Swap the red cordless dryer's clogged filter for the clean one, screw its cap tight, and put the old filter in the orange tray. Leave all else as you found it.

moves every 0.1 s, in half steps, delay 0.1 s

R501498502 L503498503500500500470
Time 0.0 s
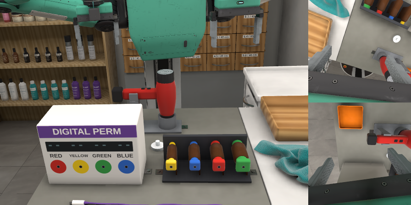C525 R453570524501600500599499511110e369531561 L554565482501600500401501489110e621524546

L495500507500504500500
L487504513500510500500
L472508523500520500500
L462512532500530500500
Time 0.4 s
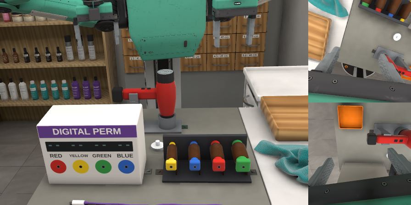C525 R453570524501600500599499511110e369531561 L552566483501600500400501494080e621525545

L453514537500536500500
L451516538500536500500
L451516538498536501500
R503498503 L451516538500536503500e483506488
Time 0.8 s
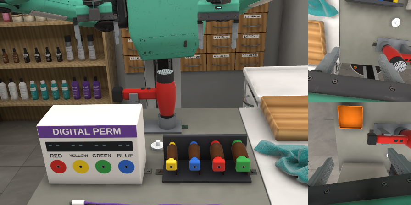C525 R453570524501600500599499511110e369531561 L542569491501600500402501520080e618526543

L453516537501536502500e480504488
L454514538500536500500
L451516538500538500500
L451516538500538500500
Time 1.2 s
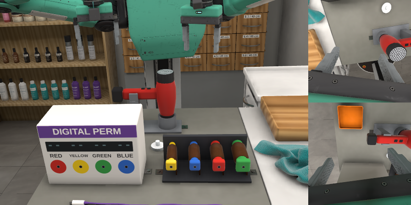C525 R453570524501600500599499511110e369531561 L531573498500600500411501546080e615527541

L453516537500536500500
L454516538501536502500
L454516538501536502500
L454514538500536500500e467506486
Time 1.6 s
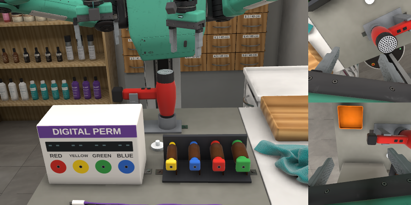C525 R453570524501600500599499511110e369531561 L520577506500600500427500568080e609529538

L453514537500536500500e466504487
L451514538500536500500
L458514534498530501500
L471510524500522503500
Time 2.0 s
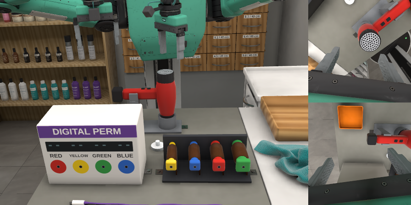C525 R453570524501600500599499511110e369531561 L510580513501600500448500585080e602530535

L486504514501514502500
hold
L501498504
hold
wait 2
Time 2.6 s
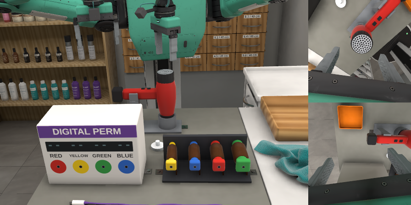C525 R453570524501600500599499511110e369531561 L507581516500600500455500589080e599532533

hold
L503498503
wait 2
L503498503500504500500
L503498503500524500500
L503498503500548500500
L503498503498574501500e498516494
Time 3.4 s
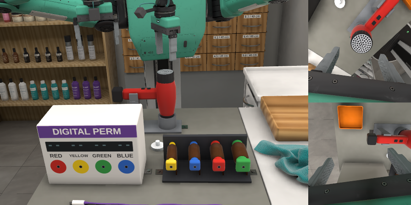C525 R453570524501600500599499511110e369531561 L507581516500600501461500592080e599532533

L501498502498594501500
L503498503498604501500
L503500503500606500500e498520494
L501500502499604498500
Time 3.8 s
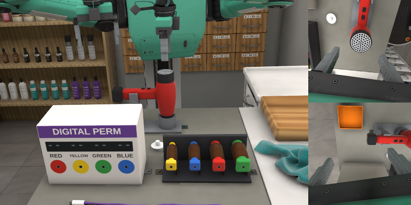C525 R453570524501600500599499511110e369531561 L507581516500600500524500597080e599537532

L501498502497604500500
L503498503498606501500
L503498503500606500500e496518495
L503500503500604500500
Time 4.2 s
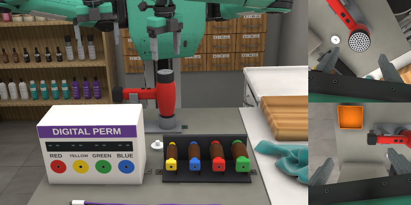C525 R453570524501600500599499511110e369531561 L507581516500600500585500552080e598541531

L501498502500600500500
L503498503500586500500e497512497
L503500503498566501492e501480504
L501508504498542501500
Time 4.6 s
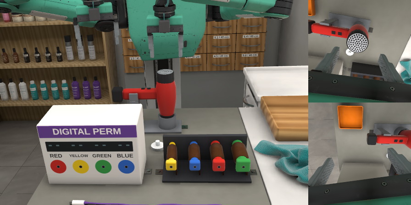C525 R453570524501600500599499511110e369531561 L507581516501600500599500483080e597544530

L499518506500526500500
L498532507500524500500e499520496
L497542505500528500500e499522496
L498546507500532500500
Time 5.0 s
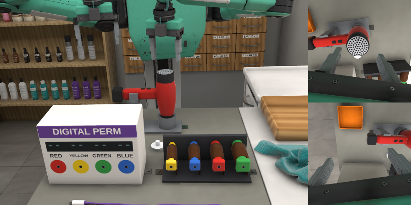C525 R453570524501600500599499511110e369531561 L506585517500600500591500458072e598544530

L499546506500532500500
L501542504498528501500
L503538503498522501500
L501528502500512500500
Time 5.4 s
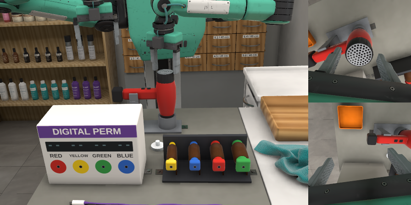C525 R453570524501600500599499511110e369531561 L506595517500600500579500439072e598550529

L501520502
L501510502
hold
hold
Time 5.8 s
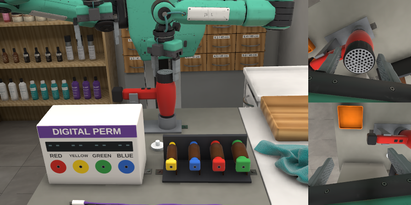C525 R453570524501600500599499511110e369531561 L506600517500600500576500435072e598553529

L503498503500500500460
L503498503500500500460
L501498502500500500460
L501498502500500500490
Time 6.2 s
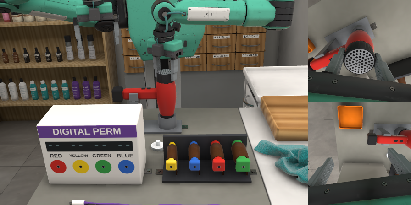C525 R453570524501600500599499511110e369531561 L506600517501600500576500435057e598553529

L503498503500486500490
L503498503498462501490
L501498502500434500500e501490502
L501498502500410500500
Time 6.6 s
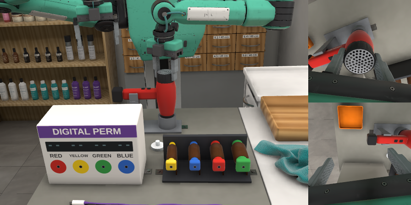C525 R453570524501600500599499511110e369531561 L506600517500600500583499444057e598553529

L501498502500396500500
L503498500500390500500
L504498502500388500500e501486502
L503498503500390500500
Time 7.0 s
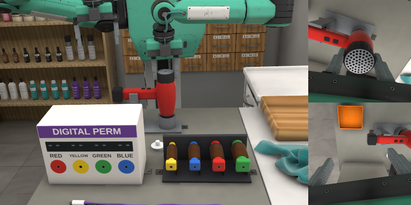C525 R453570524501600500599499511110e369531561 L506600517500600500599500513057e598551529

L503498503499390498500
L503498503500390500500e498488501
L504498502502390499500
L504498502502390499500
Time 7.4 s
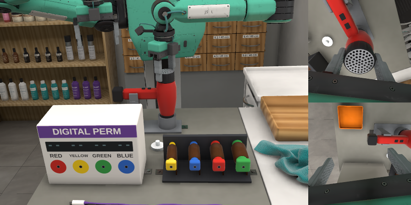C525 R453570524501600500599499511110e369531561 L506600517500600500558500581057e599547530

L503498503502390499500e497480503
L504498505502390499500
L504498505502390499500
L504498505502390499500
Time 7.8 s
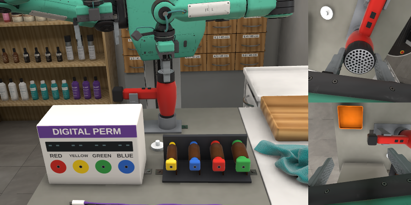C525 R453570524501600500599499511110e369531561 L506600517499600500481500598057e599544530

L504498505502390499500e497482503
L504498505503390500500
L504498505503390500500
L502498506503390500500e495480504
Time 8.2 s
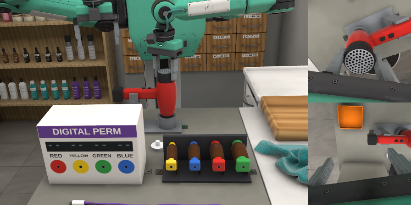C525 R453570524501600500599499511110e369531561 L506600517500600499416500554057e599540531

L502498506503390500500
L502498506503390500500
L501498504503390500500e495480504
L501496504504390502500
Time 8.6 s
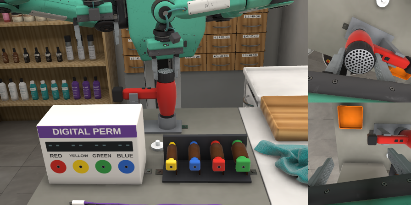C525 R453570524501600500599499511110e369531561 L506600517500600499403500475057e598536532

L499496506503390500500e494476505
L499496506501390502500
L501496504501402502500
L501496504501420502500e495480507
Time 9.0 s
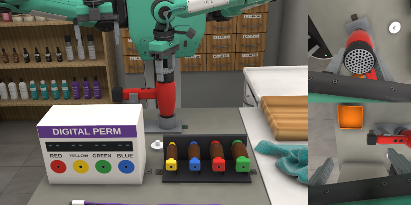C525 R453570524501600500599499511110e369531561 L506600517500600499451500413057e597530533

L501496504501448502515
L500496503501476502500
hold
hold
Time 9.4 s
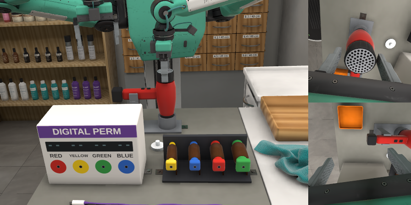C525 R453570524501600500599499511110e369531561 L506599517500600500490500400072e596527535

hold
hold
L503498503500526500500
L503500503500554500500
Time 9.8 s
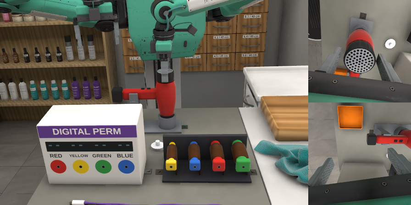C525 R453570524501600500599499511110e369531561 L506599517500600500490500400072e596527535

L503500503498582501500
L501500502498602501500e504526492
L501498502500610500500
L501498504500612500500
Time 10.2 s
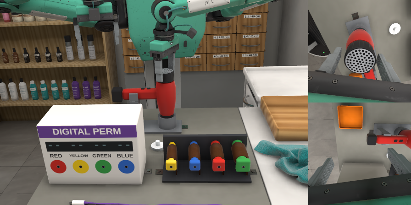C525 R453570524501600500599499511110e369531561 L506600517500600500439500421072e597531533

L503498503498612501500e502526493
L503500503498614501500
L503498503500614500500
L501500502500612500500e498524494
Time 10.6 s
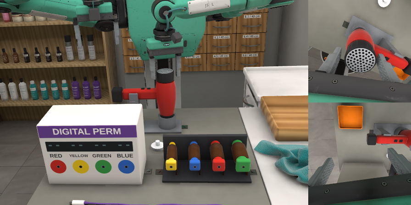C525 R453570524501600500599499511110e369531561 L506599517500600500400500492072e598537532

L501498502498612501500
L501498502498612501500
L503498503499612498500e499518496
L503500503499612498500
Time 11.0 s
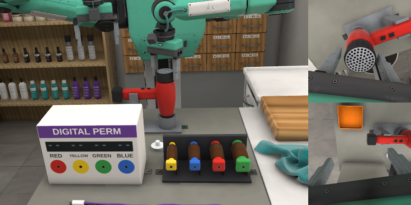C525 R453570524501600500599499511110e369531561 L506599517499600500426499568072e599542531

L500498503500614500500e497514497
L501498502500614500500
L503498503498612501500
L503500503498612501500e500516497
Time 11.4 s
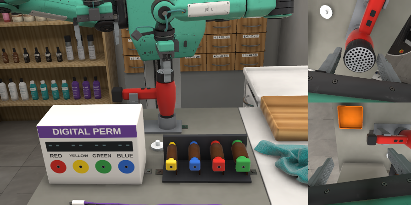C525 R453570524501600500599499511110e369531561 L506599517500600500501500600072e598545530

L503498503500612500500
L501498502500612500500
L501500502498612501500e499514498
L501498502498614501500
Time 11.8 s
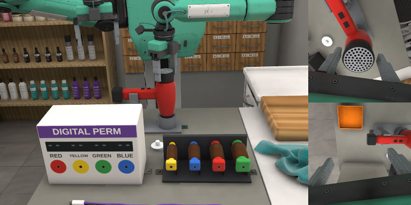C525 R453570524501600500599499511110e369531561 L506599517500600500574499567072e598549530

L503498503500614500500
L503498503500612500500e499510498
L501498502498612501500
L501498502498610501500
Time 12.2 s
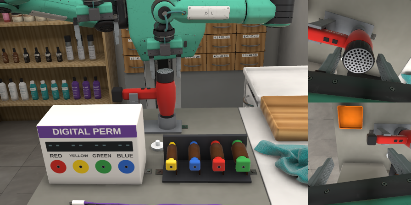C525 R453570524501600500599499511110e369531561 L506600517500600500599500490072e598551529

L503500503500592500500
L503498503500568500500
L501498502500538500500
hold
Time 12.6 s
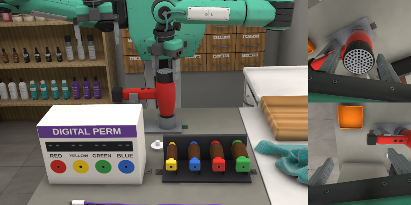C525 R453570524501600500599499511110e369531561 L506599517500600500572500430072e598553529

hold
L503498503500500500460
L503498503500500500460
L501498502498500501460
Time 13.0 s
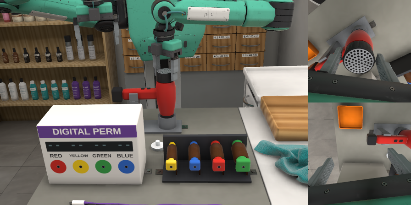C525 R453570524501600500599499511110e369531561 L506599517500600500567500426058e598554529

L501498502498500501490
L501498502500494500490e500494500
L501498502500474500490e500494500
L501498502498448501500
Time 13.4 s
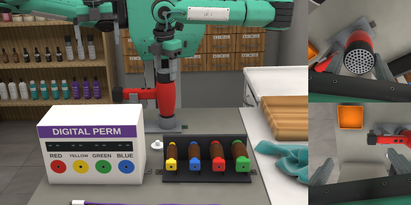C525 R453570524501600500599499511110e369531561 L506600517501600500568500427057e598553529

L503498503500420500500
L501498502500400500500e501488502
L501498502500390500500
L504498502500386500500
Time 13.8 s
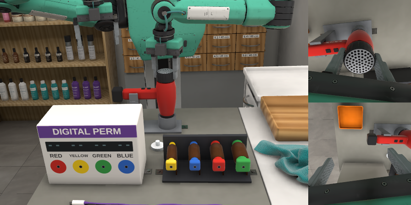C525 R453570524501600500599499511110e369531561 L506599517500600500596500472057e598551529

L504498502500386500500e501490502
L504498502500388500500
L503498503499388498500
L503498503500388497500e496484501
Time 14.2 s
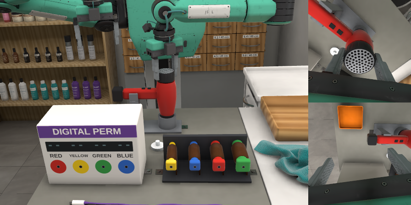C525 R453570524501600500599499511110e369531561 L506599517500600500585500552057e599549530

L501498502502388499500
L504498502502386499500e497480503
L504498502502386499500
L504498505502388499500
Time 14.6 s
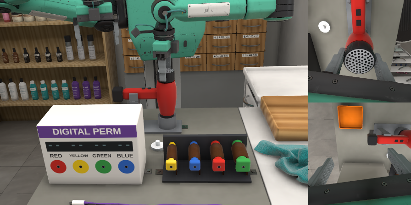C525 R453570524501600500599499511110e369531561 L506599517500600500519500598057e598545530

L504498505502388499500
L504498505502388499500e497482503
L504498505502386499500
L504498505503388500500
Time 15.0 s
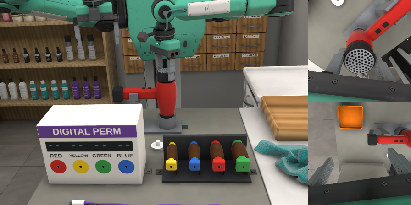C525 R453570524501600500599499511110e369531561 L506599517500600499440500580057e599542531

L504498505503388500500e495480504
L502498506503388500500
L502498506503388500500
L501498504503388500500e495478504
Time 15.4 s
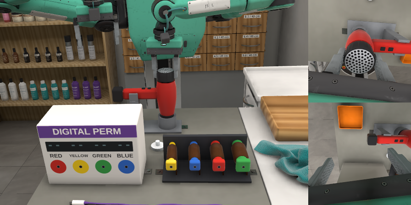C525 R453570524501600500599499511110e369531561 L506599517500600499400500509057e598537532

L501498504503386500500
L501498504503386500500
L501496504501388502500e495478507
L501496504501392502500
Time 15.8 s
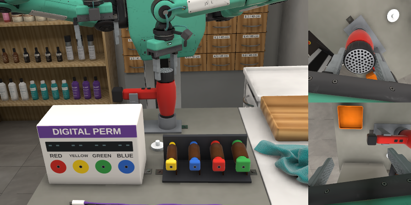C525 R453570524501600500599499511110e369531561 L506599517500600500426500433057e597532533

L501496504501408502500
L501496504501430502515
L500496503501462502500e497488503
hold
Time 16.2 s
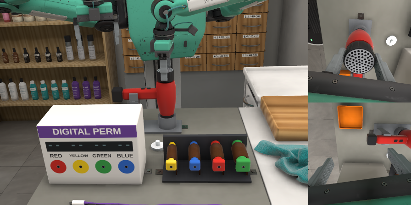C525 R453570524501600500599499511110e369531561 L506599517500600500484500401065e597528534

L503500503500498500500
hold
hold
hold
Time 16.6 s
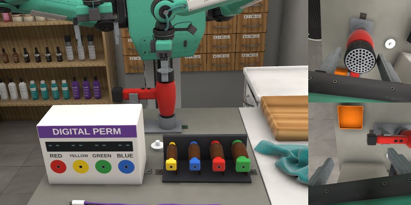C525 R453570524501600500599499511110e369531561 L506599517500600500490500400072e596527535

L501498502500526500500
L501498502500554500500
L501498502500582500500
L501498502498602501500e505526493
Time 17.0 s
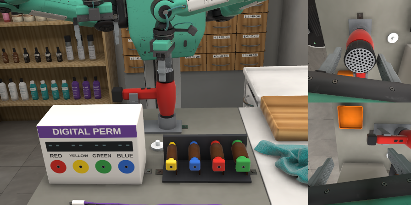C525 R453570524501600500599499511110e369531561 L506599517500600500465500406072e597528534

L503498503498610501500
L503498503500612500500
L503498503500612500500e502526493
L501500502500612500500
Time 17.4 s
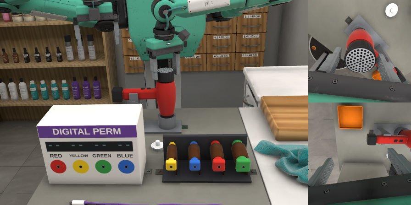C525 R453570524501600500599499511110e369531561 L506599517500600500408500461072e598534533

L501500502500614500500
L501500502498614501500e501522494
L503498503498612501500
L501498504500612500500
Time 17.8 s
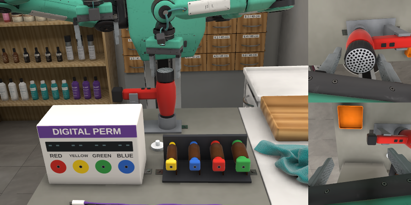C525 R453570524501600500599499511110e369531561 L506599517500600500409500542072e598539531

L503498503500612500500e499520496
L501498502500612500500
L501498502498612501500
L503500503498614501500e500516497
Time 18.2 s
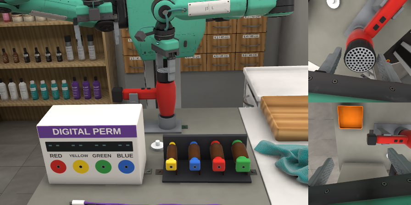C525 R453570524501600500599499511110e369531561 L506599517500600501470499595072e598543531

L503498503498614501500
L501498502500612500500
L501500502499612498500
L501500502498612501500e499510498
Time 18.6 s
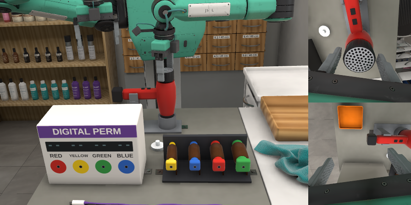C525 R453570524501600500599499511110e369531561 L506599517500600501550499586072e599547530

L503498503498612501500
L503496503498612501500
L503498503500614500500
L501500502500614500500e496510498
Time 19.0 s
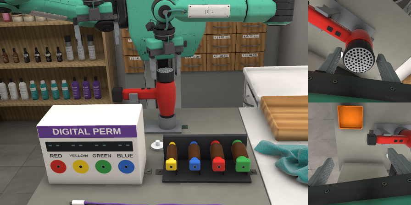C525 R453570524501600500599499511110e369531561 L506599517500600500598500521072e599550530

L501500502498612501500
L503498503498608501500
L503498503500592500500
L501498502500570500500
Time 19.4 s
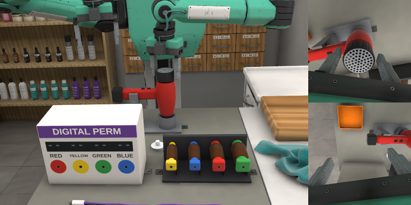C525 R453570524501600500599499511110e369531561 L506599517500600500583500444072e598552529

L500498503500538500500
hold
hold
L503498503498500501460
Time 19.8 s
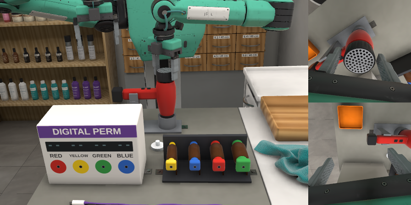C525 R453570524501600500599499511110e369531561 L506599517500600500567500426072e598554529

L503498500498500501460
L501498502500500500460
L501498502500500500490
L503498503500496500490
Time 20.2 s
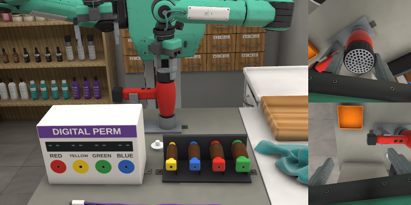C525 R453570524501600500599499511110e369531561 L506599517500600500567500426057e598554529

L503498503500474500490e500494500
L503498503500448500500
L501498502500420500500
L501498502500398500500e498488501
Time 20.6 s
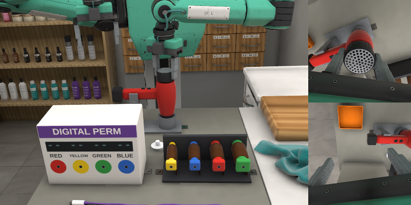C525 R453570524501600500599499511110e369530561 L506599517500600500584500446057e598553529

L501498502500390500500
L504498502500388500500
L504498502500388500500e501488502
L504498502500386500500
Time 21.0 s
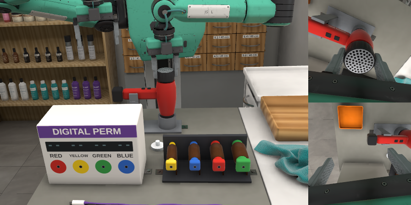C525 R453570524501600500599499511110e369531561 L506599517500600500597500524057e598550529

L503498503502386499500
L503498503502388499500e498486501
L503498503502388499500
L503498503502388499500
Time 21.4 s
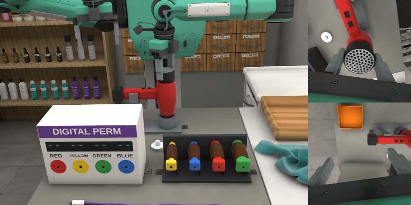C525 R453570524501600500599499511110e369531561 L506599517500600500548500588057e599547530

L503498503502388499500e497482503
L503498503502386499500
L503498503502386499500
L504498505502388499500
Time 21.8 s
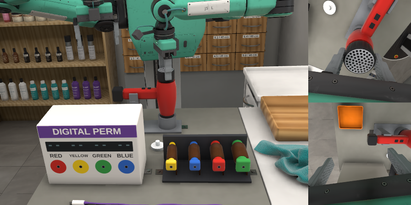C525 R453570524501600500599499511110e369531561 L506599517500600500467500594057e598543530

L504498505501388502500e501480504
L504498505501388502500
L503498503503388500500
L501498504503386500500e494484502
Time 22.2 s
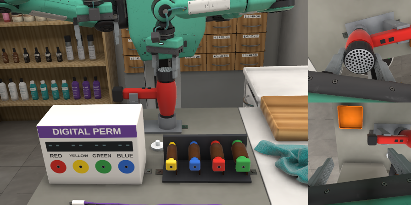C525 R453570524501600500599499511110e369531561 L506598517500600499408500540057e599539531

L501498504503386500500
L501498504503388500500e497476505
L501498504501388502500
L501498504501388502500
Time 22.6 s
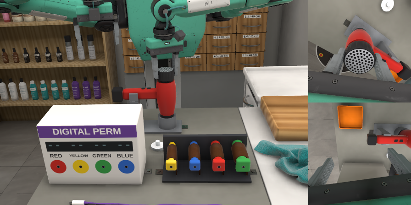C525 R453570524501600500599499511110e369531561 L506598517500600500409500459057e598535532

L501498504501388502500
L503498503501390502500e494472508
L500498503501408502500
L500496503500432500500
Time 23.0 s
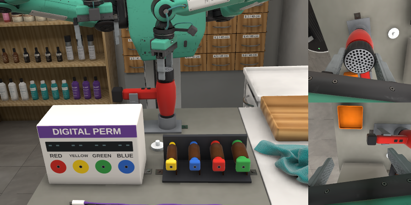C525 R453570524501600500599499511110e369531561 L506598517500600500467500406057e597529534

L501492502500462500500
L503490503
L503492503
L501494502500500500500
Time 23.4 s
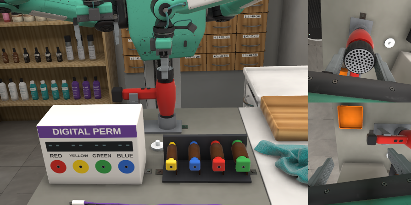C525 R453570524501600500599499511110e369531561 L506597517500600500490500401057e596526535

L501496502
hold
L503496503
L503484503
L503464503
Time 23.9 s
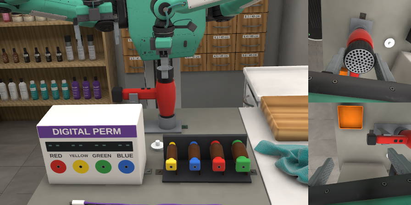C525 R453570524501600500599499511110e369531561 L506597517500600500490500401057e596526535

L508434501
R503498503500502500460 L520416499
R513500503500506500460 L554430497
R526504500500512500460 L589458494e578490531
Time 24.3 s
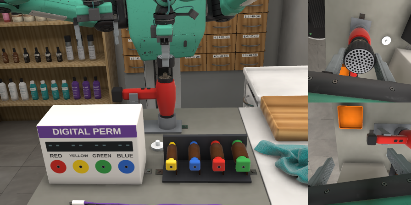C525 R453570524501600500599499510098e369531561 L508585517500600500490500401057e599521538

R546510496498522501460 L612482490e593502537
R557512494498532501474 L618494488e594512539
R563514494500536500500 L616500489e591518541
R562516493500536500500 L612500490e587520545
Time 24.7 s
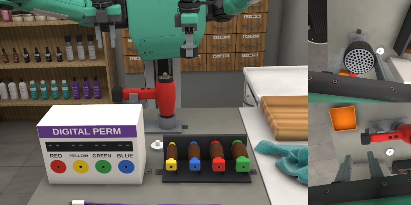C525 R462572523500600499600500495031e374527555 L529579514500600500490500401057e617521545

R563516494500536500500 L612498490e582520549
R563514494500536500500 L613498489
R563514494500536500500 L610498489
R563516494498534501500e557476463 L602500491
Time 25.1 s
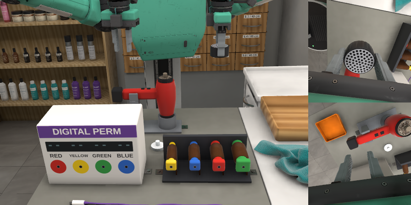C525 R475576521500600500595500468031e385522546 L553579512500600500490500401057e635525556

R562516493497536500500e560476466 L576498494
R562514493499536498500e560482466 L547498497
R560516494500536500500e561482467 L520498499
R559516493500536500500
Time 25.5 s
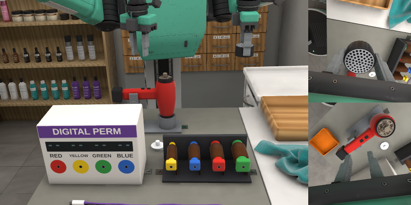C525 R489579520500600500583500444031e397517539 L570579510500600500490500401057e645529564

R560514494499534498500
R557514494499534498500
R546510496499526498500
R530506499500518500500
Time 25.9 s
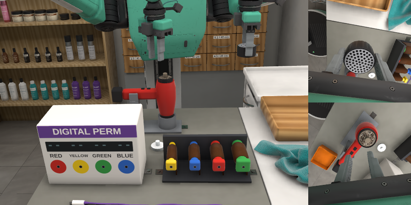C525 R502583518500600500566500425031e411514533 L570579510500600500490500401057e646529565

R513502500
R504500502
R498500501499500498500
L500498503
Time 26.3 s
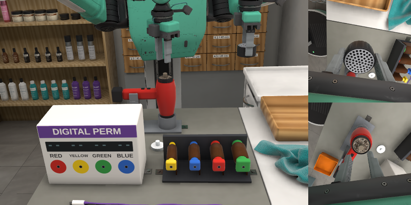C525 R506584517499600500559501420031e415513531 L570579510500600500490500401057e646529565

R498500501
R501512502
R504528502e511508491
R504544502e513514487
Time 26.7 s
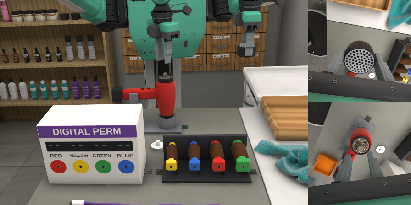C525 R506585517500600500559500419031e415514531 L571579510500600500490500401057e646529565

R503554500e514522483
R501546502
R500530503
R500512503
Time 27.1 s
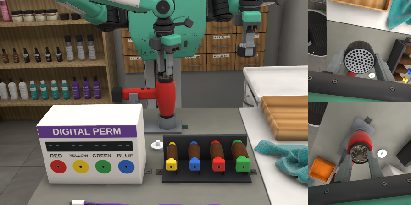C525 R507596517500600500559500420031e418517528 L571579510500600500490500401057e646529565

hold
hold
R498498501500500500469
hold
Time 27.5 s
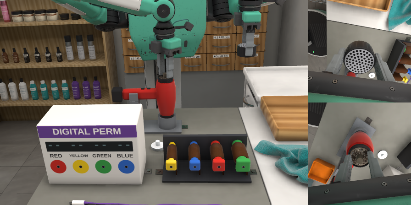C525 R507597517500600500559500420031e418518527 L571579510500600500490500401057e646529565

hold
hold
R498496501
R498486501
R498474501
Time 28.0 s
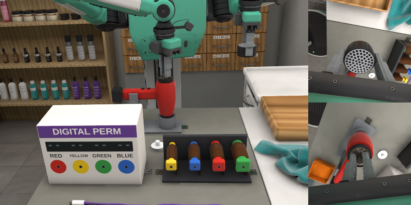C525 R507597517500600500559500419012e418518527 L571579510500600500490500401057e646529565

R500464503
R500462503
R498476501
R498492501
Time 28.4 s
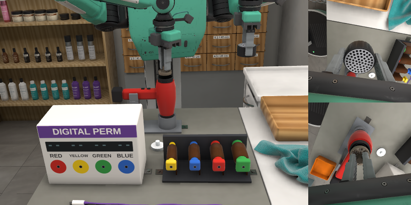C525 R507590517500600500559500420012e417515529 L571579510500600500490500401057e646529565

hold
hold
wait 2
R498498504
hold
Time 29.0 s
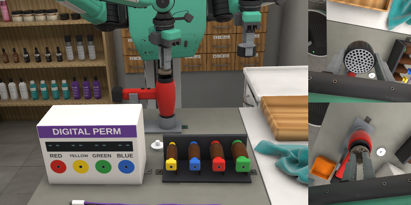C525 R507590517500600500559500420012e417515529 L571579510500600500490500401057e646529565

hold
hold
R494484505500502500500
R484474508500504500500
R453478521500508500500e454490526
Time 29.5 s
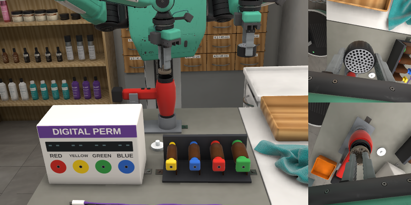C525 R507589517500600500559500419012e416515530 L571579510500600500490500401057e646529565

R420488532500512500500e425496539
R400494539500512500500e406506549
R394498541500512500500e400518555
R395500543501514502500e399524560
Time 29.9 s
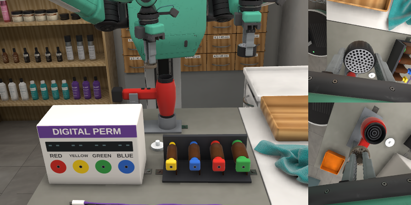C525 R492586523500600500553500415012e402514538 L571579510500600500490500401057e646529565

R395500543501514502500e400530567
R395498543501512502500e402538576
R395498543501512502500e403546583
R395498543501512502500e407558588
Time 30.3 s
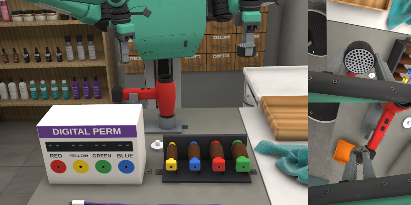C525 R470586531500600500545500410012e380520553 L570579510500600500490500401057e646529565

R397502542501514502500e413566593
R406520537501514502500
R420544532501514502500
R451576520500514503500
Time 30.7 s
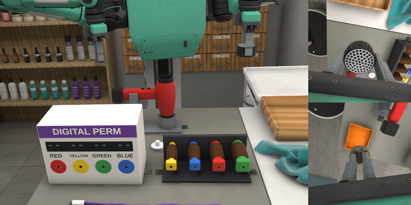C525 R448588539501600500535500406012e361535573 L570579510500600500490500401057e646529565

R484598508498514501500
R500604503500512500500
R503594503500512500500
R503570503
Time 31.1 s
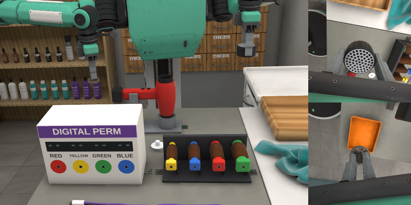C525 R442607541500600501526501403012e356547577 L570579510500600500490500401057e646529565

R500544503498506501500
R501518502
R501504502
hold
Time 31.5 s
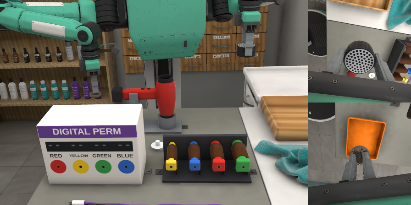C525 R442619542499600500521500402012e357549575 L570579510500600500490500401057e646529565

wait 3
R501496502
hold
R501498502
hold
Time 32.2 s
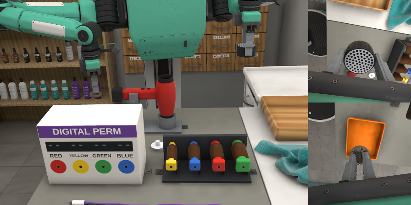C525 R442618541499600500521500402012e357549575 L570579510500600500490500401057e646529565

hold
R501514502
R501534502e498518491
R501562502e503530485
R500582503499500498500e504528483
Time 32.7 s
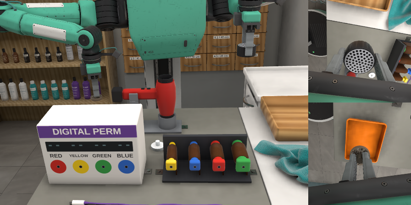C525 R442624541499600500521501402012e357551574 L570579510500600500490500401057e646529565

R500578503e507530484
R500558503e504522486
R501542502e503518487
R501526502e504508489
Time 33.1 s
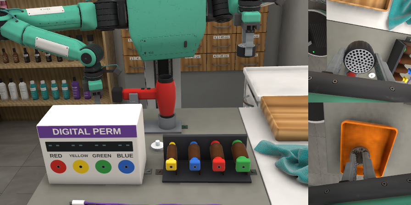C525 R442639541500600500521500402012e358557571 L570579510500600500490500401057e646529565

R501514502e502504493
Re502502496
hold
hold
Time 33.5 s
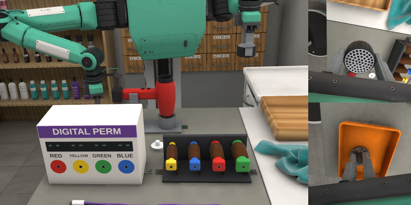C525 R442642541500600500521500402012e358558570 L570579510500600500490500401057e646529565

R500500503500500500519
hold
hold
hold
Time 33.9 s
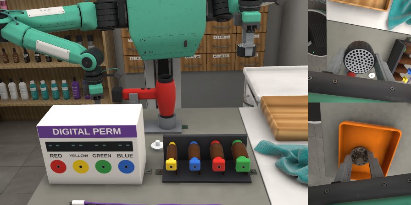C525 R442642541500600500521500402031e358558570 L570579510500600500490500401057e646529565

R501496502
R501482502500504500500
R500464500500510500500
R500434500500518500500
R501410502500524500500
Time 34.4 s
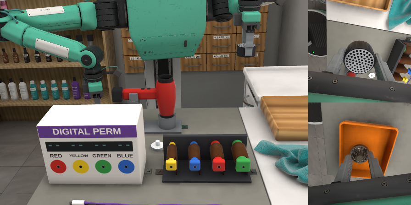C525 R442638541500600500518500402031e358558572 L570579510500600500490500401057e646529565

R503392500500528500500
R504386499500530503500
R514390489500534503500e512456483
R526398475500538500500
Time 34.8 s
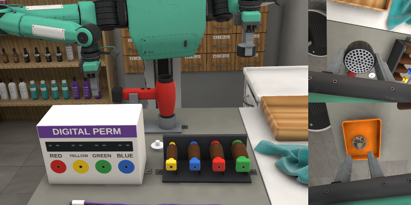C525 R442617541500600500498500400031e356554576 L570579510500600500490500401057e646529565

R544416456500540500500
R560438440501538502500
R572464427501536502500
R578484422500534500500e575452406
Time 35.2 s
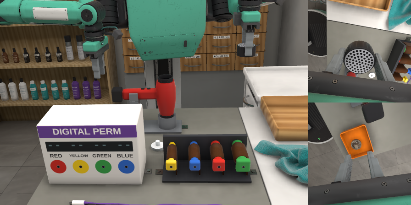C525 R451599532500600500471500404031e363542564 L570579510500600500490500401057e646529565

R581494419499532498500
R581498419497532500500
R580500421498530501500
R580500418497530500500e587480430
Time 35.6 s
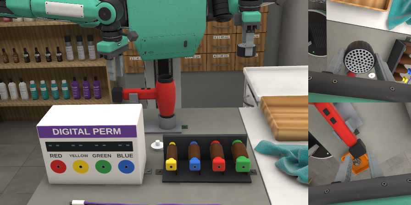C525 R468597515500600501448501415031e380534545 L570579510500600500490500401057e646529565

R580502418497532500500e590484436
R579506419497532500500e591492440
R574520423499534498500e589506444
R569540430499536498500e583516449
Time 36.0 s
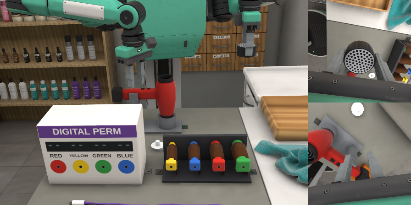C525 R485597497499600501430500429031e399530531 L570579510500600500490500401057e646529565

R553566445497538500500
R536588462497538500500
R519600479497536500500
R506600492499530498500
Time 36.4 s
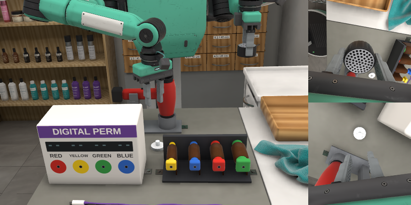C525 R498610485500600501413500451031e414535522 L571579510500600500490500401057e646529565

R499576498499520498500
R496548501498512501500
R497520503498506501500
hold
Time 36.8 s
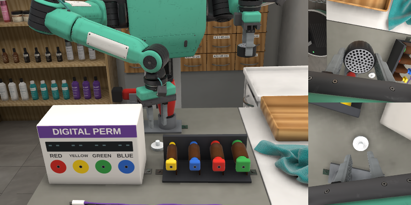C525 R499627484500600500406500466031e416543519 L570579510500600500490500401057e646529565

hold
hold
hold
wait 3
R497514500
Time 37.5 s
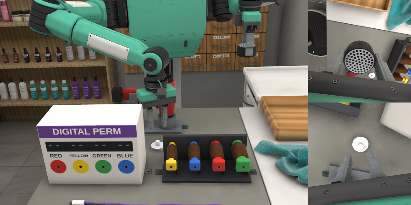C525 R498628484500600500406500467031e416544519 L571579510500600500490500401057e646529565

R496532498e506518495
R496552498e508526494
R497560497e509534492
R497550500e512526493
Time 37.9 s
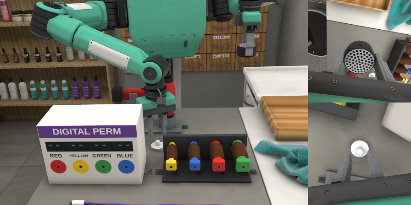C525 R498636483500600500406500467031e417547518 L571579510500600500490500401057e646529565

R498532501e509516495
R500514503
hold
hold
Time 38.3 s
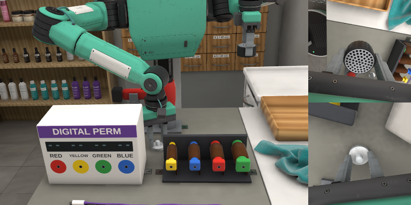C525 R498642483500600500406500467031e419551517 L570579510500600500490500401057e646529565

R498498501500500500468
hold
hold
hold
R500496503
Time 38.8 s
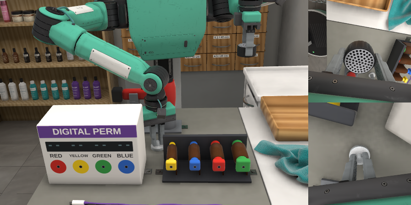C525 R498642483500600500406500467012e419551517 L571579510500600500490500401057e646529565

R500484503
R498466501
R500438500
R501412502
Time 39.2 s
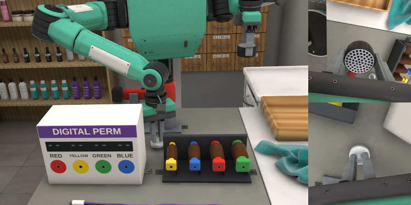C525 R498638483500600500406500467012e418549518 L571579510500600500490500401057e646529565

R500396503
R498392501
R498390501
R500390503e497448515
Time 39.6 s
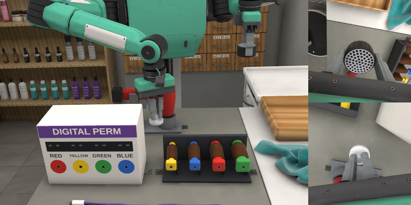C525 R498616483500600500406500467012e415539520 L570579510500600500490500401057e646529565

R502390509e498448517
R505392519e500452516
R510404541e498456517
R517418564e500456518
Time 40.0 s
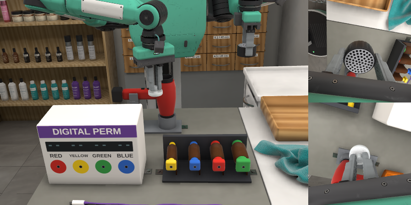C525 R499593486500600500406500467012e414528524 L571579510500600500490500401057e646529565

R522444583e498464517
R525466596e500470513
R526484600e505478509
R525494593e508482506
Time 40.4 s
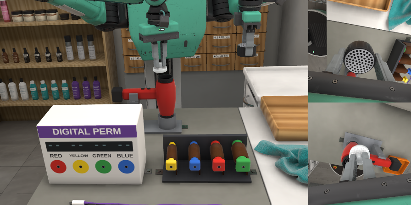C525 R503582504499600500406499467012e414519528 L571579510500600500490500401057e646529565

R519500570502500499500
R511498545
R505498522
hold
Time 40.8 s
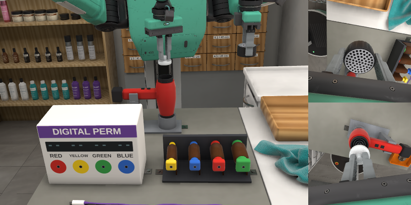C525 R507582517500600500406500467012e415516529 L571579510500600500490500401057e646529565

R498500501
hold
hold
hold
R498510501504500502500
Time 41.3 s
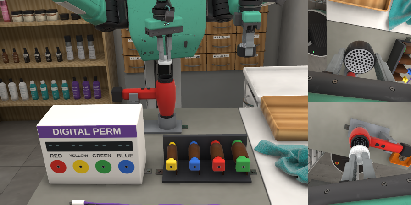C525 R507582517500600501406500467012e415516529 L571579510500600500490500401057e646529565

R497524500508500504500
R497538500511500504500
R497542503514500504500
R497536503
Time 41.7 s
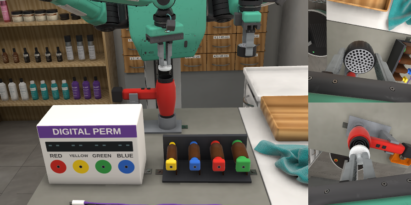C525 R507588517498600507406500467012e416519527 L571579510500600500490500401057e646529565

R497524503
R500514503
R500510500
R502506499497500500500
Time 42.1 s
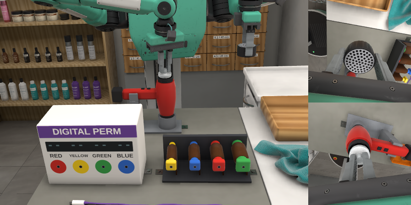C525 R507593517497599510406500467012e417523525 L570579510500600500490500401057e646529565

R500504500493500498500
R498506501488500495500
R495506504485500494500
R497508505
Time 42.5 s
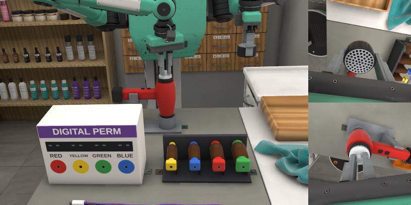C525 R507595516499600504406500467012e417523525 L571579510500600500490500401057e646529565

R498512504496500498500
R500514503
R500510503e503500497
hold
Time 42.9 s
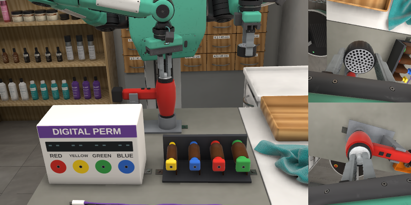C525 R507597517500600500406500467012e416523526 L571579510500600500490500401057e646529565

hold
hold
R498506501
R498506501500500500519
hold
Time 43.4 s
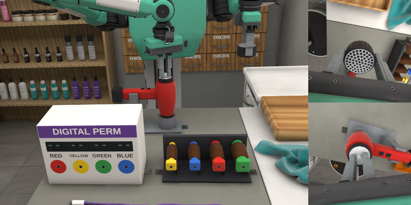C525 R507597517500600500406500467012e416522526 L571579510500600500490500401057e646529565

hold
hold
R500502503
R500490503
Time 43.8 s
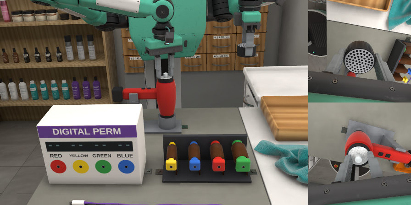C525 R507598516500600500406500467031e416522526 L570579510500600500490500401057e646529565

R498472501 L497498503
R493440501 L484498506
R481418503500500500540 L465500508
R450424502500500500540 L435502510
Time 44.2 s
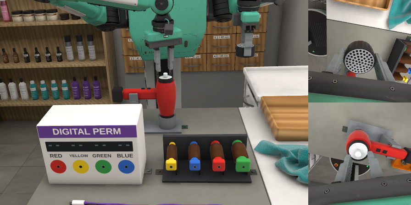C525 R506589516500600500406500467031e415520527 L569580510500600500490500400057e645529564

R419446500500500500540 L411504512e446484454
R398472496500500500536e412508547 L394506513e434480448
R391490497e407520551 L388504512e427482444
R389498498e408528553 L388504515e420486444
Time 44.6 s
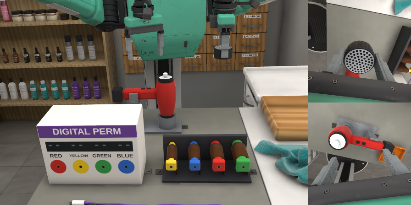C525 R489579516500600500406500467091e400518536 L550581512501600500490500401057e635525555

R392500499e413534554 L389506514e415486448
R392498499e418538558 L391506515e412488453
R394498497e423540561 L391506515e410492458
R398500499e433540561 L395506514e411496462
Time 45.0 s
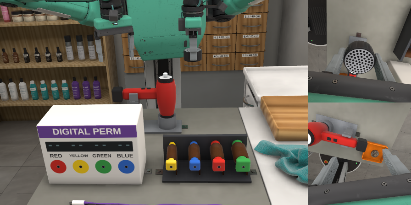C525 R465580514500600500406500467091e381525548 L526582515501600500490500401057e617522545

R408500499e442536556 L405504514e416498468
R432498499 L431504511e435498478
R460496502 L458502506
R486496502 L484500503
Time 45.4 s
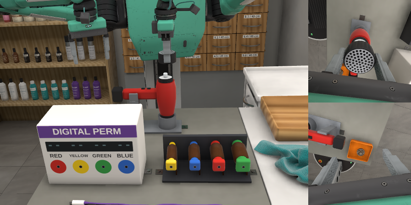C525 R447580514501600500406500467091e368533561 L507584517501600500490500401057e599520538

hold
L503498503
hold
hold
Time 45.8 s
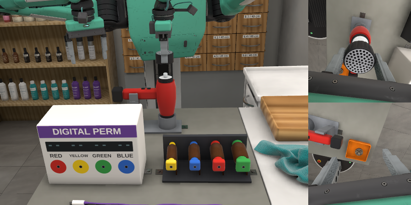C525 R446580514500600500406500467091e367534562 L506584517500600500490500401057e597520537

hold
hold
R505498503
hold
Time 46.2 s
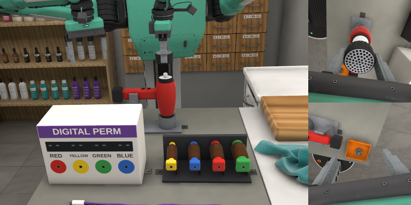C525 R446580514500600500406500467091e367534562 L506584517500600500490500401057e597520537

hold
hold
L501512502499500496500
L498528501498500488500
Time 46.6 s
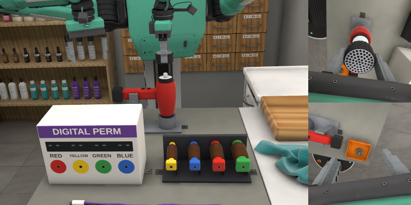C525 R446580514500600500406500467091e367534562 L506584517501600500490500401057e597520537

L498542501497500481500
L500548500496500480500
L501540502497500487500
L503526503499500496500
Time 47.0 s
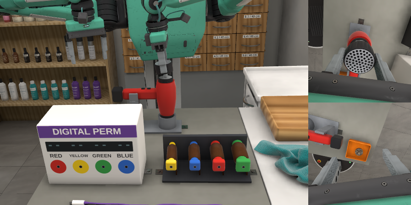C525 R446580514500600500406500467091e367534562 L505593517513599498490500401057e590521535

L505514503
L505510503
L504504502
L504502502
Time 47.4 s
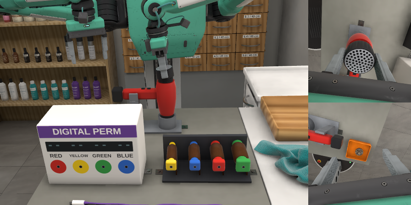C525 R446580514500600500406500467091e367534562 L506597517514599498490500401057e588523534

L507500502500500503500
L507500502501500504500
L507502502502500509500
L504504502502500514500
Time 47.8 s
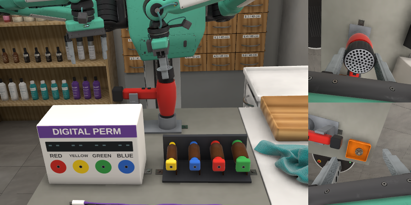C525 R446580514500600500406500467091e367534562 L506597517511599499490500401057e590524534

L501506502500500516500
L501506502502500514500
hold
hold
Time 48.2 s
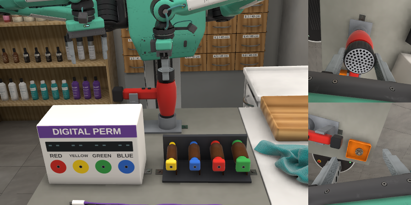C525 R446580514500600500406500467091e367534562 L507598517501600500490500401057e596527534

L500502503500500503500
hold
hold
L503502503501524504500e504508499
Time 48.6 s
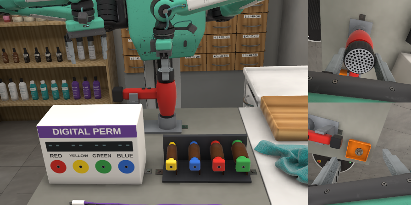C525 R446580514500600500406500467091e367534562 L506598517501600500490500401057e596527534

R501498502 L501502502500552503500
L501502502500580503500
L500502500501600502500
L500502500501610502500e505532491
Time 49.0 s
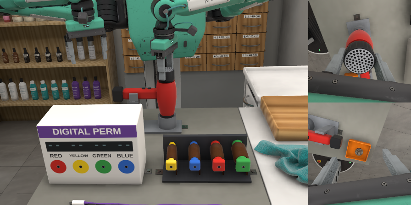C525 R446580514500600500406500467091e367534562 L506598517501600499449500414057e597530534

L500502503501612502500
L500502503501612502500e504530492
L500502503501612502500
L500502503501612502500e502528493
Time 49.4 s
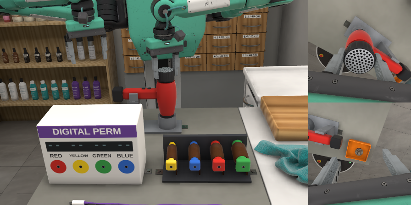C525 R446580514500600500406500467091e367534562 L506598516501600499402500478057e598535532

L500502503501612502500
L500502503501612502500e498524494
L498502504503612500500
L499502506500612500500
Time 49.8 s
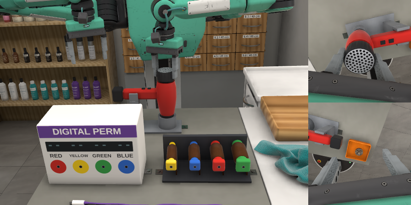C525 R446580514500600500406500467091e367534562 L506598516500600499417500556057e598540531

L499502506500612500500e499520496
L501502504502612499500
L501502504502612499500
L501502504500612500500e496522495
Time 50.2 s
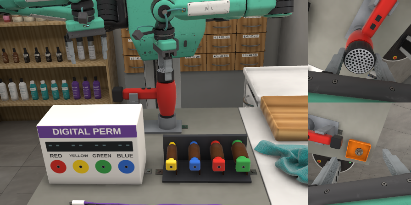C525 R446580514500600500406500467091e367534562 L505599517500600500484500599057e598544530

L502502506500612500500
L502502506499612498500e497516497
L502502506499612498500
L503502503500612500500e499512498
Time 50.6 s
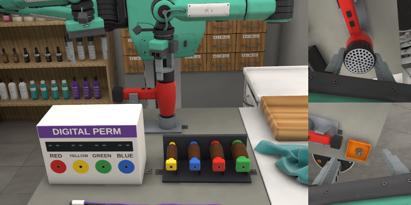C525 R446580514500600500406500467091e367534562 L505599517500600500561500579057e598548530

L503504503500612500500
L504502505499612498500
L504504505497612500500e499512498
L504504502498612501500
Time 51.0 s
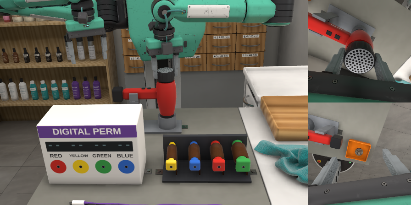C525 R446580514500600500406500467091e367534562 L506599518500600500600500510057e598550529

L504504502498614501500
L504504502498612501500
L504504502498608501500e499512498
L503504500498592501500
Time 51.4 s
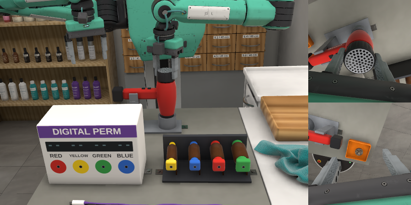C525 R446580514500600500406500467091e367534562 L506599517500600500575500434057e598553529

L503504500498570501500
L501502502498540501500
hold
hold
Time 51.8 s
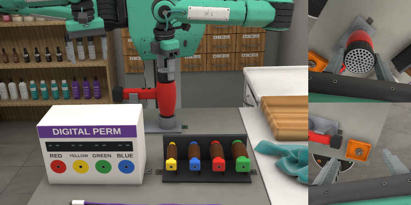C525 R446580514500600500406500467091e367533562 L506599517501600500542500409057e598554529

L503502503
L503502503500500503515
hold
hold
hold
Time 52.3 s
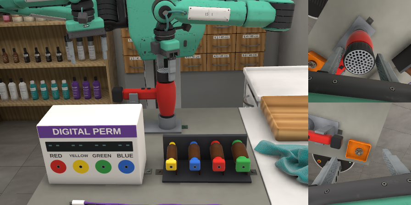C525 R446580514500600500406500467091e367533562 L506599517500600500541500409072e599554529

L500498503500496500500
L500498503500476500500
L501498502500448500500
L503498503500420500500e501488502
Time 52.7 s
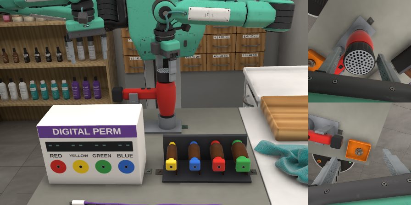C525 R446580514500600500406500467091e367533562 L506599517500600500548500412072e598554529

L503498503500400500500
L501498502500390500500
L501498502500386500500
L501498502500386500500e498486501
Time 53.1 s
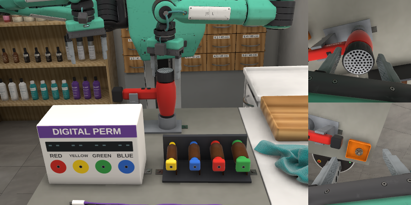C525 R446580514500600500406500467091e367534562 L506599517500600500593500462072e599552529

L503498503502388499500
L501498502502388499500
L501498502500388500500e498486501
L501498502500388500500
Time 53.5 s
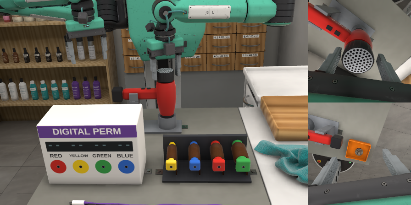C525 R446580514500600500406500467091e367534562 L506599517500600500590500543072e599550530

L503496503500386500500
L501498502500386500500
L501498502500388500500e496486501
L501498502502388499500
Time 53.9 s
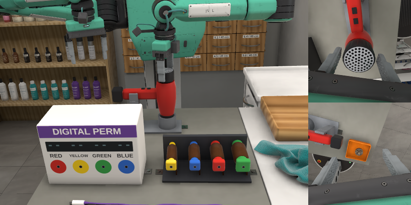C525 R446580514500600500406500467091e367534562 L506599517500600500528500596072e599547530

L503498503502388499500e497480503
L501498504500388500500
L501496502500388500500
L501496502500386500500e497484503
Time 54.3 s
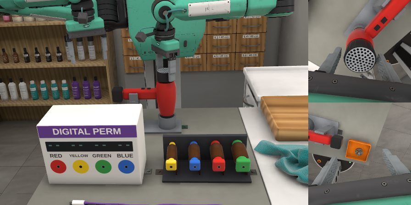C525 R446580514500600500406500467091e367534562 L506599517500600500449500586072e599543531

L501498502500386500500
L501498502500388500500e498480504
L501498502500388500500
L500498503500388500500
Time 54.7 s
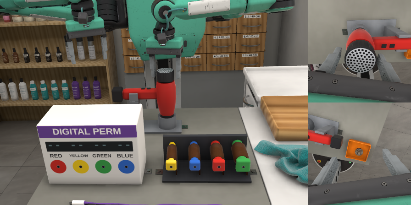C525 R446580514500600500406500467091e367534562 L506599517500600500402500520072e598539531

L503498503500388500500e497478505
L501496502500388500500
L501498502500390500500
L503498503500408500500e497478505
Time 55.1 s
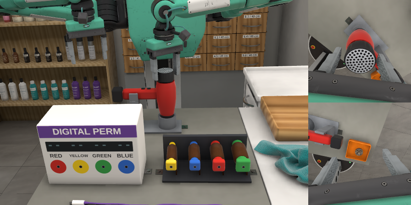C525 R446580514500600500406500467091e367534562 L506599517500600500419500441072e598534533

L503498503498432501500
L501496502498462501500
hold
L501500502500498500500
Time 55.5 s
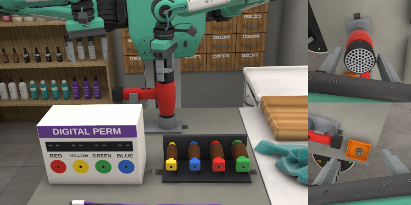C525 R446580514500600500406500467091e367534562 L506599517500600500459500409072e597530534

L503500503500500500460
L503498503500500500460
L503498503500500500460
L503498503500500500490
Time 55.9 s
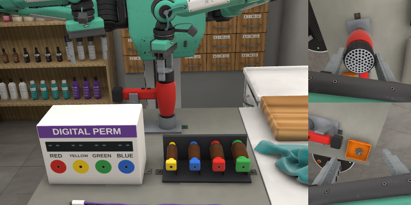C525 R446580514500600500406500467091e367534562 L506599517500600500460500408058e597530534

L503498503500506500490
L503498503500526500490
L503498503500552500500
L503498503500580500500
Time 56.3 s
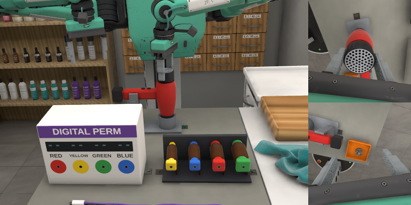C525 R446580514500600500406500467091e367534562 L506599517500600500453500412057e597531533

L503498503500600500500e499522493
L501498502500610500500
L500498503500612500500
L503498503500612500500e501524494
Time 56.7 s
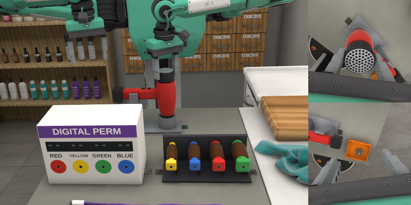C525 R446580514500600500406500467091e367533562 L506599517500600500408500461057e598535532

L503498503500614500500
L503498503500614500500
L503498503500612500500e499520496
L503498503500612500500
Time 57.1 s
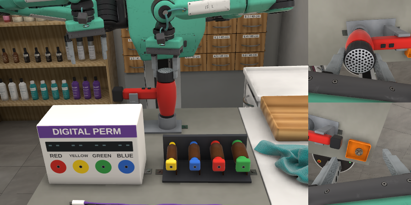C525 R446580514500600500406500467091e367534562 L506599517500600500409500542057e598541531

L503500503500612500500
L503500503500612500500e499520496
L504500502500614500500
L504500502500614500500e500516497
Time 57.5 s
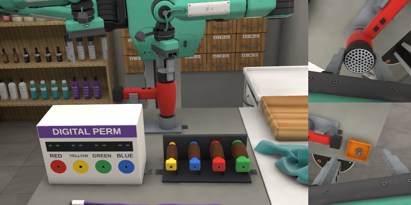C525 R446580514500600500406500467091e367534562 L506599517500600500470500595057e598545530

L503500503500612500500
L503500503500612500500
L503500503500612500500e499512498
L504500502500612500500
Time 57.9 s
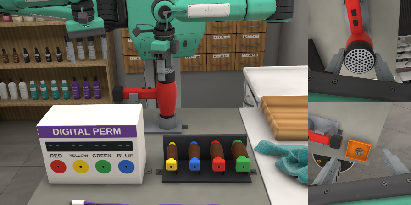C525 R446580514500600500406500467091e367534562 L506599517500600500550500586057e598548530

L503500503498614501500
L503500503498614501500e497516497
L501500502500612500500
L501500502500612500500
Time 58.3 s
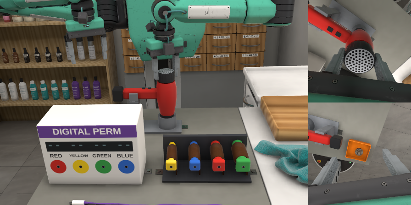C525 R446580514500600500406500467091e367534562 L506599517500600500598500521057e598551529

L501500502498612501500e500508500
L503500503498612501500
L503500503500610500500
L503500500500592500500
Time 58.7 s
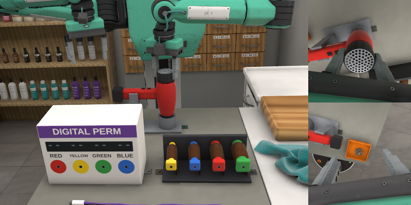C525 R446580514500600500406500467091e367534562 L506599517500600500582500442057e598553529

L501500502500570500500
L501500502500538500500
L501500502500514500500
hold
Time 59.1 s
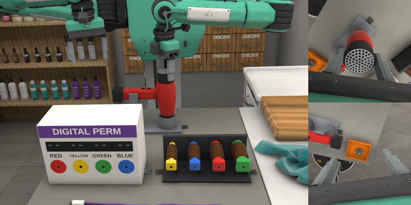C525 R446580514500600500406500467091e367534562 L506599517500600500542500409057e598555529

hold
L503500503500500500515
hold
hold
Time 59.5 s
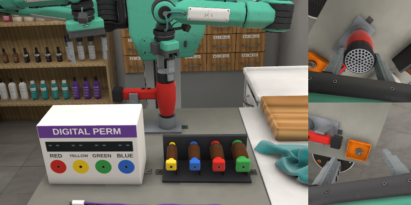C525 R446580514500600500406500467091e367534562 L506599517500600500541500409065e598555529

hold
L501496502500496500500
L501496502500474500500e497492500
L501498502500448500500
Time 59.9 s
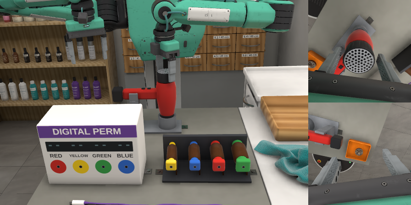C525 R446580514500600500406500467091e367534562 L506599517500600500544500410072e598555529

L503498503500422500500
L501500504500402500500e501490502
L500498503500392500500
L501498502500390500500
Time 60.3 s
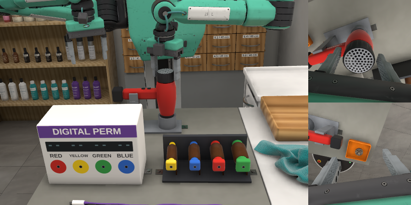C525 R446580514500600500406500467091e367534562 L506600517500600500588500452072e598553529

L503498503500392500500
L503498503500392500500
L501498502500390500500e498484501
L501498502500390500500
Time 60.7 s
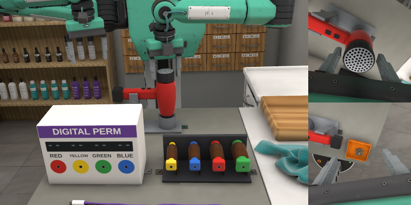C525 R446580514500600500406500467091e367534562 L506599517500600500596500530072e598551529

L503498503500390500500
L503498503500390500500
L501498502502392499500e498486501
L501498502502392499500
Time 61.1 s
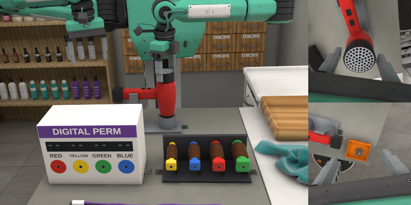C525 R446580514500600500406500467091e367534562 L506599517500600500544500590072e599548530

L501498502500390500500
L503498503500390500500
L503498503500390500500e500482503
L503498503500390500500
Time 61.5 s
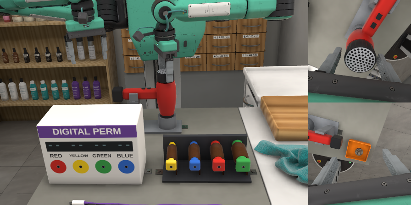C525 R446580514500600500406500467091e367534562 L506599517500600500466500594072e599546530

L500498503500392500500
L501498502500392500500e497484503
L501498502500390500500
L503498503500390500500
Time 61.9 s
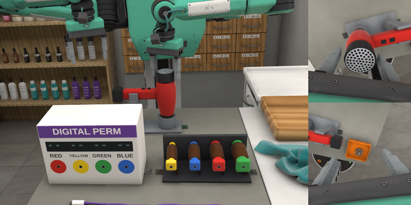C525 R446580514500600500406500467091e367534562 L506599517500600500409500541072e598541531

L503498503500390500500e498480504
L501498502501394502500
L500498503501412502500
L501498502500434500500
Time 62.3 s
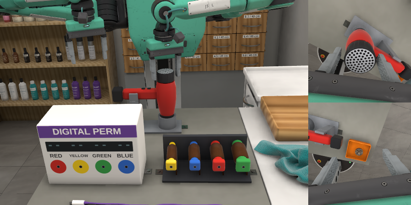C525 R446580514500600500406500467091e367534562 L506600517500600500407500464072e598537532

L503498503500462500500
hold
hold
L501498502500500500460
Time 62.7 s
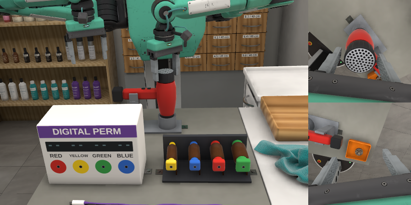C525 R446580514500600500406500467091e367534562 L506599517500600500418500443072e598536532

L501498502500500500460
L501498502500500500460
L503500503500502500490
L503500503500506500490
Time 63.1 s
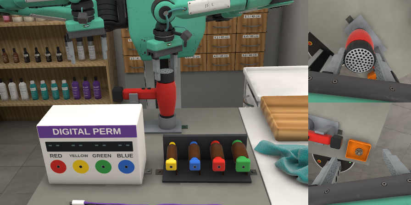C525 R446580514500600500406500467091e367534562 L506599517500600501418500443057e598536532

L503500503498524501490e497500500
L503500503498550501500
L503500503500578500500
L501500502500598500500
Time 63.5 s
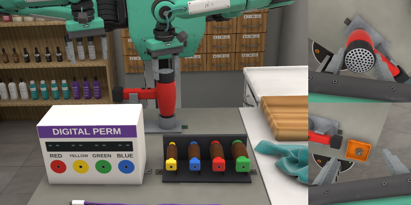C525 R446580514500600500406500467091e367534562 L506599517500600500406500466057e598536532

L501500502498608501500e501524494
L503500503498610501500
L503500503498610501500e502520496
L503500503498610501500
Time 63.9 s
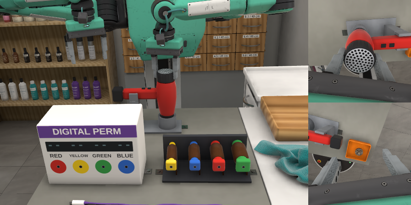C525 R446580514500600500406500467091e367534562 L506599517500600500410500543057e598541531

L503500503498610501500
L503500503500610500500e500518497
L501500502500608500500
L501500502500608500500e500516497
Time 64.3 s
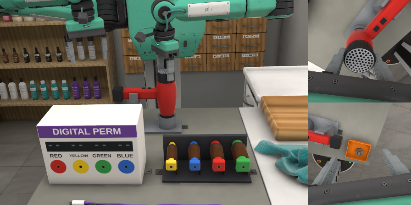C525 R446580514500600500406500467091e367534562 L506599517500600500469500595057e598544530

L503500503501610502500
L504500502500610503500e502514499
L503500503501610502500
L503500503500610500500
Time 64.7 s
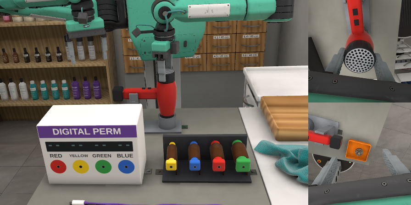C525 R446580514500600500406500467091e367534562 L506600517500600500547500588057e599547530

L503500503500610500500
L503500503501608502500e499512498
L503500503501608502500
L503500503500610500500
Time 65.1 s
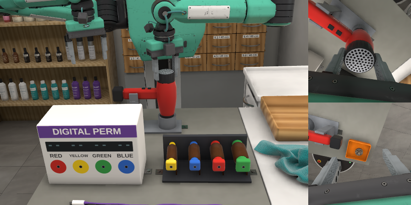C525 R446580514500600500406500467091e367534562 L506600517500600500596500527057e598550529

L503500503500610500500e499512498
L503500503500610500500
L503500503500610500500
L503500503500606500500e499510498
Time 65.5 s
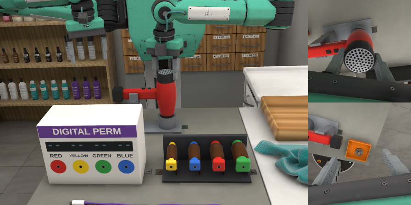C525 R446580514500600500406500467091e367534562 L506600517500600499586500449057e598553529

L501500502500590500500
L503500503502570499500
L501502504499546498500
hold
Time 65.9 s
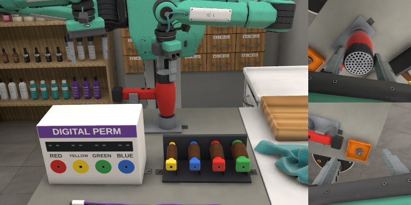C525 R446580514500600500406500467091e367534562 L507600517499600501546501411058e599555529

L495500504
hold
L497500503499504498523
hold
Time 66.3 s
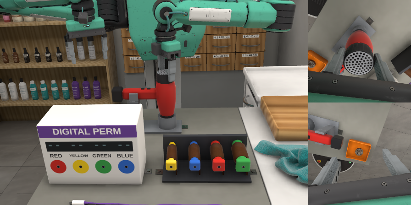C525 R446580514500600500406500467091e367534562 L507600517500600500543500410058e599555529

hold
hold
L503496503
L503484503
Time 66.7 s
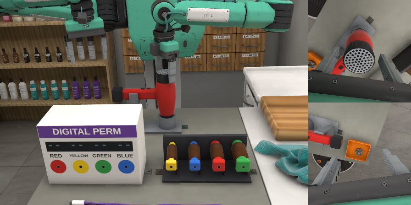C525 R446580514500600500406500467091e367534562 L506600517500600500541500409080e598555529

L501468502
L501440502
L501416504501500502511e495456504
L503402503e495444507
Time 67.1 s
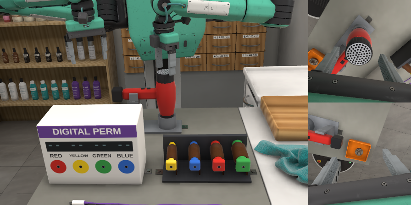C525 R446580514500600500406500467091e367534562 L506591517500600500541500409080e598551529

L503408503
L501430502
L501454502
L503478500
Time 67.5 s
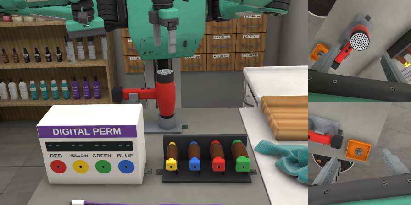C525 R446580514500600500406500467091e367534562 L506574517500600500541500409091e596541530

L503492503
hold
hold
hold
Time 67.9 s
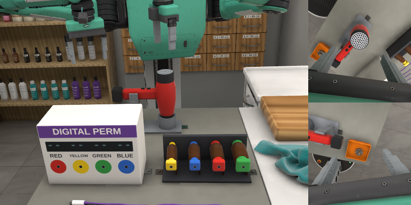C525 R446580514500600500406500467091e367534562 L506572517500600500541500409091e596540531

hold
hold
hold
hold
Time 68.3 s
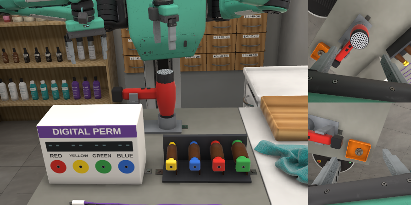C525 R446580514500600500406500467091e367534562 L506572517500600500542500409091e596540531

hold
hold
hold
hold
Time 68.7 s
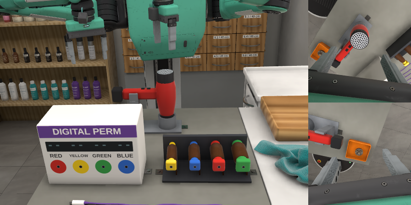C525 R446580514500600500406500467091e367534562 L506572517500600500542500409091e596540531

done
